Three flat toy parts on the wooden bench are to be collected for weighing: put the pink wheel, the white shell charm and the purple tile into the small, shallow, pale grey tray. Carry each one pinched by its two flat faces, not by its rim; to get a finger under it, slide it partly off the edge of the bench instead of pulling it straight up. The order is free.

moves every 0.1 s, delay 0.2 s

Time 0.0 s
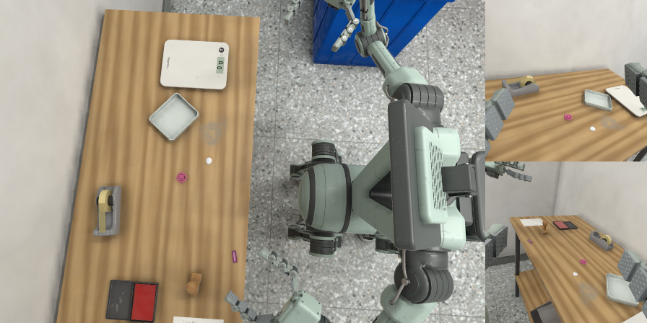C581 R541669349445507417417504556116e609742390 L502671218420507560552458574116e572740143

hold
R500497500 L500497500
R500490500e500490500 L500490500e499490500
R500482500e500482500 L500482500e500482500
R501478500e500478500 L500478500e500478500
R500479500e500479501 L500479500e500478499
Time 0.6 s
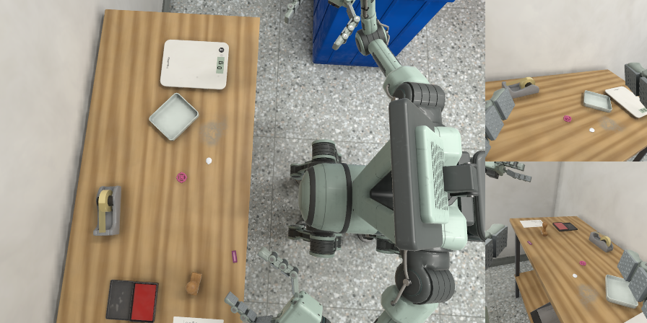C581 R541666349445507417417504556116e609740390 L502668218420507560552458574116e572738143

R500482500e500482499 L500482500e501482501
R500489500e500489498 L500489500e502490502
hold
hold
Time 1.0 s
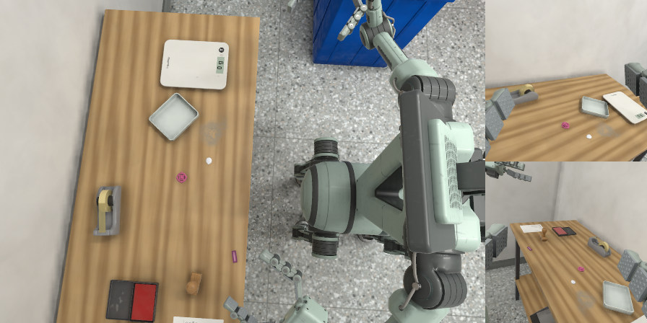C581 R542657349445507417417504556116e609731390 L503659218420507560552458574116e572729143

hold
hold
hold
L500500501
L501499505501502500500
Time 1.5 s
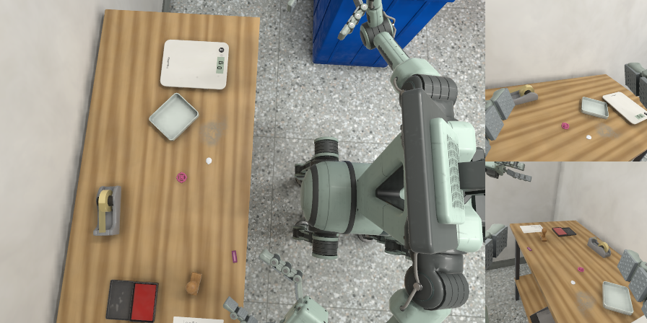C581 R541657349445507417417504556116e609730390 L502659218420507560552458574116e572728143

L502497512502506500500
L503495519504510500500e495499502
L505493526506513500500e493498503
L508490532508516500500e489498505
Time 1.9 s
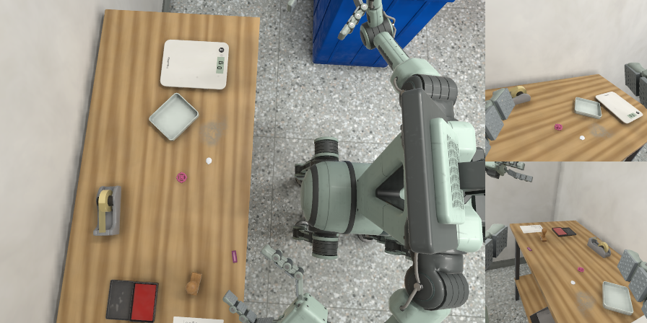C581 R541657349445507417417504556116e609730390 L503658224426505567558456568116e570728144

L510487537510519499500e486497506
L512483540512522499500e484496508
L514478540515523498500e482496509
L514474538518523496500e480495510
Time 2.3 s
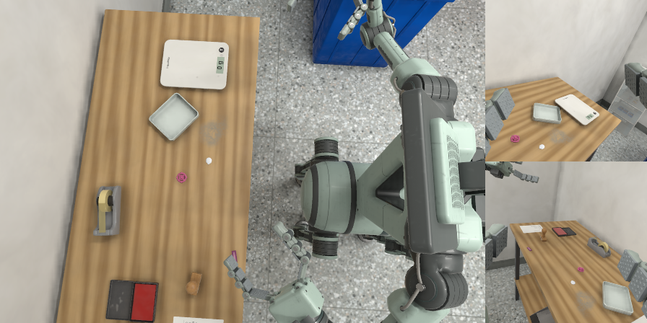C581 R541657349445507417417504556116e609730390 L507653237443497582571448547116e566727146

L512472534520523494500e479494511
L507470531521522491500e478492512
L498470528522519488500e477489512
L488472525522515485500e477487512
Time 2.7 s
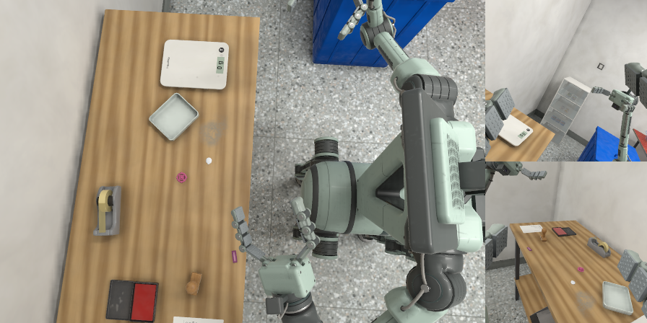C581 R541657349445507417417504556116e609730390 L512640255477472593574433498116e555722151

L477478523521512482500e477486513
L465485523519508478500e478483512
L454495525516503475500e479481512
L447508526512499474500e481479511
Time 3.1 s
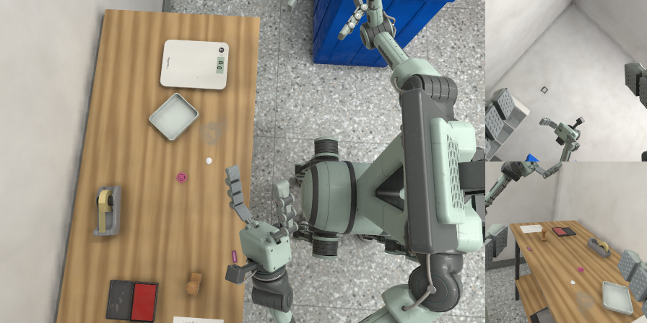C581 R541657349445507417417504556116e609730390 L503630266483449584550422463116e544716157

L442521526507495473500
L438533524503491473500
L439543521500488474500e485475509
L443551517496487475500e487475508
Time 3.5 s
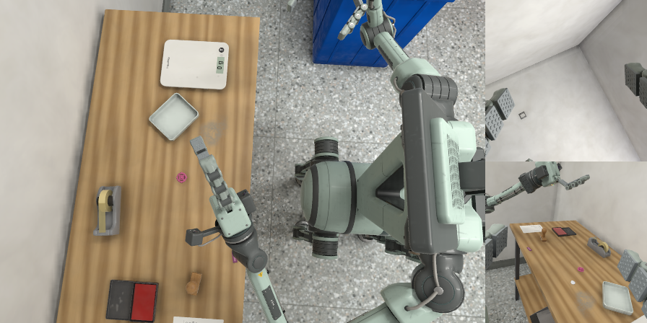C581 R541657349445507417417504556116e609730390 L478638278458450576519413454116e536707163

L448556512493486476500e488474507
L454558505491485478500e490475506
L461556499490486481500e492477505
L468551494490487483500e493478505
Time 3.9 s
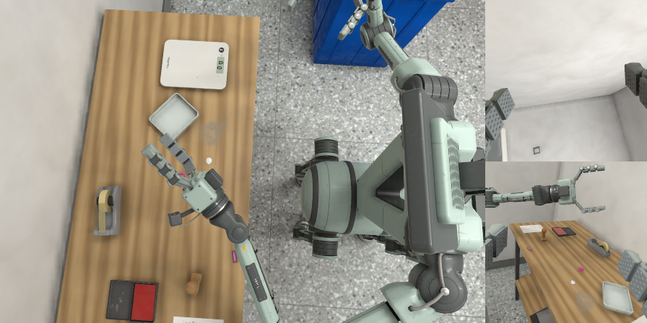C581 R541657349445507417417504556116e609730390 L457658284433472569499408461116e531700166

L474545491490488486500e494481505
L481537491491490489500e495484505
L487528491493492492500e497489503
L492518494495495494500e498492502
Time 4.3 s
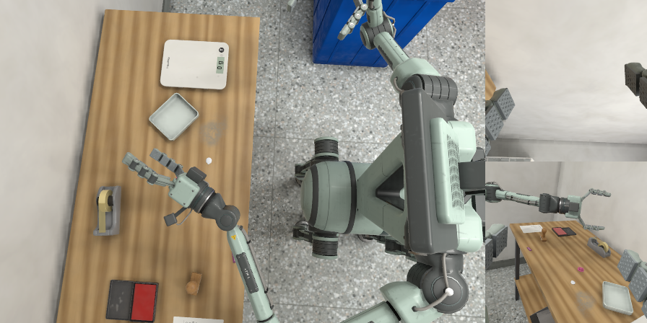C581 R541657349445507417417504556116e609730390 L444679281418498557484405473116e528692169

L496509497e499495501
L498503499499499499500
hold
L500500500
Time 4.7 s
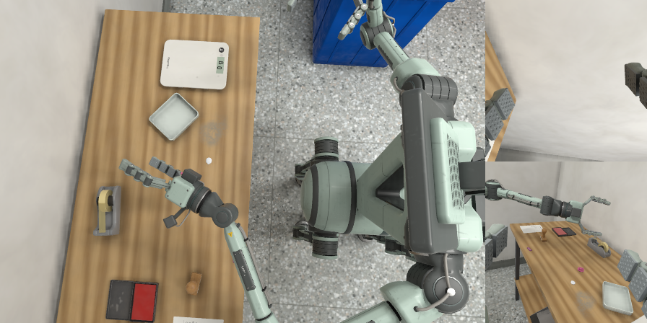C581 R541657349445507417417504556116e609730390 L441686279414507551478405477116e527689170

hold
L502502500499500499460
L505508500496500496460
L507515500493500493460
L508521500491500491500
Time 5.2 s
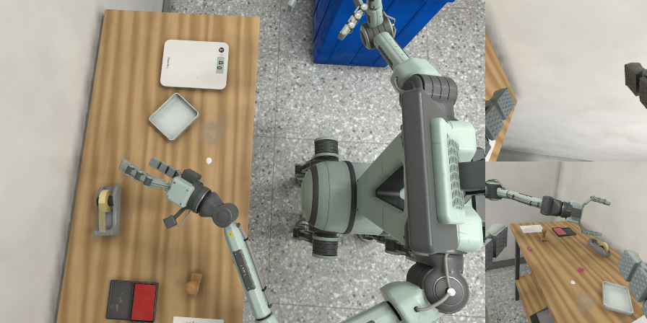C581 R541657349445507417417504556116e609730390 L441687279414508551478405478116e527689170

L510526501490500489460
L510529501489500489460
L509530500489500489460
L508533499490499489460e496487509
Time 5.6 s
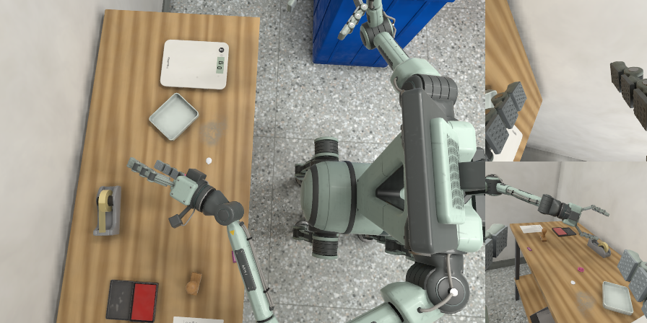C581 R541657349445507417417504556116e609730390 L444696279416526548466407490088e527682170

L508535499489499489460
L507536500489500489460
L506538500489500489471
L505538500489500489500
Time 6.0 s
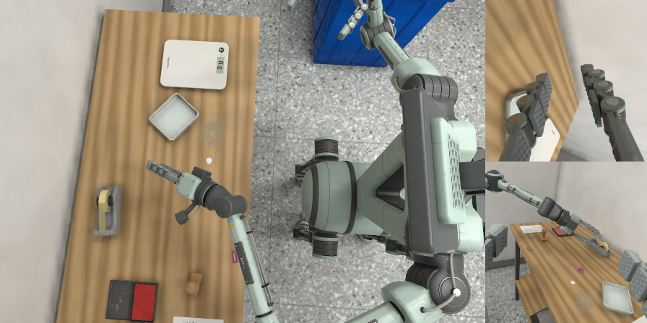C581 R541657349445507417417504556116e609730390 L448710279422546542451413505029e526677173

L505538500490500489500
L505538499490500489500
L503535499490499490500e494499518
L502527500492500492500
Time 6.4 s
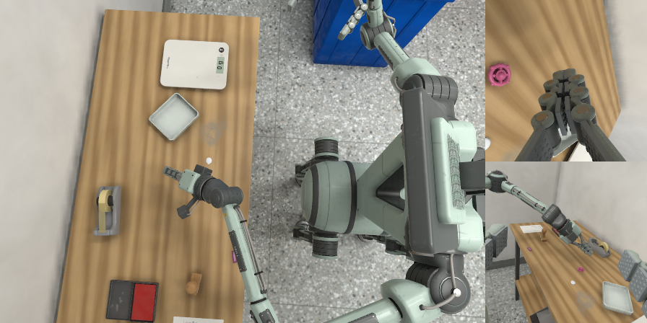C581 R542657349445507417417504556116e609730390 L451727279431565533437424519000e523677180

L502517500494500495500
L501508499
hold
hold
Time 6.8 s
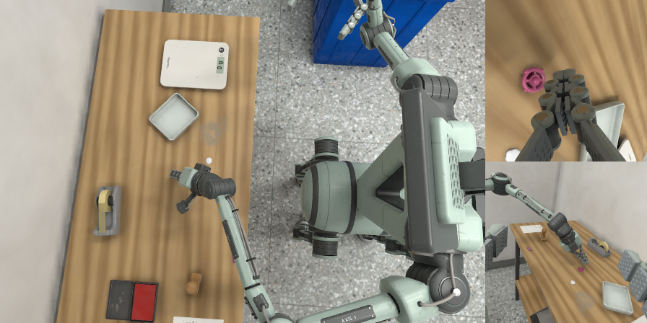C581 R541657349445507417417504556116e609730390 L452740278440576524429435527000e521678186

L500510501
L499520502
L499518502
L500510501500500500500
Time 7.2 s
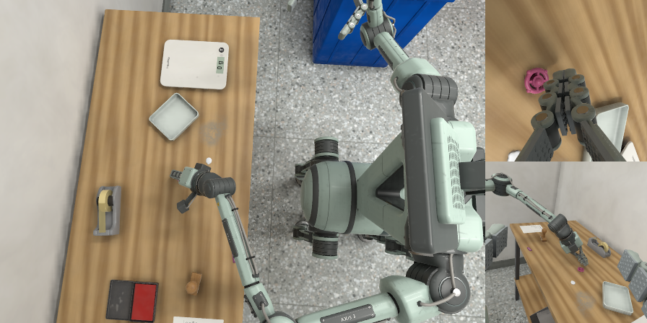C581 R542657349445507417417504556116e609730390 L452743279440576523429436527000e520680187

L501505500
hold
hold
L504503499
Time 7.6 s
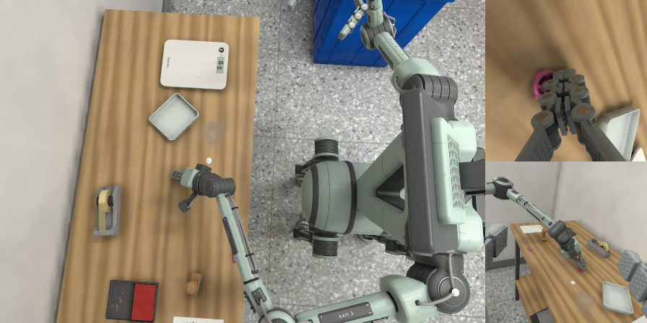C581 R542657349445507417417504556116e609730390 L452747279440576523429435527000e520682188

L508503497
L514503495499500499500
L518503494
L519504493500500498500
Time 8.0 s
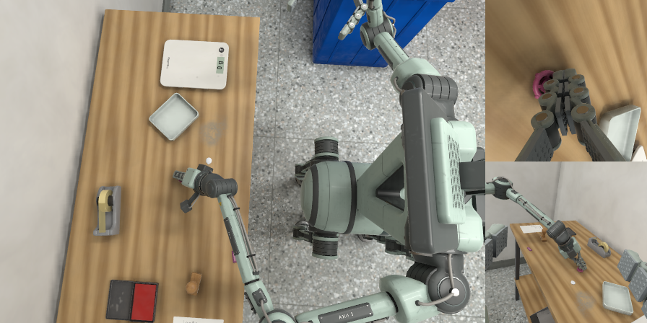C581 R542657349445507417417504556116e609730390 L453747278439576523429435527000e521682187

L519504492e503497490
L520504493499500498500
L520504493
L520505493499500498500
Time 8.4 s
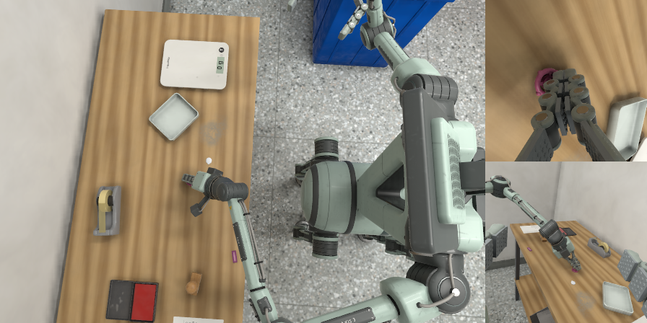C581 R542657349445507417417504556116e609730389 L461746276440577523429436527000e522681182

L520505493
L521506493
L520506493
L520506492499500497500
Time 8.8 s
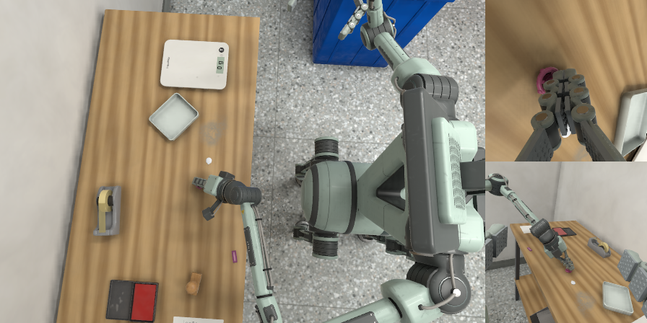C581 R542657349445507417417504556116e609730389 L469746273440577523428436528000e523680178

L520506492
L521506493e503498494
L521506493
L521507493499500497500
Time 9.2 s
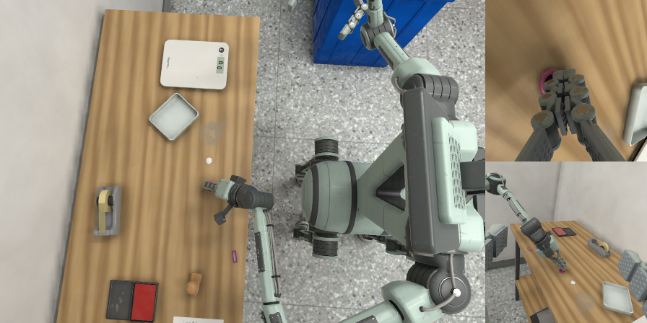C581 R542657349445507417417504556116e609730389 L477746270441577523428437528000e525680174

L521507493
L520506493
L520507493
L520507492498499497500
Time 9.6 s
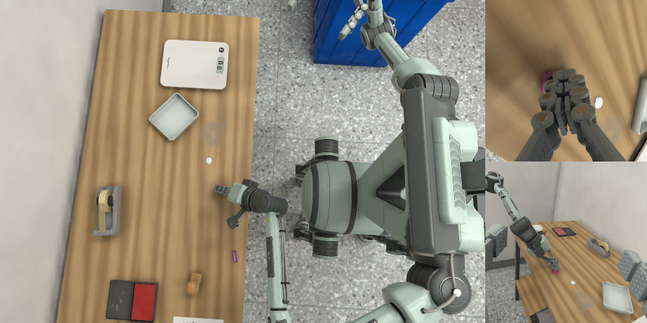C581 R542657349445507417417504556116e609730389 L487745267441578523428437528000e527680170

L520504493
L519501493499500498500
Re500500501 L518500493e503496494
L515500495
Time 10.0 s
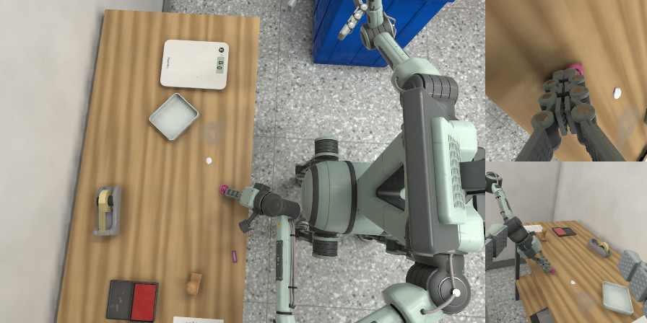C581 R541657349445507417417504556116e609730389 L495747264443579522426439528000e529680167

L511500497
L506500498
hold
hold
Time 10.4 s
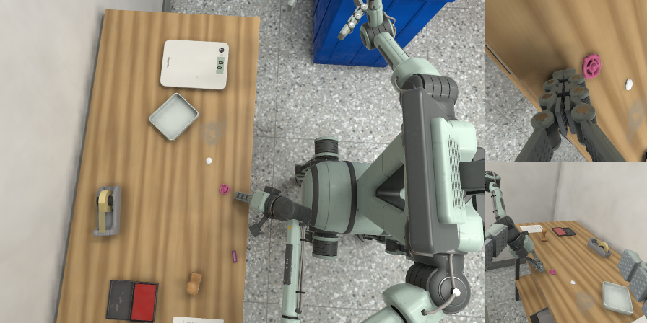C581 R541657349445507417417504556116e609730390 L501747262444580522425440529000e529680166

hold
L500496500
L500491500
L500484500
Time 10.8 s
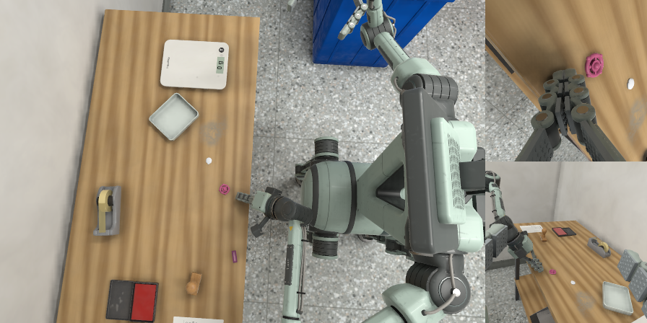C581 R541657349445507417417504556116e609730389 L502747262444580521425440529000e529680166

L500481500
L500487500
L500496501
hold
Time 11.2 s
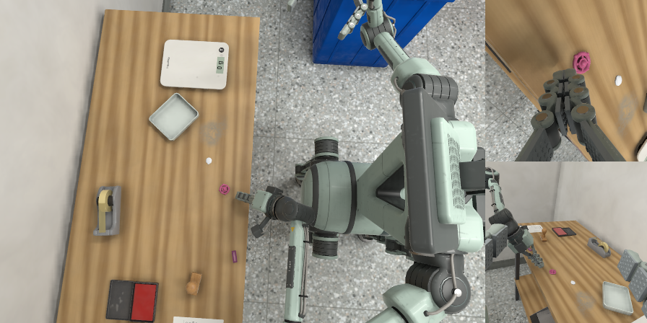C581 R542657349445507417417504556116e609730389 L502740262444580521425440529000e530676165

hold
L491500504500501500500
L481500509500503501500
L474501513501504501500
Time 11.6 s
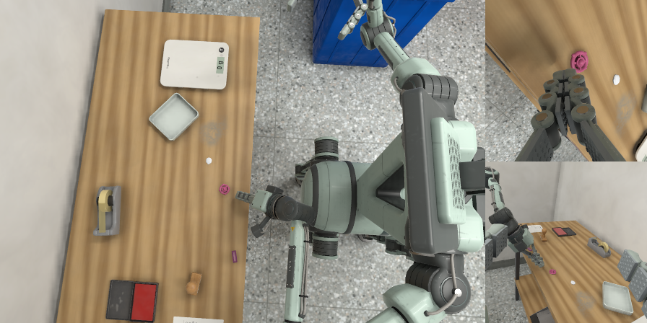C581 R542657349445507417417504556116e609730389 L501740262444580521425440529000e530676165

L470500515501504501500e495498509
L474500513500504501500
L482500509500503501500
L491499505
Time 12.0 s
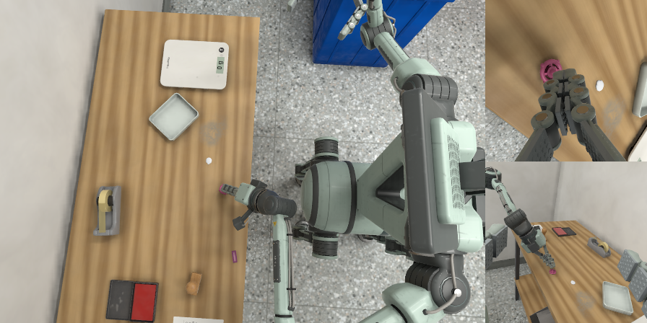C581 R541657349445507417417504556116e609730390 L488740269445579525428439533000e527675170

hold
hold
hold
L500511499
L500521499
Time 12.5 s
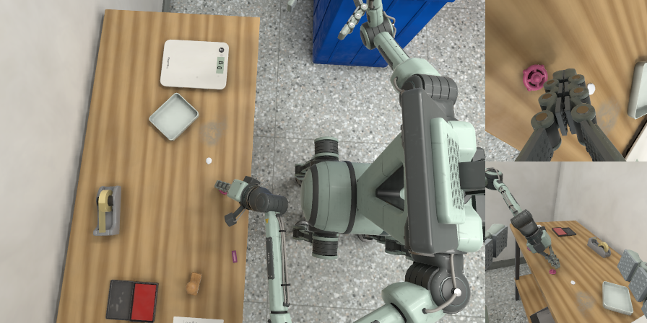C581 R541657349445507417417504556116e609730390 L486740270445579526429439534000e527676171

L500519500
L501510500
L504504498
L508503496
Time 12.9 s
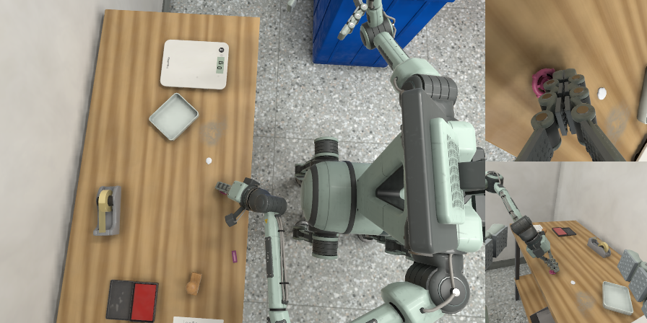C581 R541657349445507417417504556116e609730390 L486747270444579526429438534000e527680171

L513503493
L518503491500500498500
L519504491
L519504491e504497494
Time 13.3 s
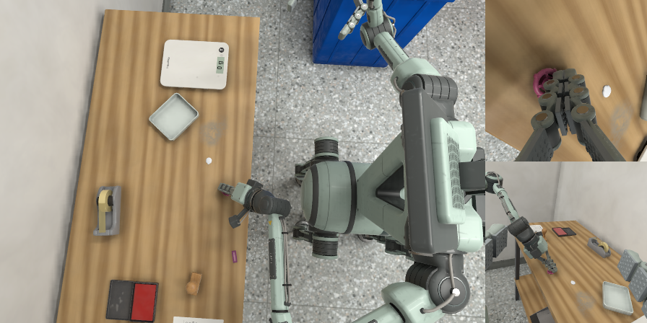C581 R542657349445507417417504556116e609730390 L489746268444578526429438534000e528680169

L520505490
L519504490499500498500
L516504492
L513505494499500498500
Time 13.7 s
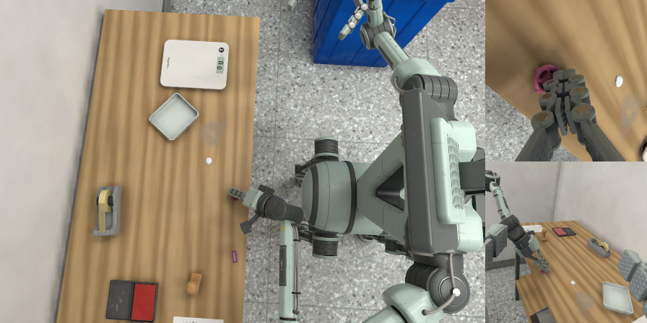C581 R542657349445507417417504556116e609730390 L497746264444579527429438534000e530679165

L508505496
hold
hold
L501501499
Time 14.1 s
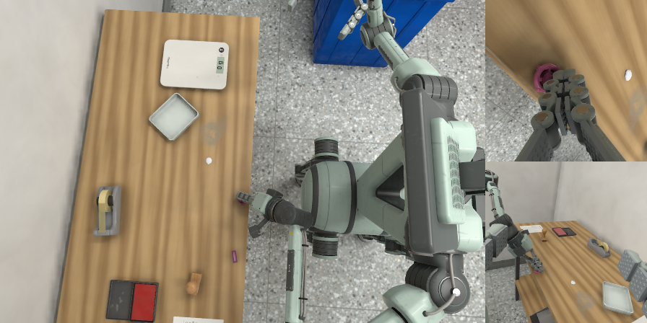C581 R542657349445507417417504556116e609730390 L502746262445579526429439534000e531680163

L501496499
L501487500
L500480500
L500486500
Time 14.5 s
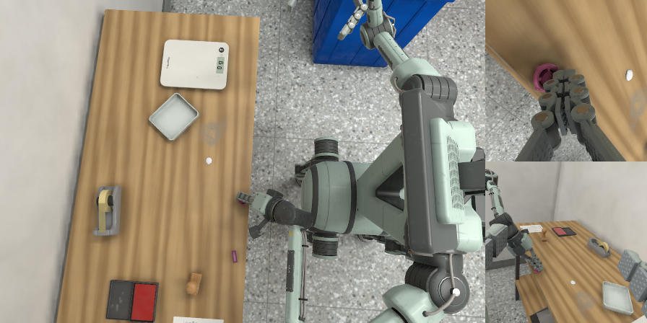C581 R541657349445507417417504556116e609730390 L502745262446580526428440534000e531679163

hold
hold
hold
L498511497
L495520495
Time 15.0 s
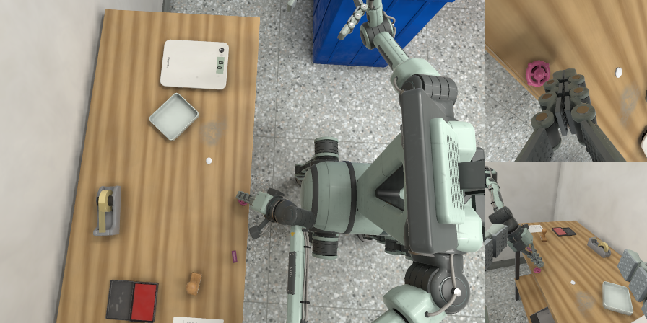C581 R541657349445507417417504556116e609730390 L502740262446580526428440534000e532676162

L496518496
L499511498
L502505499
L505504499
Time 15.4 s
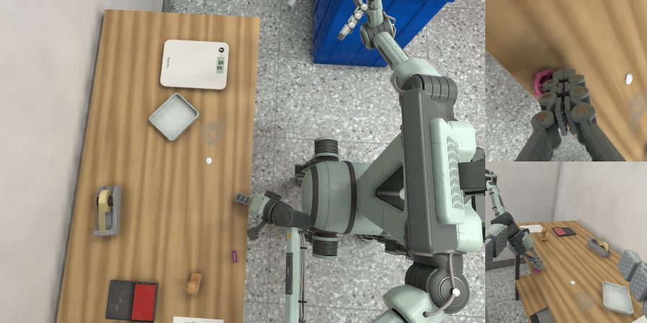C581 R541657349445507417417504556116e609730390 L501746261446580526428440535000e532680161

L507504499
L508504499499499498500
hold
hold
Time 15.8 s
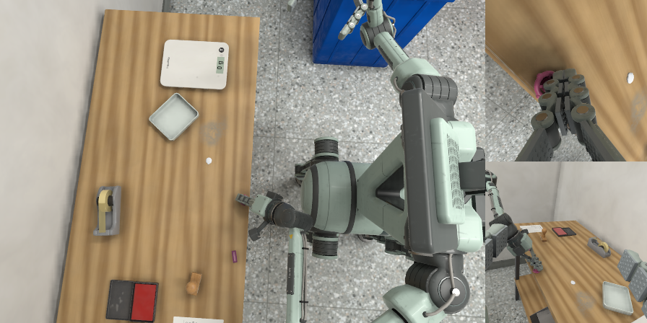C581 R542657349445507417417504556116e609730390 L502746260445579526428439534000e532680161

hold
L502500500
L502495500
L500486500e501488498
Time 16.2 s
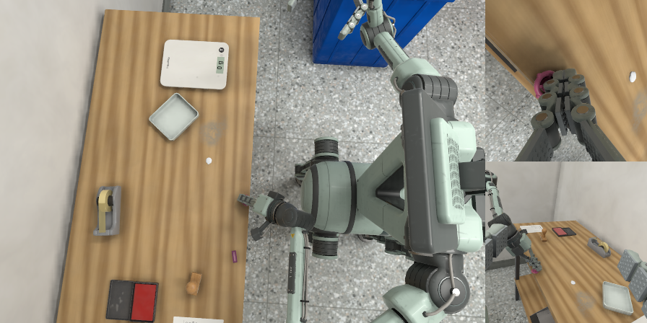C581 R542657349445507417417504556116e609730390 L503746260446580525428440534000e532680161

L500480500e502485497
L500486500e501490499
L500496500500500500500
hold
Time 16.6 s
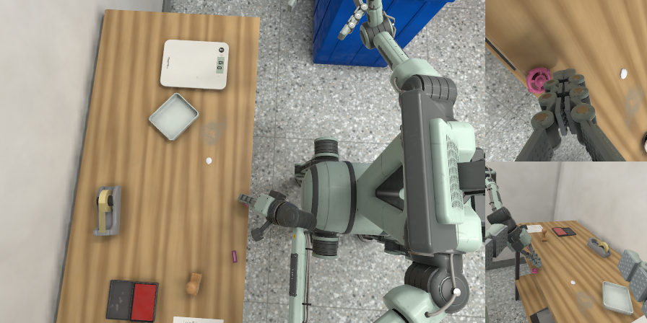C581 R542657349445507417417504556116e609730390 L504741260446580525427440534000e533676161

hold
L502501500502501505500
L504501498505501510500
L504502497506502512500
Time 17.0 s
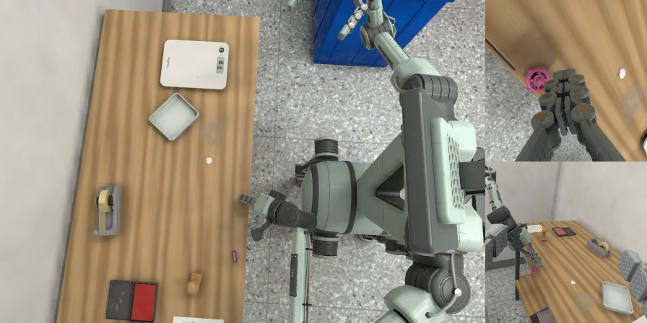C581 R541657349445507417417504556116e609730390 L504740260444578527429438534000e533676160

L503503497507503514500
L501503497508504515500
L499503496508504515500
L499502496508503515500
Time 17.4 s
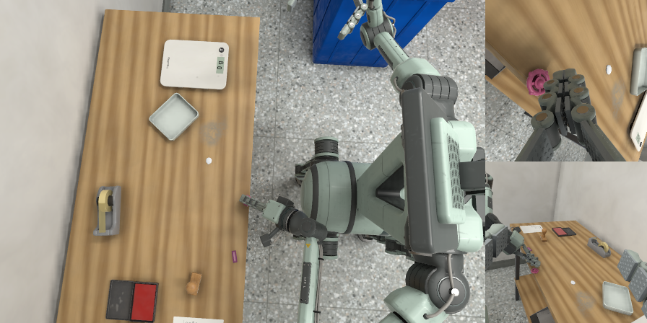C581 R541657349445507417417504556116e609730390 L505741259432564535443424530000e536683156

L501501497508502515500
L505501498508501515500e514524489
L510501498508501515500e514525493
L518502496508499515500e514529495
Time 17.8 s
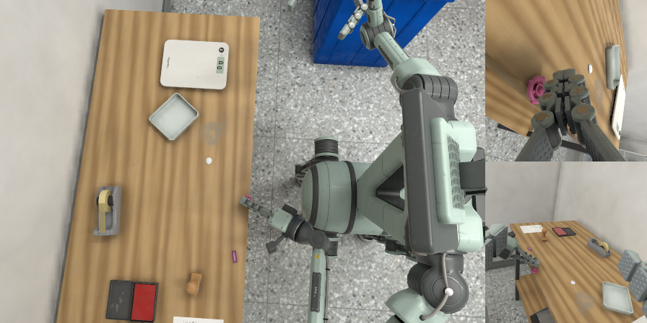C581 R542657349445507417417504556116e609730390 L505742258422543545463410521000e544694148

L523504494508497515500e513533500
L520508494506492511500e505536510
L514512495504487507500e497539522
L507512500502485506500e491541534
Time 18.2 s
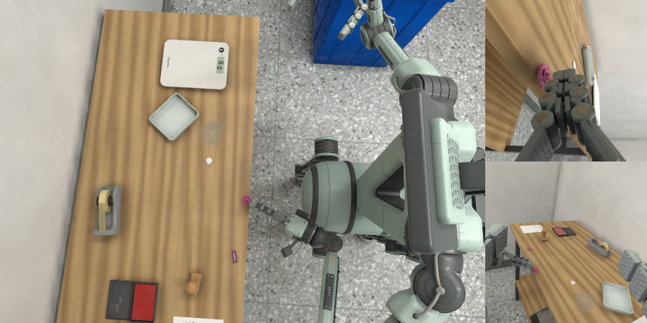C581 R542657349445507417417504556116e609730390 L513744255413519546483402509000e550706146

L503510505501484505523e491543541
L502509509501483505500e499547542
L502508509501484506500e508546539
L502507508501487505500e514539530
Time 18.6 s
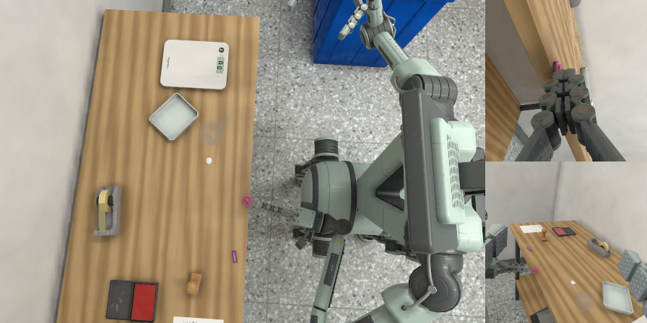C581 R541657349445507417417504556116e609730390 L517749256403509522491400502000e548729164

L502505506500490503500e515529521
L501502503500494501500e510516512
hold
hold
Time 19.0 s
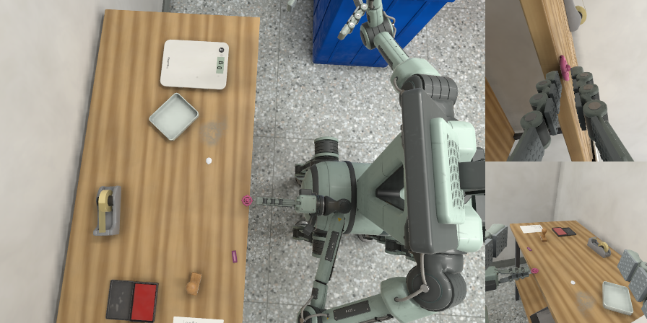C581 R541657349445507417417504556116e609730390 L517751259400504507496400500020e553741173

L500500500
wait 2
L496500500
L491500500e503501496
L489500500e506502495
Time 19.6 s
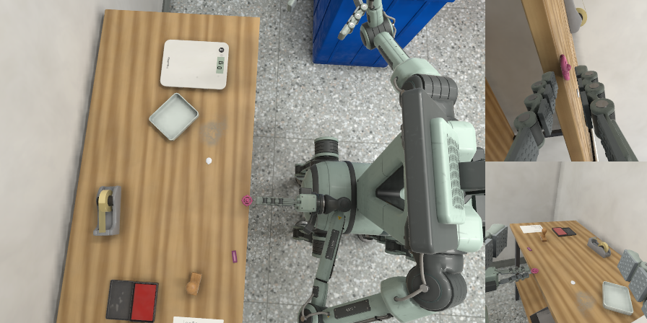C581 R541657349445507417417504556116e609730390 L517751259400504506496400500023e554742174

L491500500e505502496
L493500501e502500497
L496501501
L498500500
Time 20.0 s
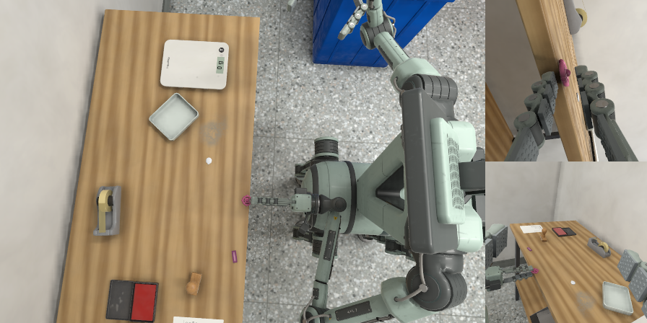C581 R542657349445507417417504556116e609730390 L513751259400504506496400500023e555743172

hold
hold
L498500500500500501477
hold
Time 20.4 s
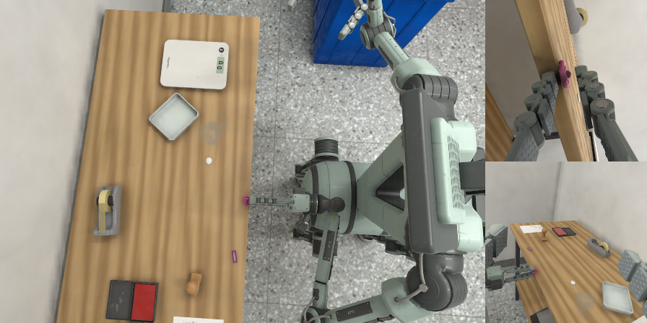C581 R542657349445507417417504556116e609730390 L512751259400504506496400500023e556743172

hold
hold
hold
hold
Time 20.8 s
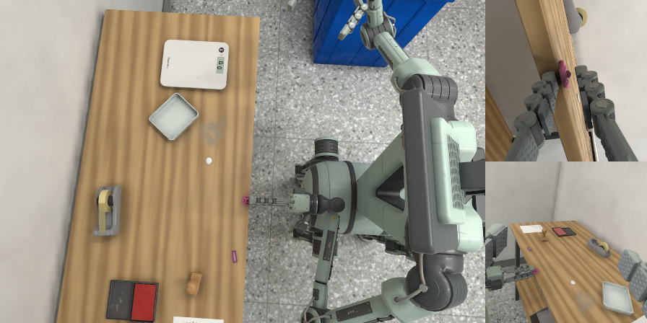C581 R542657349445507417417504556116e609730390 L512752259400504507496400500018e556743172

hold
L499499500
hold
hold
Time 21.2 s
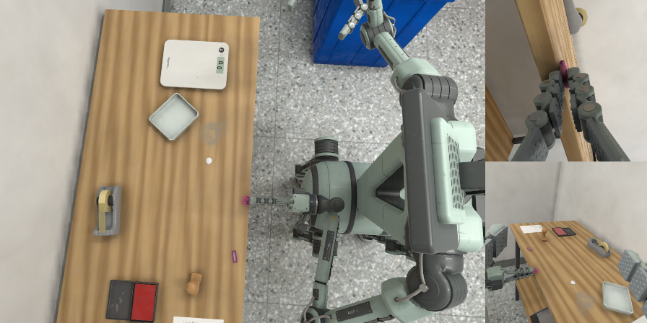C581 R541657349445507417417504556116e609730390 L512751259400504507496400500007e555743172

L501498500e503502499
L502494500e506504498
L502487500e507505498
L498479503500501499500e501502500
L487476515500503494500e488497510
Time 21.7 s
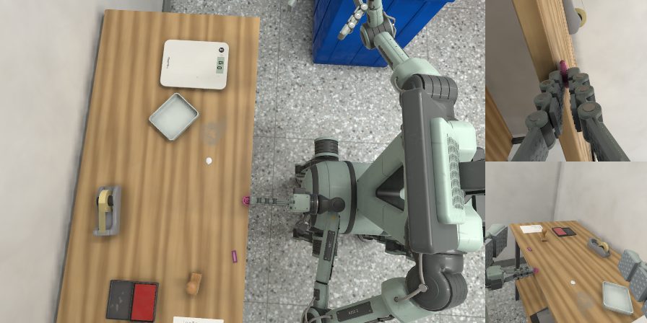C581 R541657349445507417417504556116e609730390 L513749259400504506497400500007e558744172

L475476529499505490500e477493521
L469481536498506487500e473491527
L467487539498507486500e473489529
L466490540498507486500e474487530
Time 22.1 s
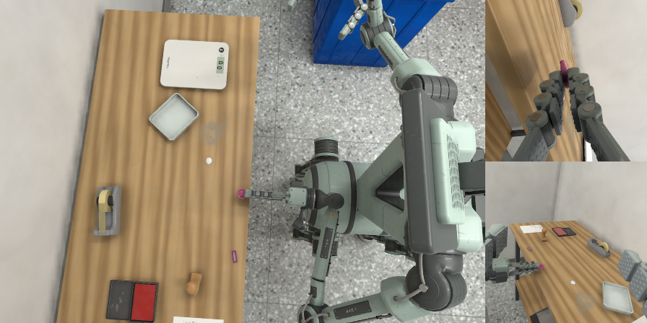C581 R541657349445507417417504556116e609730390 L505739268402514511486401502007e549742180

L466492540498507487500e476486530
L465494540498507488500e478485530
L465495541498507489500e480484530
L466496541498508490500e481483530
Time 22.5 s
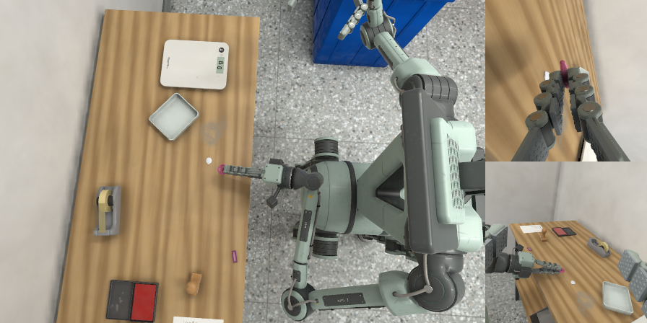C581 R541657349445507417417504556116e609730390 L492735283407533518468405507007e541737190

L466497541498508491500e483482530
L466499540498507492500
L465500541497507492500
L466501541497507492500
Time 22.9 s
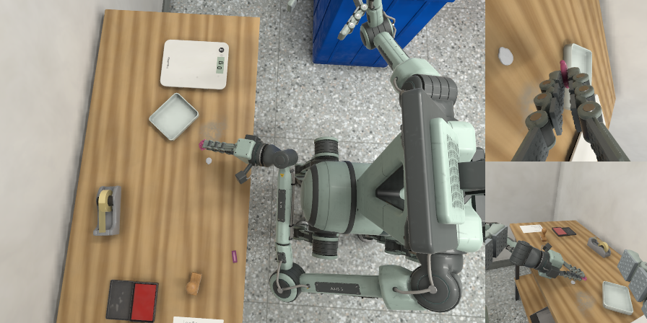C581 R541657349445507417417504556116e609730390 L476733302416547526455412514007e532730205

L466501541498507493500
L466503540498508493500
L467505538497507493500e494469539
L473507531497505494500e497471535
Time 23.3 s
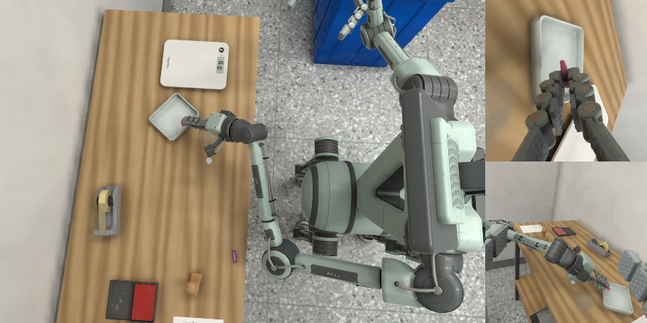C581 R541657349445507417417504556116e609730390 L461733320425559532446419523007e528720221

L481507521498504496500
L490505510
hold
hold
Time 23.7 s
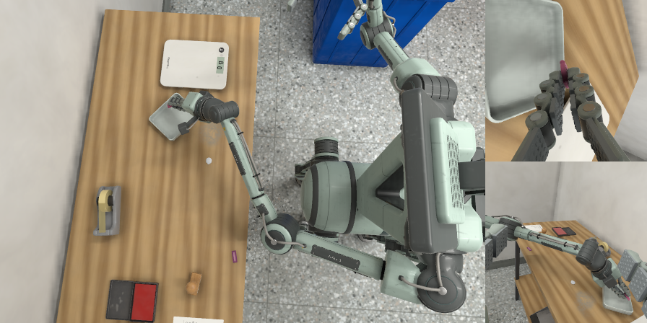C581 R541657349445507417417504556116e609730390 L450736334435567535441426531007e527709237

hold
hold
hold
hold
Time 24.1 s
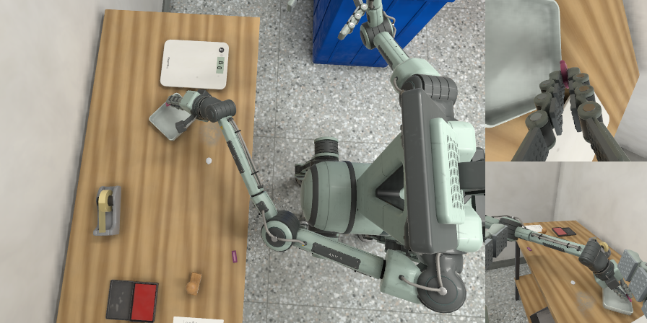C581 R541657349445507417417504556116e609730390 L449736335435567536441425532007e527709238

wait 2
L500511499
L500521499
L499519500
L500511500500500500511
L501504500
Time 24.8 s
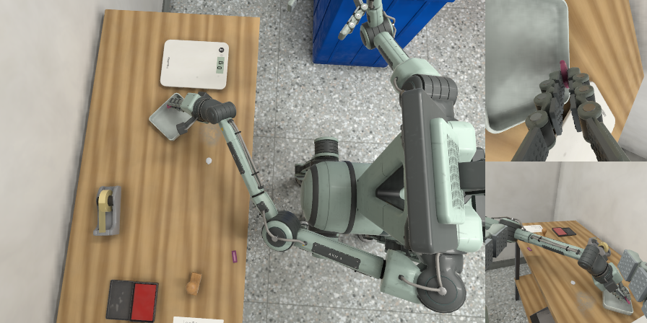C581 R541657349445507417417504556116e609730390 L449741335435567535441426532007e527711238

hold
L500501500
hold
hold
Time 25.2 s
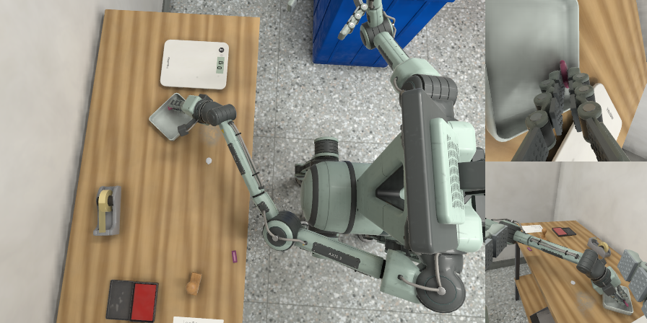C581 R541657349445507417417504556116e609730390 L449744335434567535441425532011e528712238

hold
hold
hold
hold
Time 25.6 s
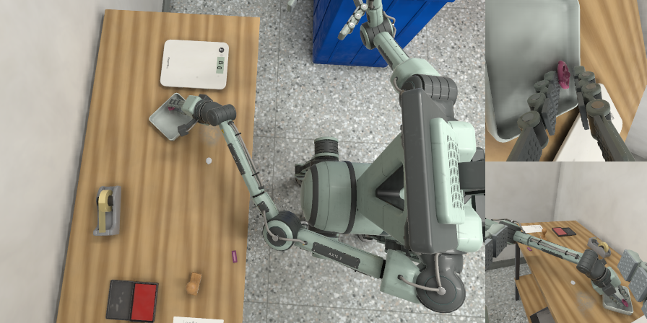C581 R541657349445507417417504556116e609730390 L449744335435567535441426532018e528712238

L500499501
hold
hold
hold
L502501499498500497500
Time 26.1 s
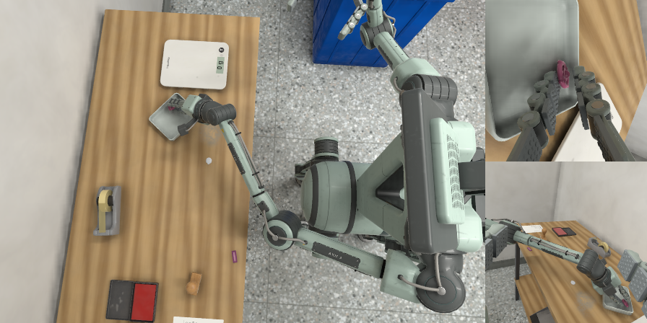C581 R541657349445507417417504556116e609730390 L449744335435567535441426532018e528712238

L505502497497500494500
L506502497496500493500
L505500497496500493500
L506492497497500495500
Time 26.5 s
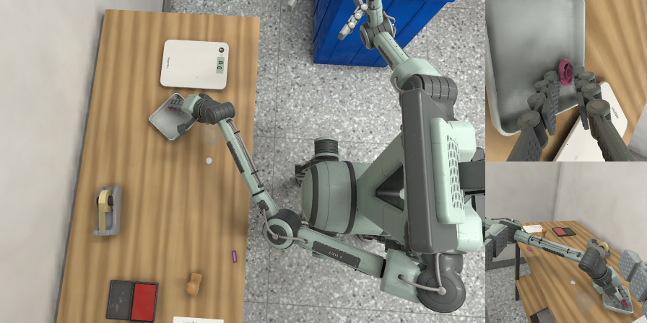C581 R542657349445507417417504556116e609730390 L450744334438572533437430534018e528711239

L507483495499500497482
L510475485
L513474472499500499500
L516483459
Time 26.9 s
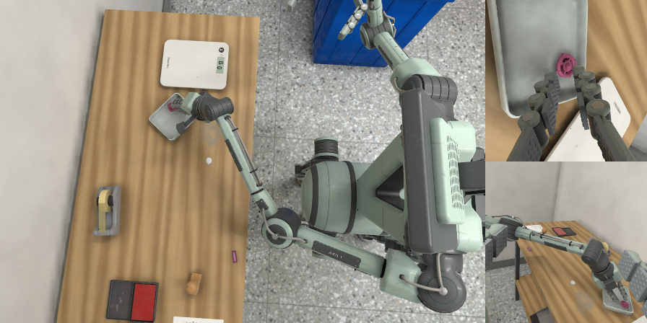C581 R541657349445507417417504556116e609730390 L453739332443576531433435536018e527708240

L518493452
L519500449500500498500
L519502448499500498500
L518502448
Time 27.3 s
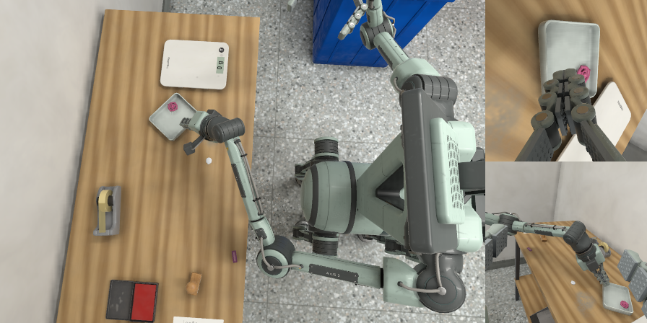C581 R541657349445507417417504556116e609730390 L461732313444577531433436537000e524711222

L518503448499500498500e507507450
L518504449
L518503449
L519504448499500498500
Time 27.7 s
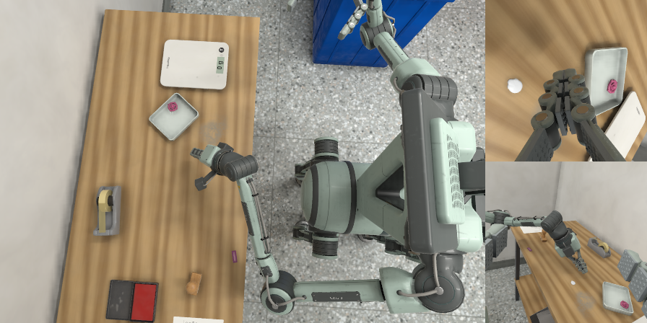C581 R541657349445507417417504556116e609730390 L470733288445578530432437537000e527717194

L519504448
L518505448
L518504448499500499500
L519504448499500498500
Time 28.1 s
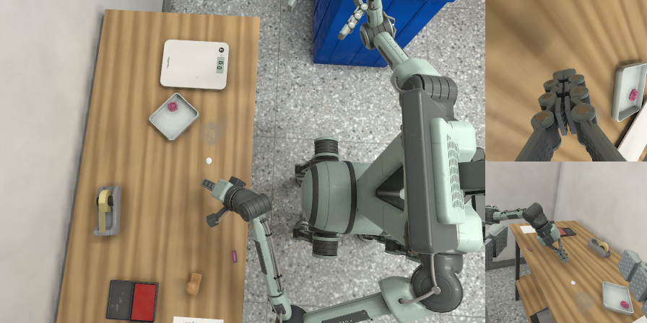C581 R541657349445507417417504556116e609730390 L477734268446578530431438538000e533719177

L519505449499500498500
L518506449
L518506448499500499500
L518508449
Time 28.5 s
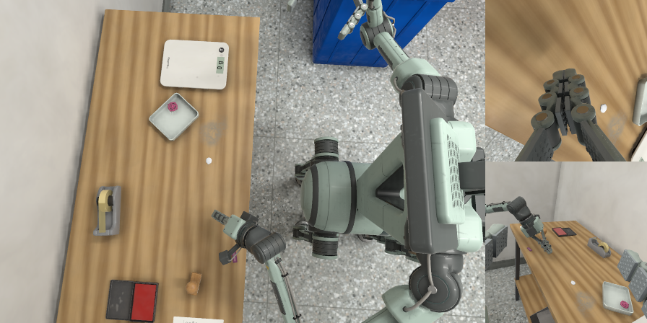C581 R541657349445507417417504556116e609730390 L485736245447579530431439538000e547718156

L518509451499500498500
L515509460
L510507472
L505505486
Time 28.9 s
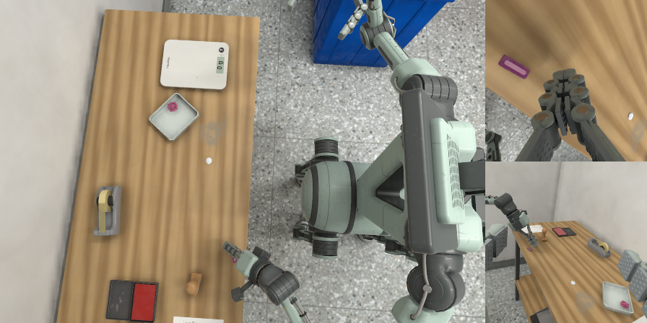C581 R542657349445507417417504556116e609730390 L493739223448580529430440539000e567709136

L501501496
hold
hold
L501512499
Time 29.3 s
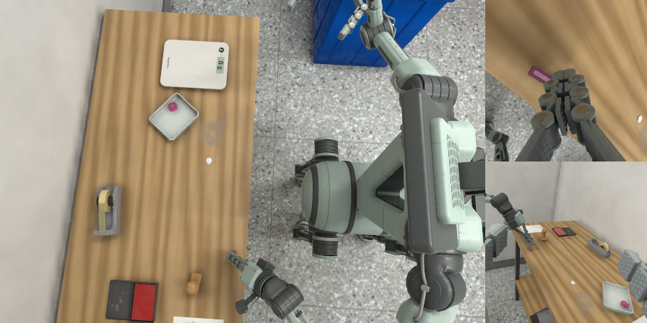C581 R541657349445507417417504556116e609730390 L495741217448580529430441539000e575704131

L501522498
L500519498
L500511499
L500505500
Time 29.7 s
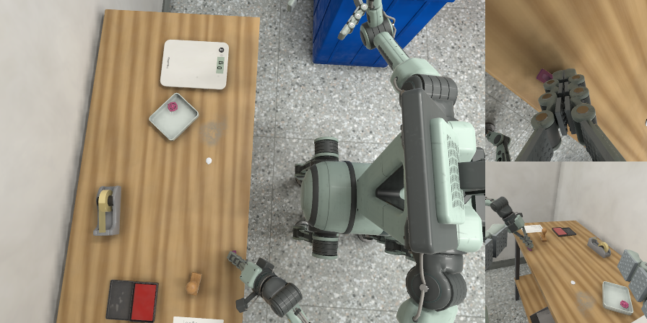C581 R541657349445507417417504556116e609730390 L495747217448581529430441539000e576705131

hold
hold
L501504500500496499500
L503504500500492499500
L504504500499487499500
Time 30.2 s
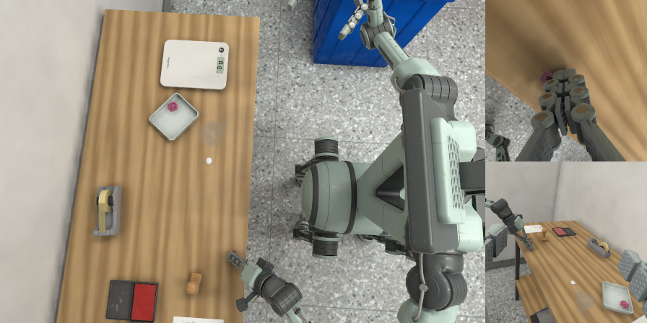C581 R542657349445507417417504556116e609730390 L495747217448580529430440539000e577705130

L506504500499483499500
L506504500500481499500
L506504500500481498500
L506504500500481498500
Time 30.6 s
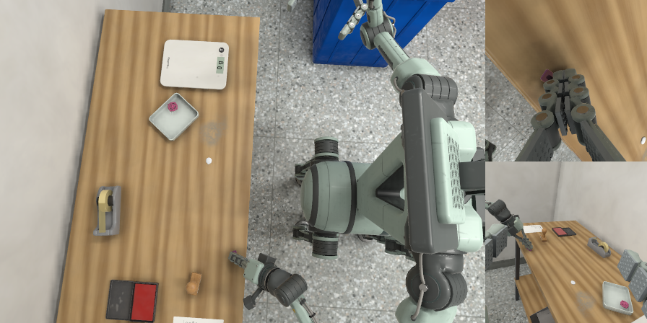C581 R542657349445507417417504556116e609730390 L497747217442580516423440523000e573711134

L506504501500481499500
L506504501500481499500
L506504500500481498500
L506504500500481498500
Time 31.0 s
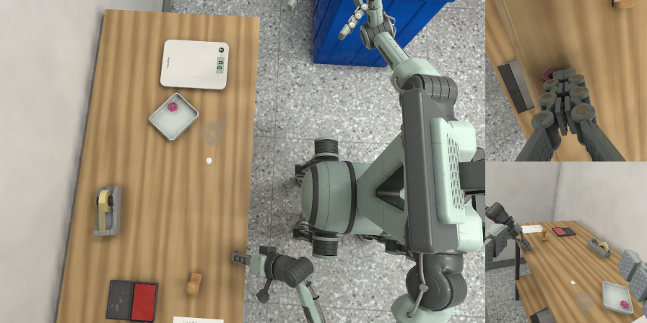C581 R542657349445507417417504556116e609730390 L499747217440580502420440502000e568717139

L506504500500482498500
L505504500500485498500
L504503500500488499500
L503499500500493499500
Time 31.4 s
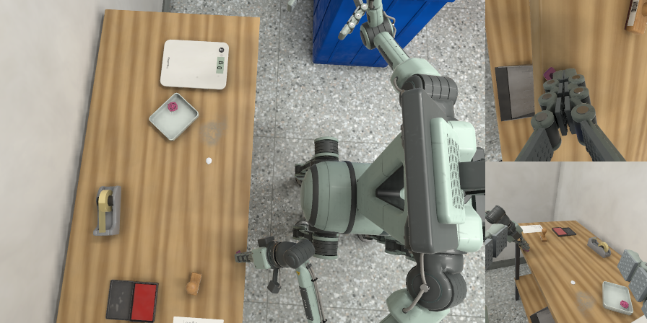C581 R542657349445507417417504556116e609730390 L501748217442580485422441479000e560725149

L501493500499499499500
L496485500500507499500
L494481500500512500500
L496487500500508500500
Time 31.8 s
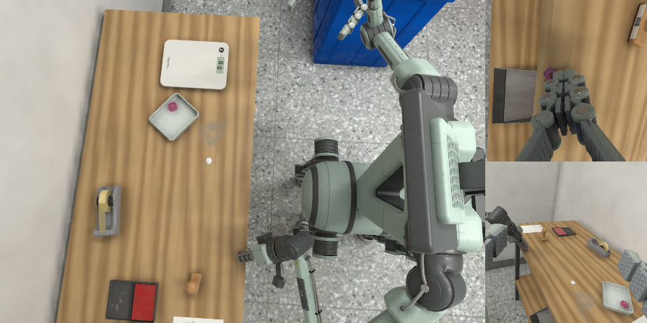C581 R541657349445507417417504556116e609730390 L502746217445581479424441472000e556727153

L498495500500503500500
hold
hold
L500503501500506500500
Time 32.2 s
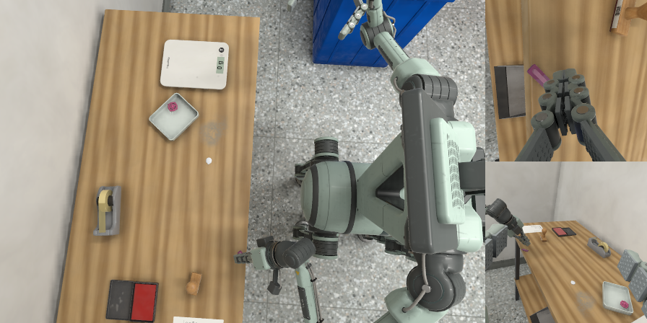C581 R541657349445507417417504556116e609730390 L500741217443581486421441481000e557723150

L500506501500512500500
L501507501500514500500
L501507501500514500500
L500509501500513500500
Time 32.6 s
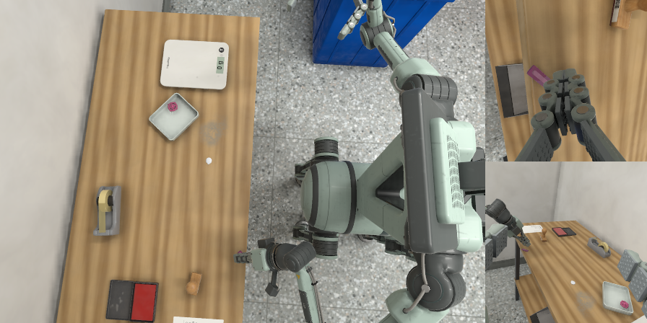C581 R542657349445507417417504556116e609730390 L500742217442581492420441490000e561721145

L500511501501512500500
L500511500501507500500
L501508500
L503505500
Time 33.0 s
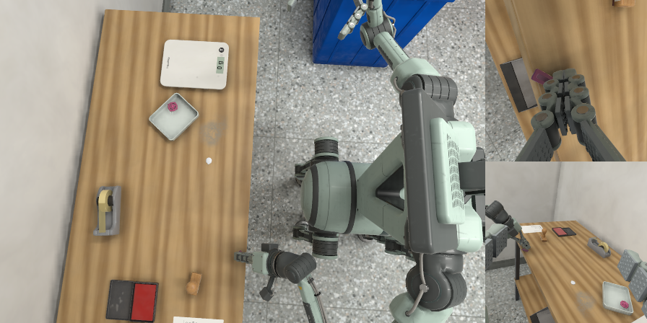C581 R542657349445507417417504556116e609730390 L500747218441581504419441505000e568717139

L505504500
L506504499
L507503499
L505499500
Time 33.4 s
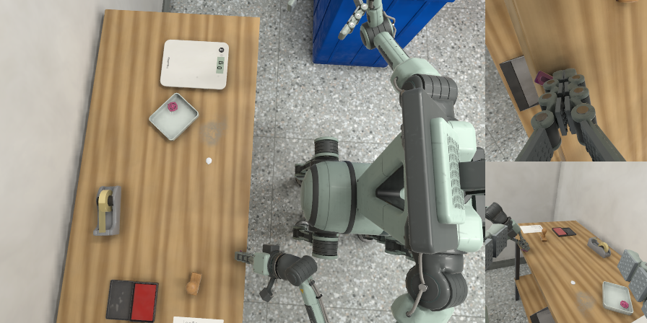C581 R542657349445507417417504556116e609730390 L501747218440580504420440505000e569717139

L502494500
L500485500
L500481500
L499487500
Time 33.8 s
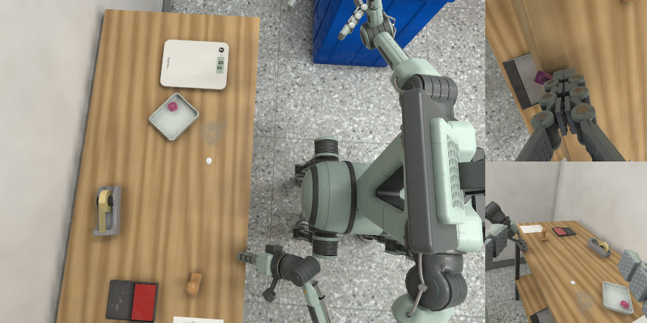C581 R541657349445507417417504556116e609730390 L503746218441581504419441505000e569717138

hold
hold
hold
L497500495500504504500
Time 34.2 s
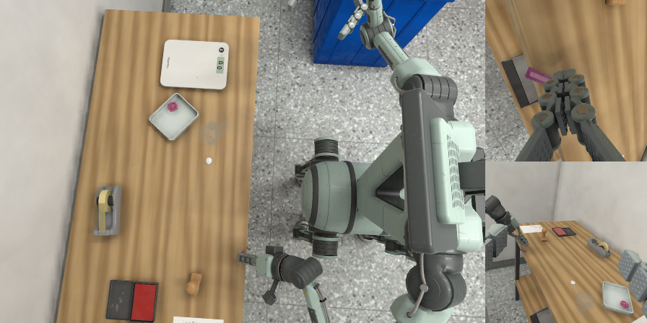C581 R541657349445507417417504556116e609730390 L502741218441581504419441505000e567715139

L494501490501508508500
L493501486502510511500
L493501486502511513500
L495500486503511515500
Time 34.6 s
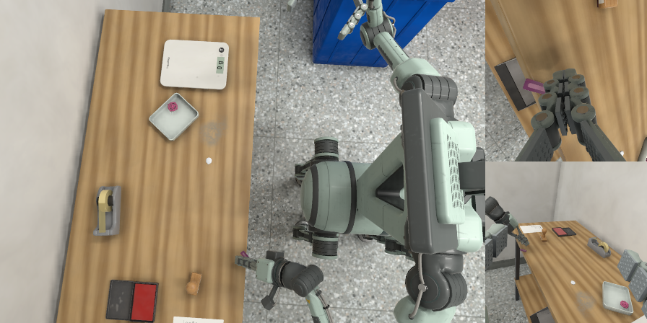C581 R542657349445507417417504556116e609730390 L501741215436576510425435511000e573712134

L498500487504510516500
L502500490504508515500
L506501492505507515500
L510501494505506514500
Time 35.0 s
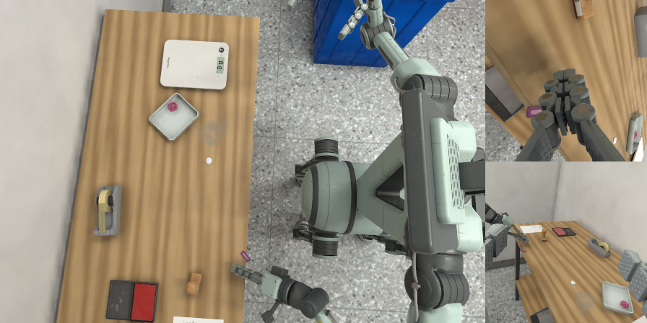C581 R542657349445507417417504556116e609730390 L499742209423559523444419517000e590694124

L514501495504504513500
L515501496505502513500
L518501499506500515500
L521502503506497516500
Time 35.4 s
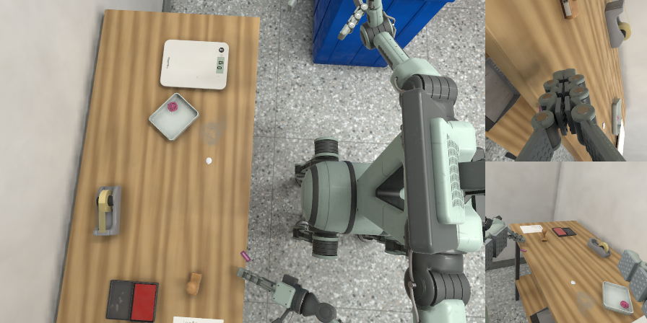C581 R541657349445507417417504556116e609730390 L504742206414540533463408515000e596679123

L520505508505493515500
L516509512504489514514
L510514515503485511500
L506517517502484508500
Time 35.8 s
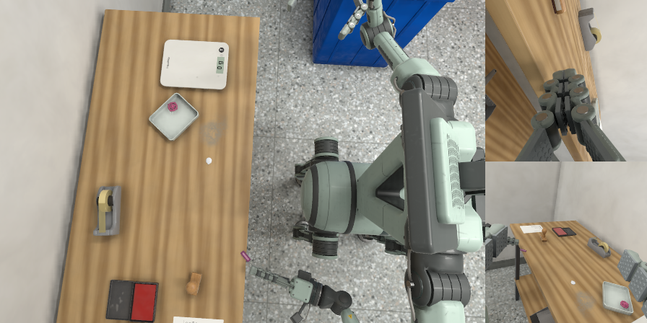C581 R542657349445507417417504556116e609730390 L513744208406517529484401505000e596685123

L503516514501487506500
L502512510500491504500e499542519
L500506505
L499502501500499500500
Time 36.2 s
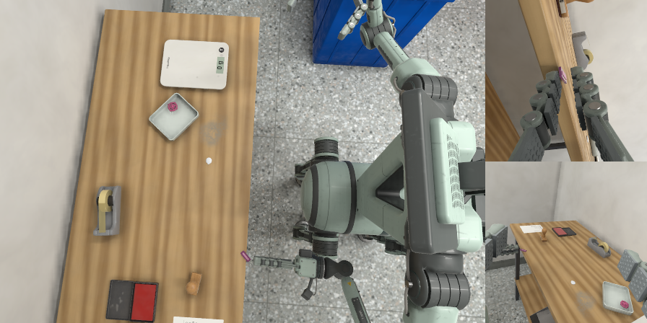C581 R541657349445507417417504556116e609730390 L515751214400504509496400500014e597718131

L500500500
hold
L498499500
L493499500
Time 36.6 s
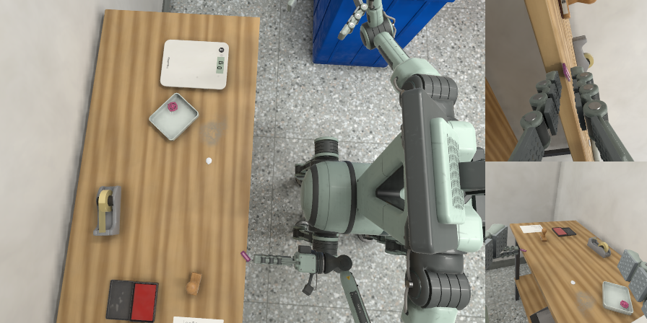C581 R542657349445507417417504556116e609730390 L515752215400504506496400500014e596723133

L489499500
L488500501
L490500501
L493500500
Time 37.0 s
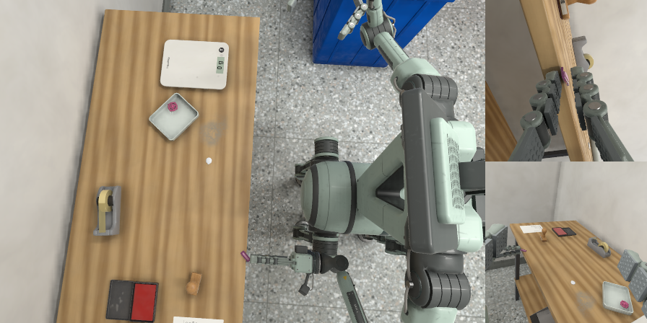C581 R541657349445507417417504556116e609730390 L512751215400504506496400500014e595723133

L495500500
hold
hold
L498499500500500500486
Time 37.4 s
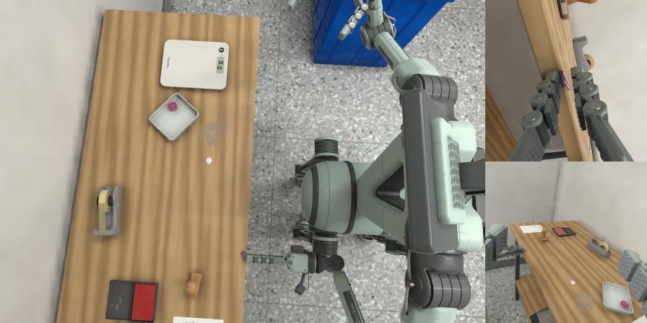C581 R542657349445507417417504556116e609730390 L509752216400504506496400500014e594724134

hold
hold
hold
hold
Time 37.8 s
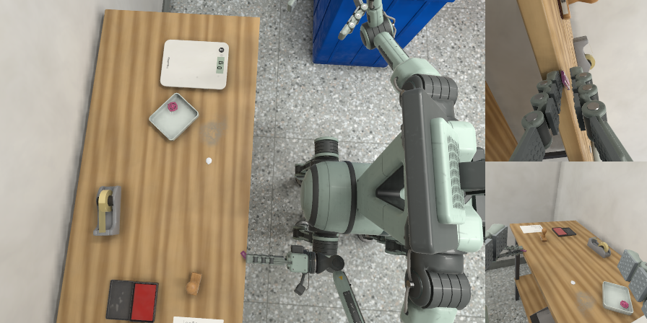C581 R542657349445507417417504556116e609730390 L509752216400505507495400500009e594724134

hold
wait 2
L500497500
L502494500
L502487500
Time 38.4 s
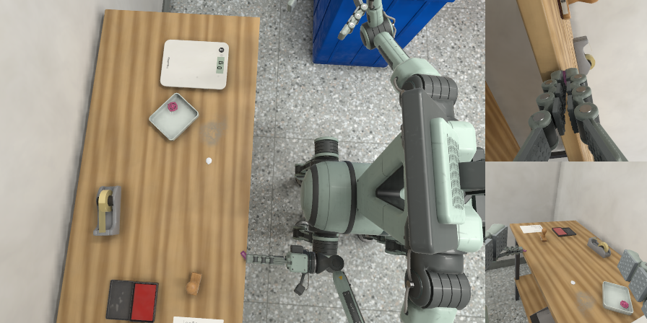C581 R541657349445507417417504556116e609730390 L509752216400504507496400500002e594724134

L498480503
L488476517500502496500
L478478533499504491500
L472482541499505489500e465524523
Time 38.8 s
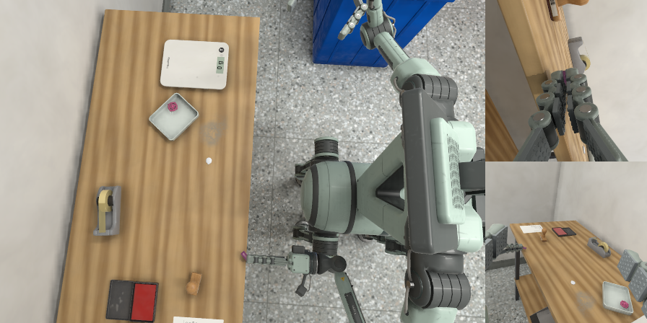C581 R542657349445507417417504556116e609730390 L509746216400504506496400500002e594722133

L471487544499506489500e457524529
L470490545499506489500e454521534
L470492545498506488500
L470494545498506489500
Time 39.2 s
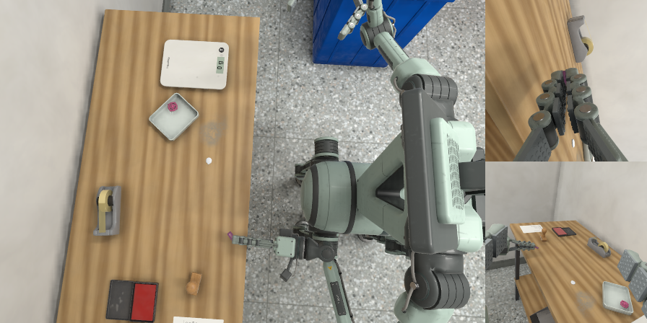C581 R541657349445507417417504556116e609730390 L498738233403519512481402503002e579732143

L470495546498506490500
L470495545498506491500
L470496545498506491500
L470497546498506492500
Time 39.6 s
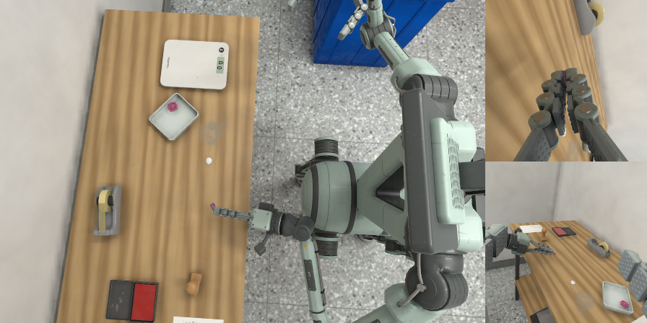C581 R541657349445507417417504556116e609730390 L484735253409535520466406508002e559738162

L470498545499506493500
L470499545499506493500
L470500545498505493500
L470501545498505494500
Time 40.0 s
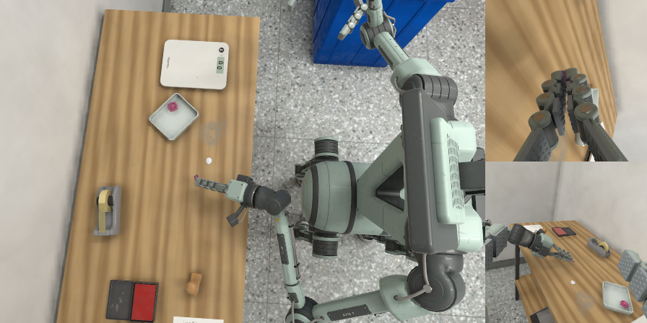C581 R541657349445507417417504556116e609730390 L471733274416547526455412514002e543735181

L470502545498505495500
L470502545498506495500
L470503545498506494500
L470506544498505494500
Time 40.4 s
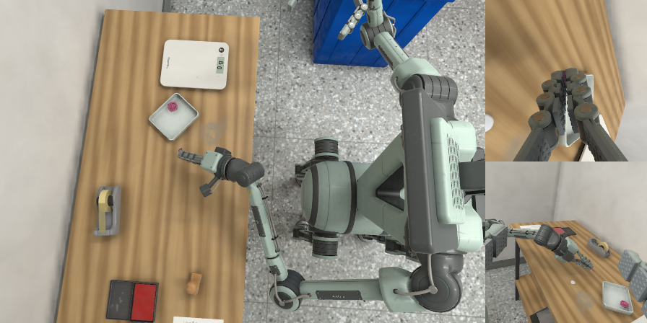C581 R541657349445507417417504556116e609730390 L458733294423556531448417521002e532728200

L472508542497505494500
L477509534498504495500
L484509523499502497500
L491507510499501499500
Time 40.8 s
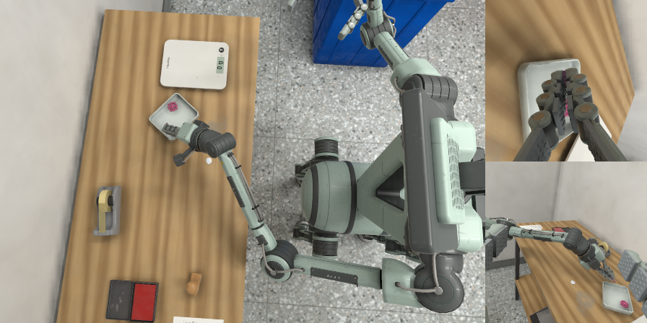C581 R541657349445507417417504556116e609730390 L445735314432565535443424530002e526718221

hold
L499502498
hold
hold
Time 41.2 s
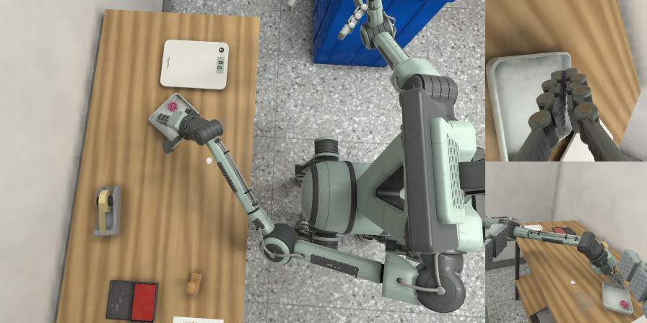C581 R541657349445507417417504556116e609730390 L441737321435567536441426532002e526714229

hold
hold
L499501499
hold
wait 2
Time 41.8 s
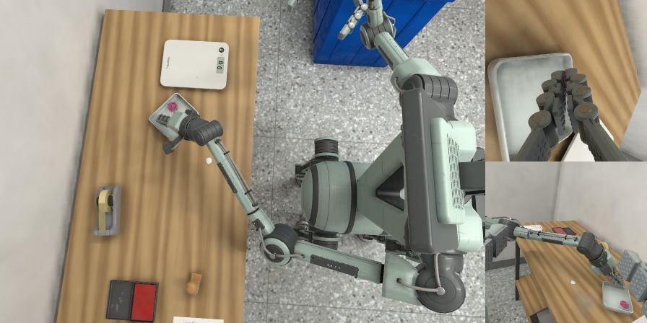C581 R541657349445507417417504556116e609730390 L441737321435567535441426532002e526714229

L500511500
L500521500
L500519500
L501511500500500500510
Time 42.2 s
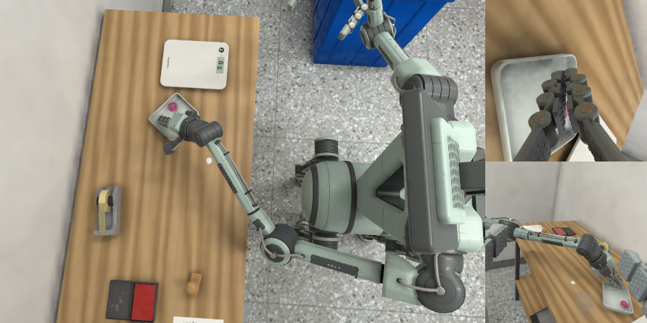C581 R541657349445507417417504556116e609730390 L440742320435567535441426532002e527716229

L501504500500500500507
hold
hold
hold
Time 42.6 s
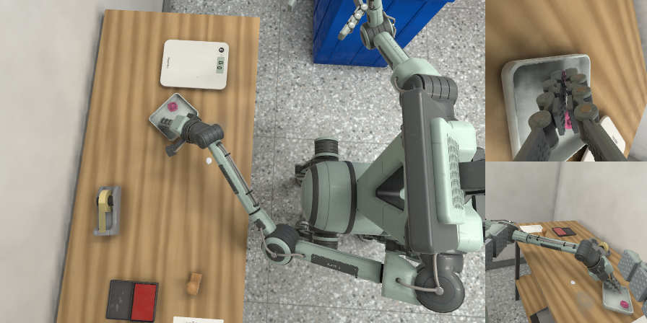C581 R541657349445507417417504556116e609730390 L441745320435567535441426532002e528717229

hold
hold
hold
hold
hold
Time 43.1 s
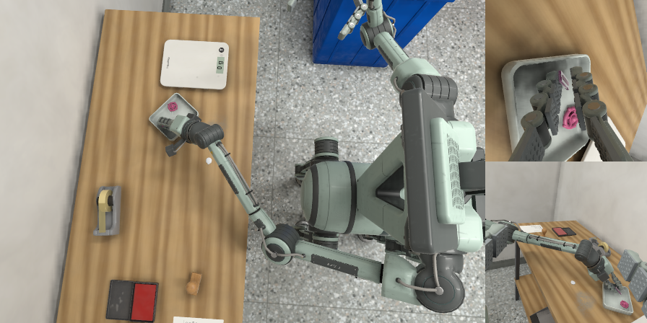C581 R541657349445507417417504556116e609730390 L441745320435567535441426532013e528717229

hold
L500499501
hold
L500500500
hold
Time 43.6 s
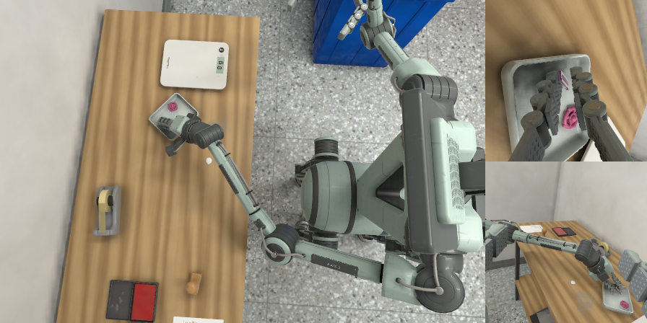C581 R541657349445507417417504556116e609730390 L441745321435567535441426532013e528717229

L500500500500500499500
L502500499498500497500
L505500498497500495500
L506500497497500493500
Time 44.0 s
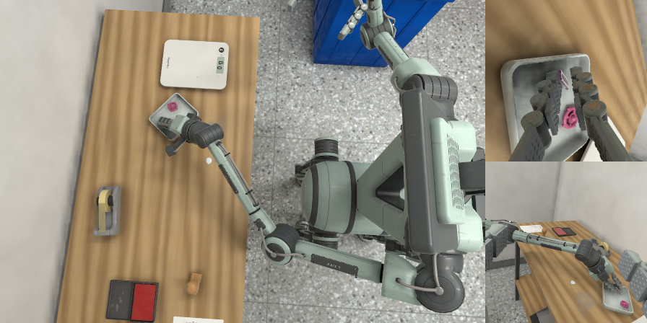C581 R541657349445507417417504556116e609730390 L441745321435568535440427532013e527716230

L505499497497500493500
L505493497497500495500
L507485496498500497487
L512476492499501499500
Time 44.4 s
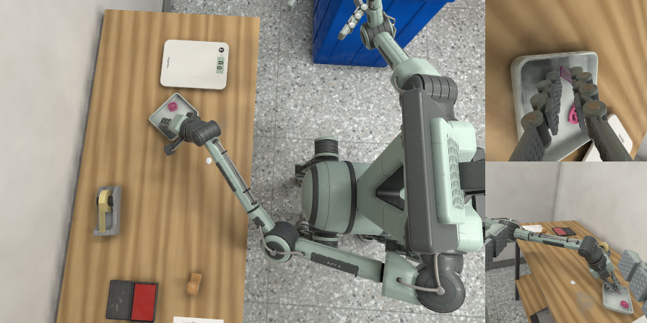C581 R541657349445507417417504556116e609730390 L443745319441574532434433535013e527714231

L518472486500502499500
L526482478500504499500e496506467
L532496472499505499500
L534504469499505499500
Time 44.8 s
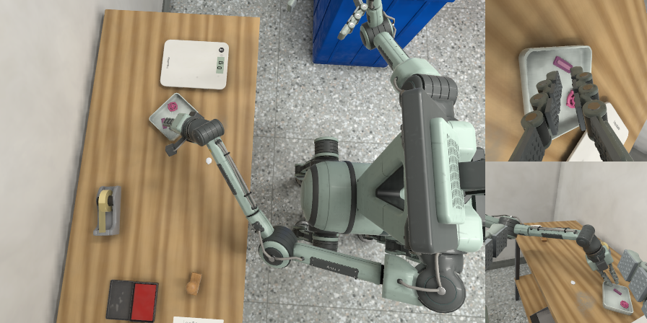C581 R541657349445507417417504556116e609730390 L448735316444576532433435537013e525712226

L534506469500506499500
L534510469500506499500
L533512471499506499500
L525514478499504499500
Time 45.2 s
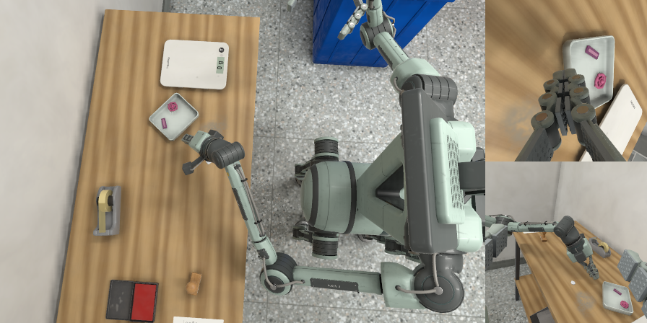C581 R542657349445507417417504556116e609730390 L463735302446576536437436543000e526720208

L517514485500503499500
L509509493
L502503497
L500501500
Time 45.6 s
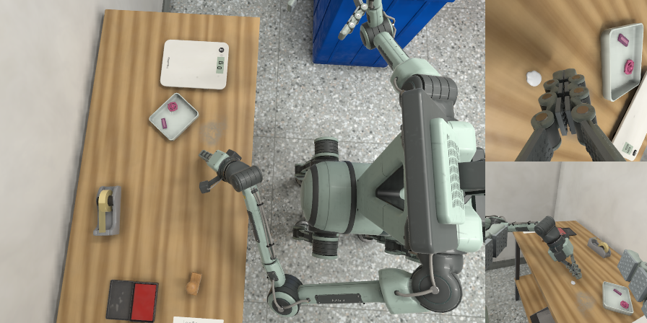C581 R542657349445507417417504556116e609730390 L474740292449577539439436547000e531726194

hold
L500502500
L500511501
L500521501
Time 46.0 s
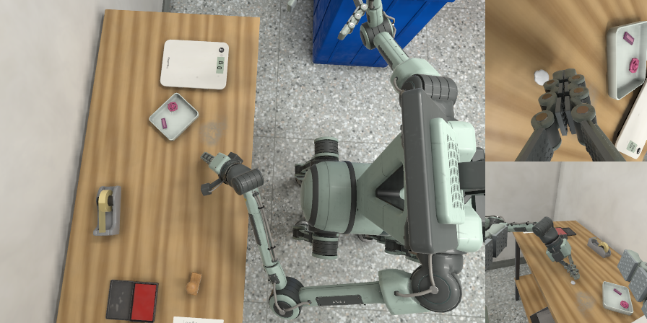C581 R541657349445507417417504556116e609730390 L475741292450577539439436547000e532726193

L500519500
L501511499500499500500
L503505498500498500500
L505505496499497499500
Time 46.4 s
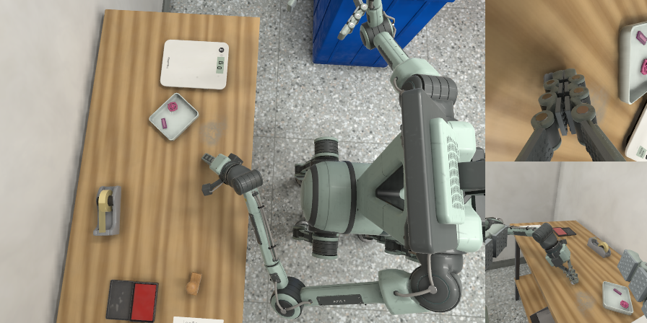C581 R541657349445507417417504556116e609730390 L475747292450577539439436547000e534729193

L508504493499495499500
L511503491499494499500
L513504490499493498500
L513504490499493498500
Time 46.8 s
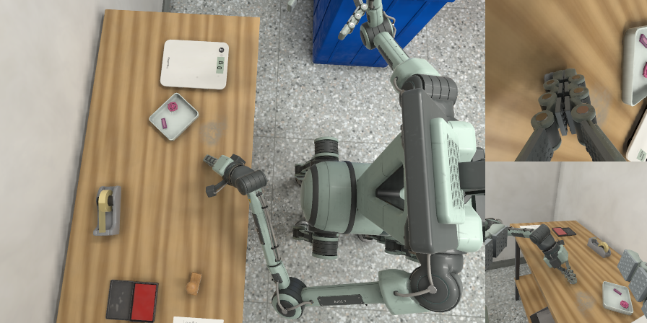C581 R542657349445507417417504556116e609730390 L477748290447577536437436543000e535731192

L513505490499493498500
L513505490499493498500
L513504490499493498500
L513505490499493499500
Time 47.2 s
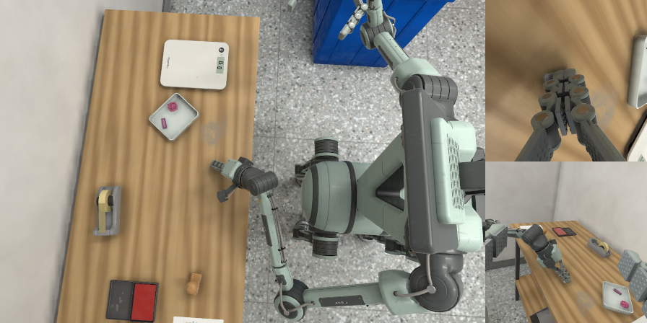C581 R542657349445507417417504556116e609730390 L482747286445577531433436538000e536732191

L512505490499493498500
L511505490499493498500
L510505491499494498500
L508504494499495498500
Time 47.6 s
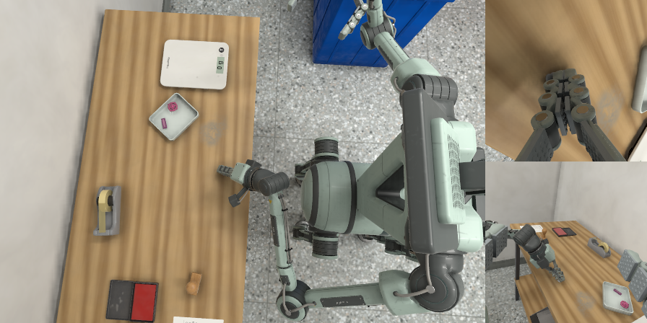C581 R542657349445507417417504556116e609730390 L487747282442578525429437530000e538734190

L504500496
L501493499499499499500
L498485501
L497480503
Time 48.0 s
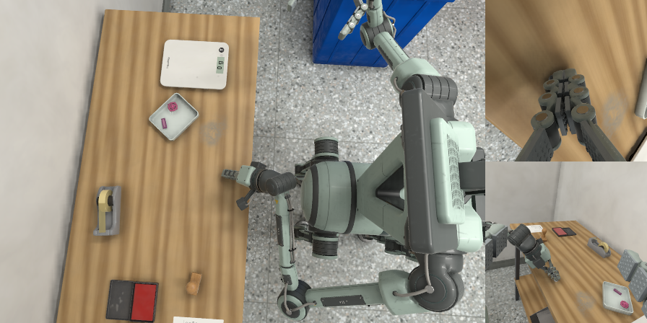C581 R542657349445507417417504556116e609730390 L491747280442578521426438526000e539735190

L498486502
hold
L499499500
hold
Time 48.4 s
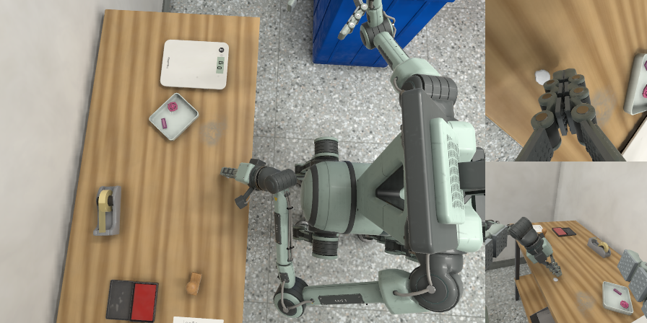C581 R542657349445507417417504556116e609730390 L490741280442579520426438526000e536732193

L500502500
L501511501
L501520503
L501519502
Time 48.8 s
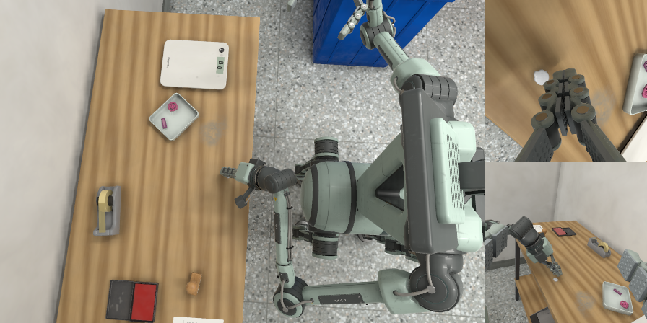C581 R542657349445507417417504556116e609730390 L490741280442579520426438526000e536732193

L501512500500499500500
L502505498
L505504497500498499500
L509504494499496499500
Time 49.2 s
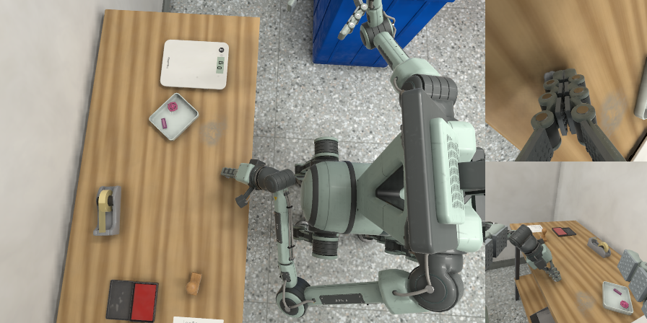C581 R542657349445507417417504556116e609730390 L490747281441578520426438525000e538735192

L512504491499495499500
L513505490499494498500
L512504490500494498500
L512504490499494498500
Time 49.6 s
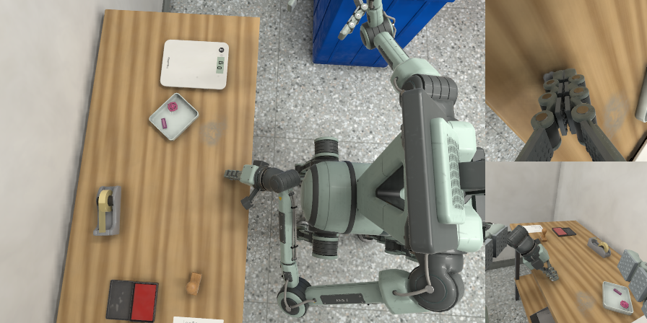C581 R542657349445507417417504556116e609730390 L493747279440578517425438522000e539736192

L512505490499494498500
L513504491499494498500
L513504490499494498500
L513504490499494498500
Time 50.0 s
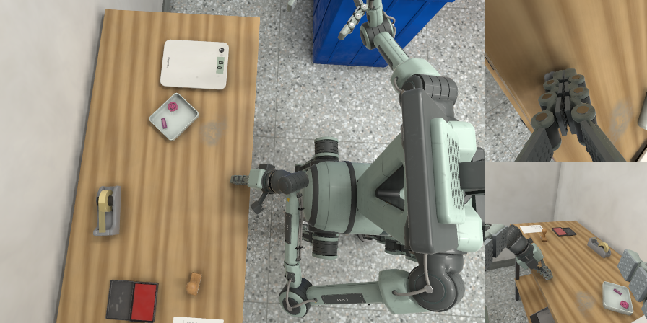C581 R542657349445507417417504556116e609730390 L498747275440579512422439515000e540737192

L512504490499494498500
L510504492499495498500
L508503494500496499500
L505499496
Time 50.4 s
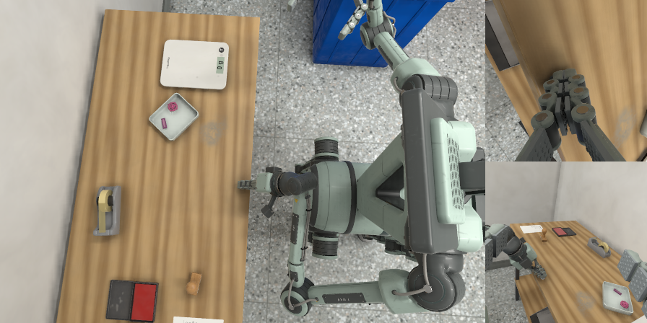C581 R542657349445507417417504556116e609730390 L503747271440579506421439508000e542739192

L502493498
L498484500e485482501
L496480500e477470497
L496487500e484478497
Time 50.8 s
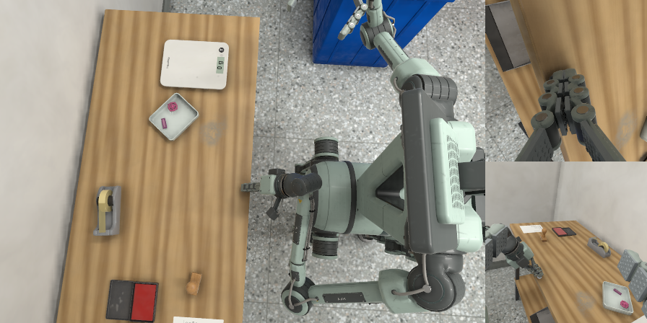C581 R541657349445507417417504556116e609730390 L505745269440580504420440505000e540737192

hold
L500499500
hold
L500502500500501500500
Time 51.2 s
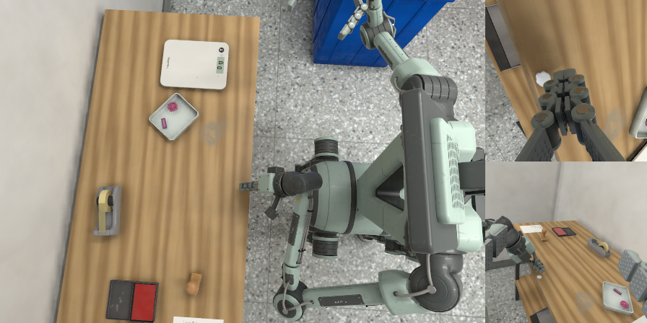C581 R541657349445507417417504556116e609730390 L504741269440580504420440505000e535731191

L500512502500507500500
L500520504500512500500
L500518502500509500500
L501512501
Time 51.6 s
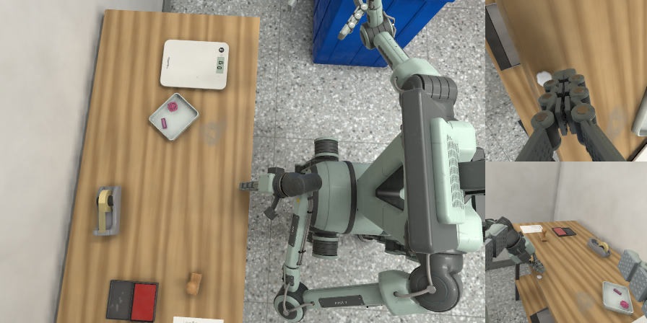C581 R541657349445507417417504556116e609730390 L504743269440580507420440509000e536732189

L502506500
L505504500
L507504500
L507503500
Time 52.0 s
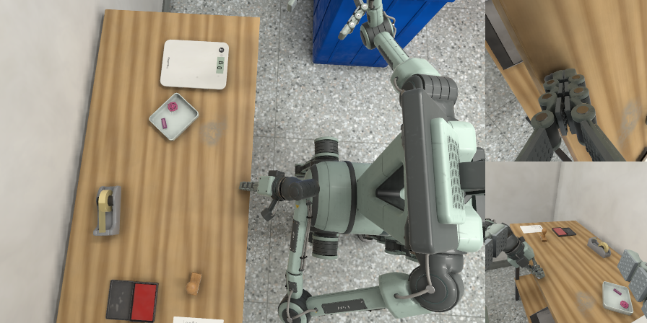C581 R542657349445507417417504556116e609730390 L505748270440579512422439515000e539733185

L505499499
L502494499
L500485500
L501479501e488486506
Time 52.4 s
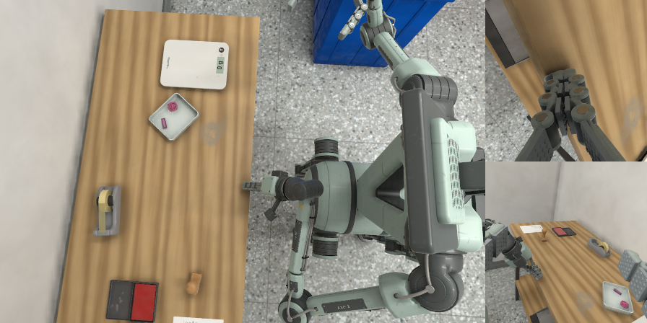C581 R542657349445507417417504556116e609730390 L507747270441580512422440515000e539733185

L501486500e491487503
hold
hold
hold
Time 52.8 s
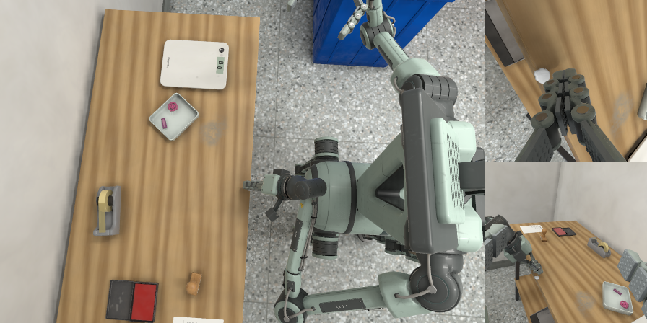C581 R542657349445507417417504556116e609730390 L507741270441580511421440515000e536729187

L504501500501499505500
L508502499502498511500
L511502499502497515500
L512503499502497517500
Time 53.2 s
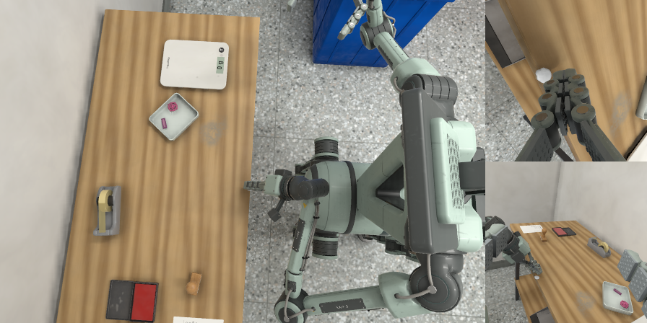C581 R541657349445507417417504556116e609730390 L508741270437577512425436514000e536730186

L512506499502497518500
L511509499503497518500
L508512500503497518500
L505513500502497518500
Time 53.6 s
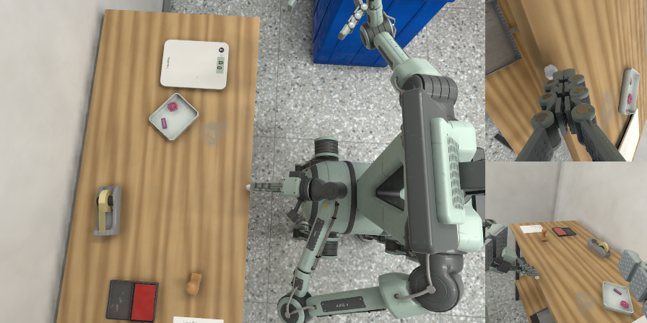C581 R541657349445507417417504556116e609730390 L513743269418557511444418508000e539733185

L503511500501498518500e513515499
L502510500501498518514e522522497
L502508500502498519500e527524495
L502507500502499518500e528523495
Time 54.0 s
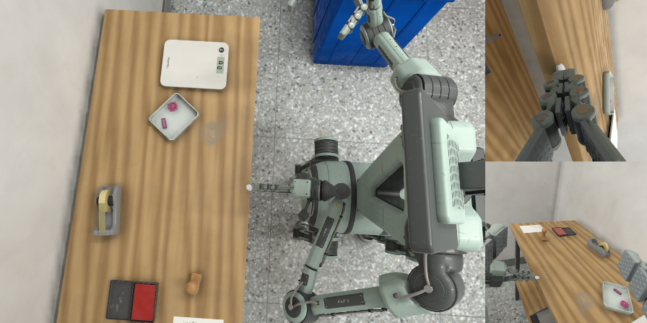C581 R541657349445507417417504556116e609730390 L516748269405531509469405503000e543738185

L503506500501499515500e525519495
L502503499501499511500e519513497
L501501500500500506500
hold
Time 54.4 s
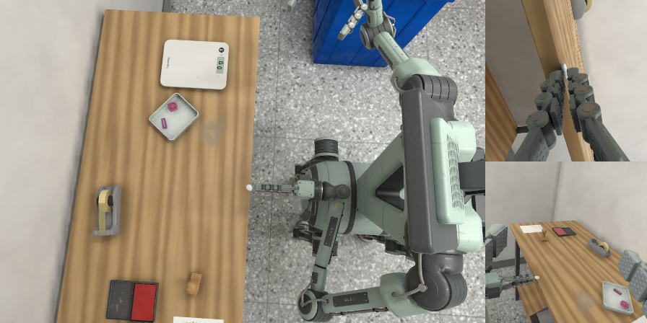C581 R541657349445507417417504556116e609730390 L517751269400505507495400500014e557749183

L500500500500500500500
hold
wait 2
L493500500e507504498
L488500501e511506496
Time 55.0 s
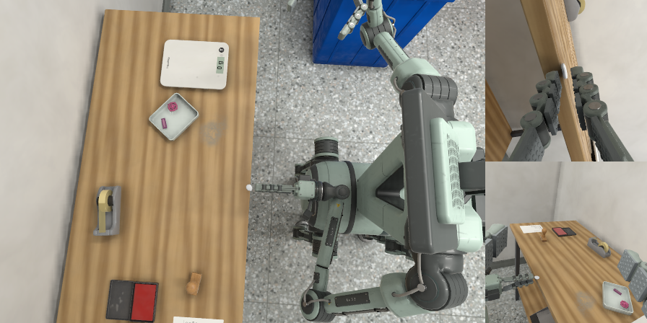C581 R541657349445507417417504556116e609730390 L517751269400504507496400500014e557749183

L490501500e506503497
L494500500e501500499
L497500500
hold
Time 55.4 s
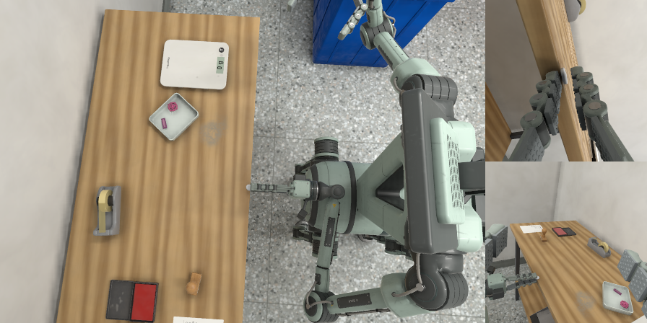C581 R542657349445507417417504556116e609730390 L513752269400504507496400501014e560751182

L497500500500500501486
hold
hold
L497499500500500500500
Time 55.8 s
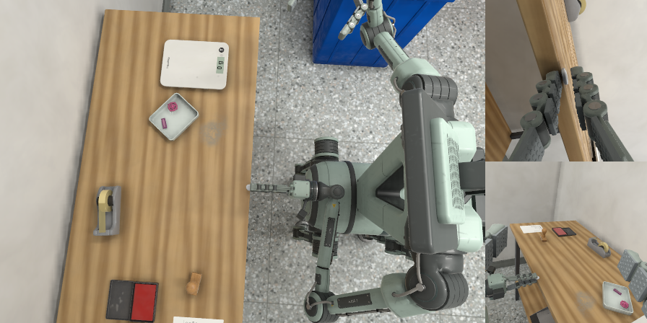C581 R542657349445507417417504556116e609730390 L513752269400504507496400501014e560751181

hold
hold
hold
hold
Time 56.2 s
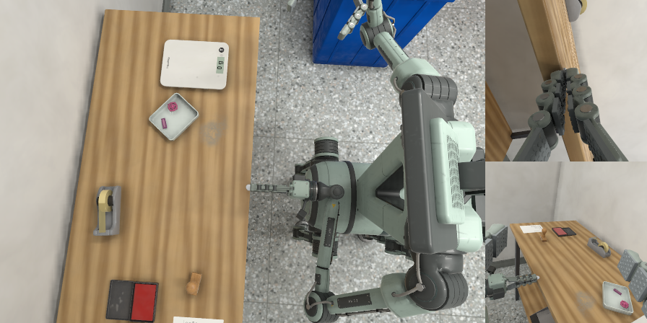C581 R542657349445507417417504556116e609730390 L513752269400504507496400501003e560751181

hold
hold
L500496500
L501493500
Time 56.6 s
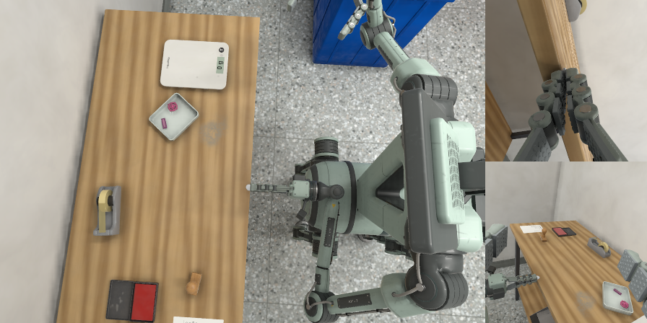C581 R542657349445507417417504556116e609730390 L513752269400504507496400501002e560751181

L501487500
L498480502500500499500
L485475513500502494500
L471475524499505488500e475488518
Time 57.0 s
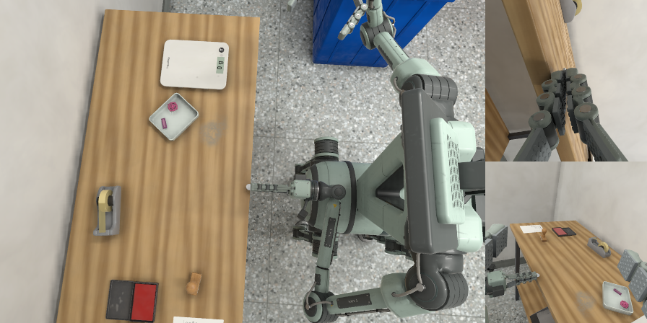C581 R541657349445507417417504556116e609730390 L513747269400504507496400501002e559750181

L463479531498507485500e470484522
L461485534498508484500e472484523
L461489535498508485500
L460491535498509486500
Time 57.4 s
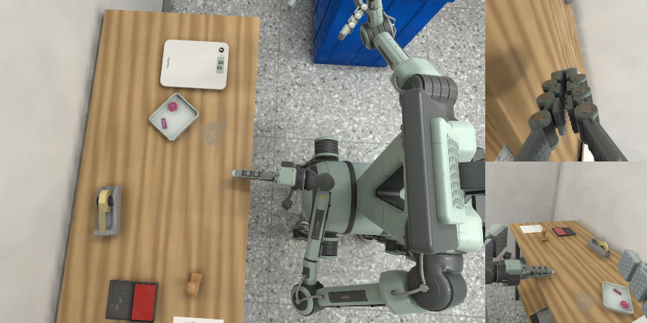C581 R541657349445507417417504556116e609730390 L500738280403522513478402504002e550746189

L459494535498509487500
L459495535497509488500
L459497536497508489500
L460498536498508491500
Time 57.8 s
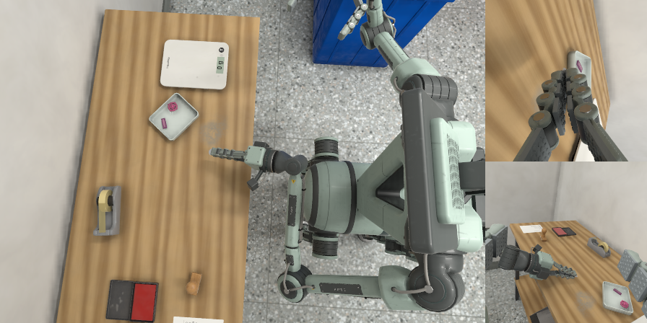C581 R541657349445507417417504556116e609730390 L482734296412542523459409511002e540739200

L460500535497509492500
L459501535497509492500
L459504535497508491500
L462507533497507492500
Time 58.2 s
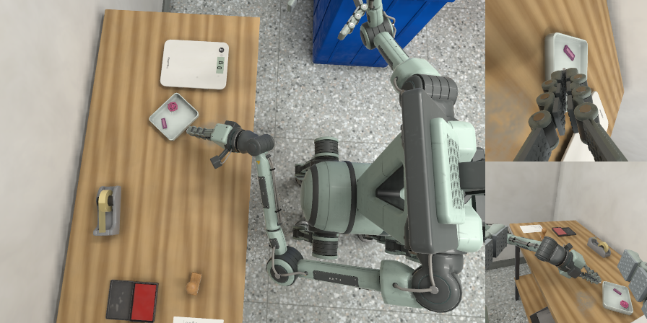C581 R541657349445507417417504556116e609730390 L463733312423556531449417522002e531729214

L470510526497506494500
L479512518498504495500
L489508509
L497503502500501500500
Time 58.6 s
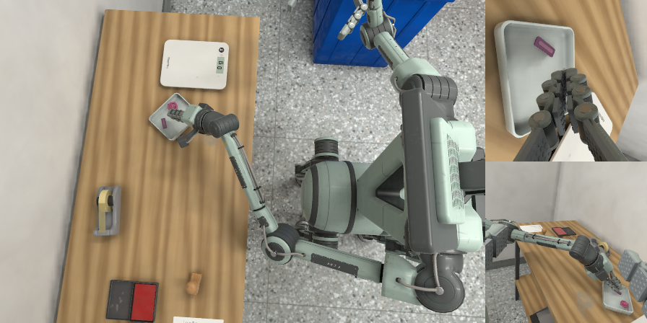C581 R541657349445507417417504556116e609730390 L449736326433566535442425531002e527717229

hold
L500502499
hold
hold
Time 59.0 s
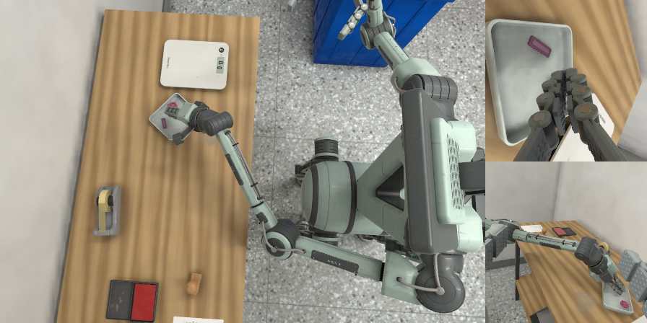C581 R541657349445507417417504556116e609730390 L447738327435567536441425532002e527715232

hold
L500501499
hold
hold
hold
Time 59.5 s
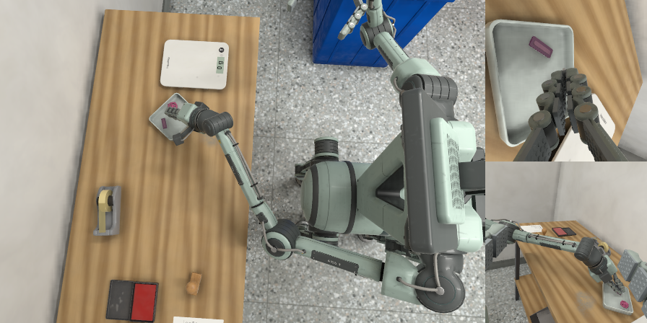C581 R541657349445507417417504556116e609730390 L447738327435567536441426532002e527715232

L500511500
L500521500
L500519500
L499510500500500500510
L500505500500500500507
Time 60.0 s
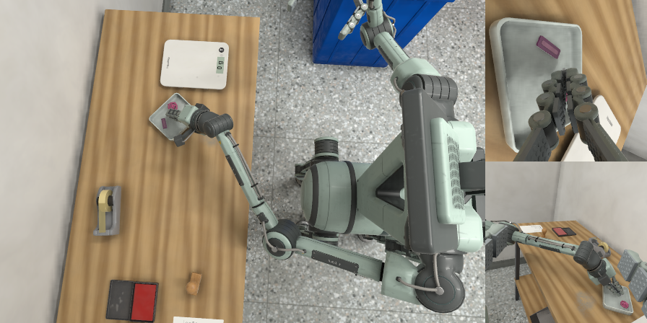C581 R541657349445507417417504556116e609730390 L447743327435567535441426532002e528717232

hold
hold
hold
hold
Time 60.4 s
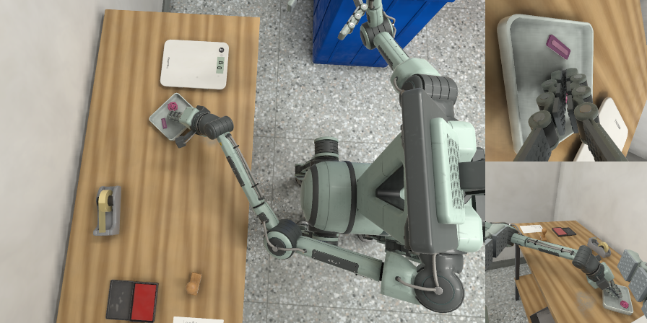C581 R541657349445507417417504556116e609730390 L447746327435567536441426532004e529718232

hold
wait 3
L500499500
hold
hold
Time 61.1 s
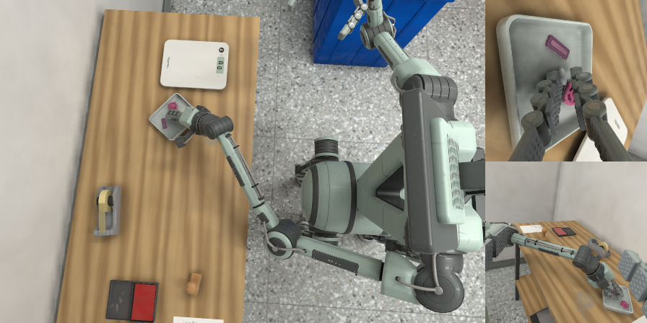C581 R542657349445507417417504556116e609730390 L447746327435567536441425532013e529718232

hold
L502500499498500497500
L504500498496500494500
L505499498496500493500
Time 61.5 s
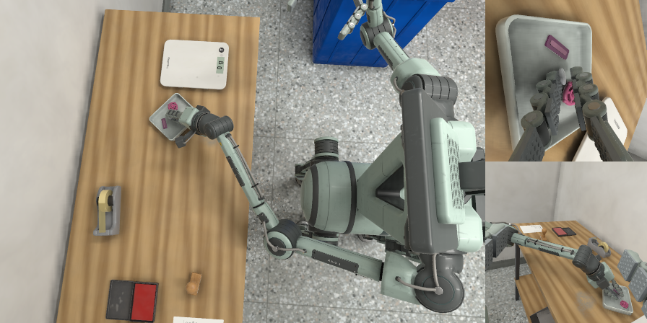C581 R541657349445507417417504556116e609730390 L447745327435567536441426532013e529718232

L506498497497500493500
L506492497498500495500
L506484496498500497500
L508472493
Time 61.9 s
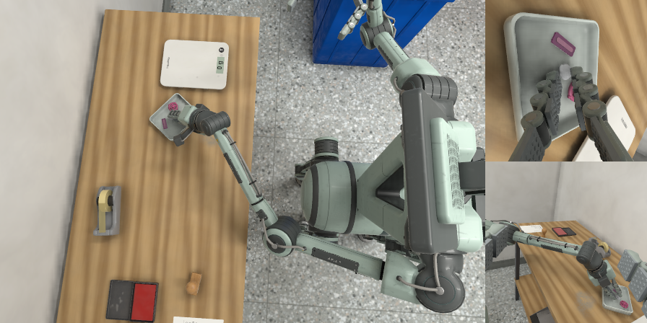C581 R541657349445507417417504556116e609730390 L449745325442575532434434536013e528714234

L511463488
L514463481
L516467475500500499540e492494475
L518470472500500499540
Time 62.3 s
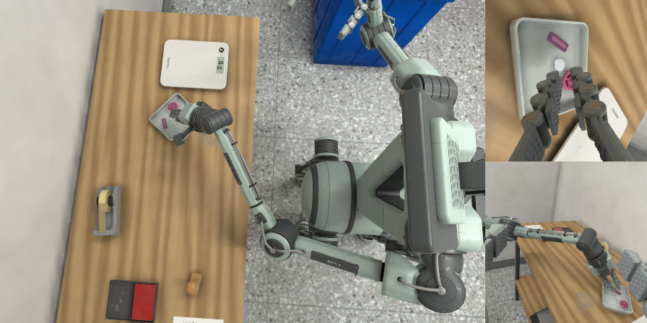C581 R541657349445507417417504556116e609730390 L453734322443576531433435537013e526711231

L518472471500500500540
L514478476499500500540
L510485483499499499540
L505493492500499499540
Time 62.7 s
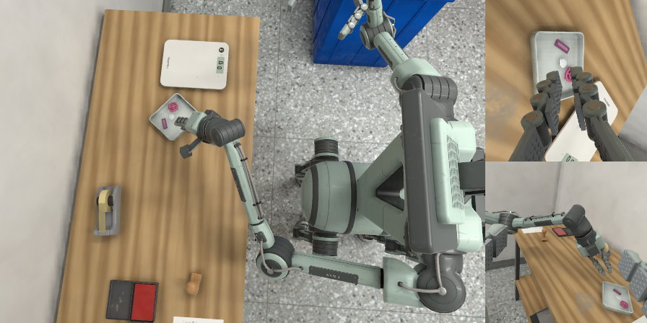C581 R542657349445507417417504556116e609730390 L461719310443576531433435536013e523710220

L502498497500500499533
L500500500
hold
hold
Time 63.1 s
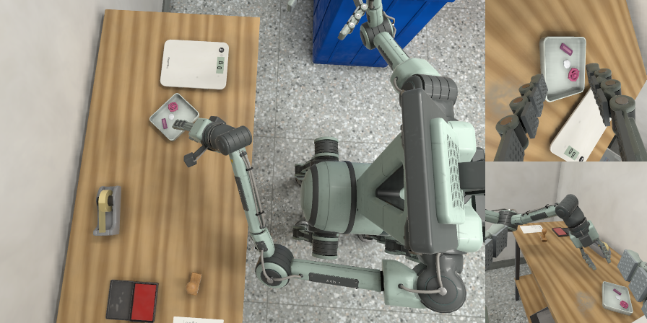C581 R541657349445507417417504556116e609730390 L464715306444577531432436536055e522709216

hold
hold
hold
hold
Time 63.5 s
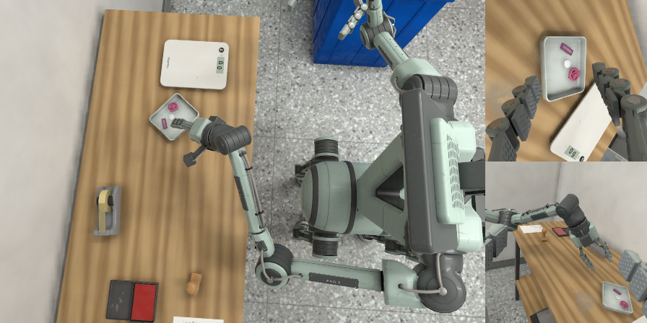C581 R541657349445507417417504556116e609730390 L463715306444577531432436537060e522709217

hold
hold
hold
hold
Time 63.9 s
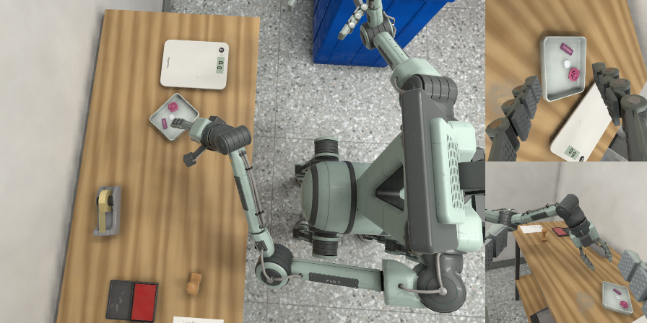C581 R541657349445507417417504556116e609730390 L463715306444577531432436537060e522709217

done
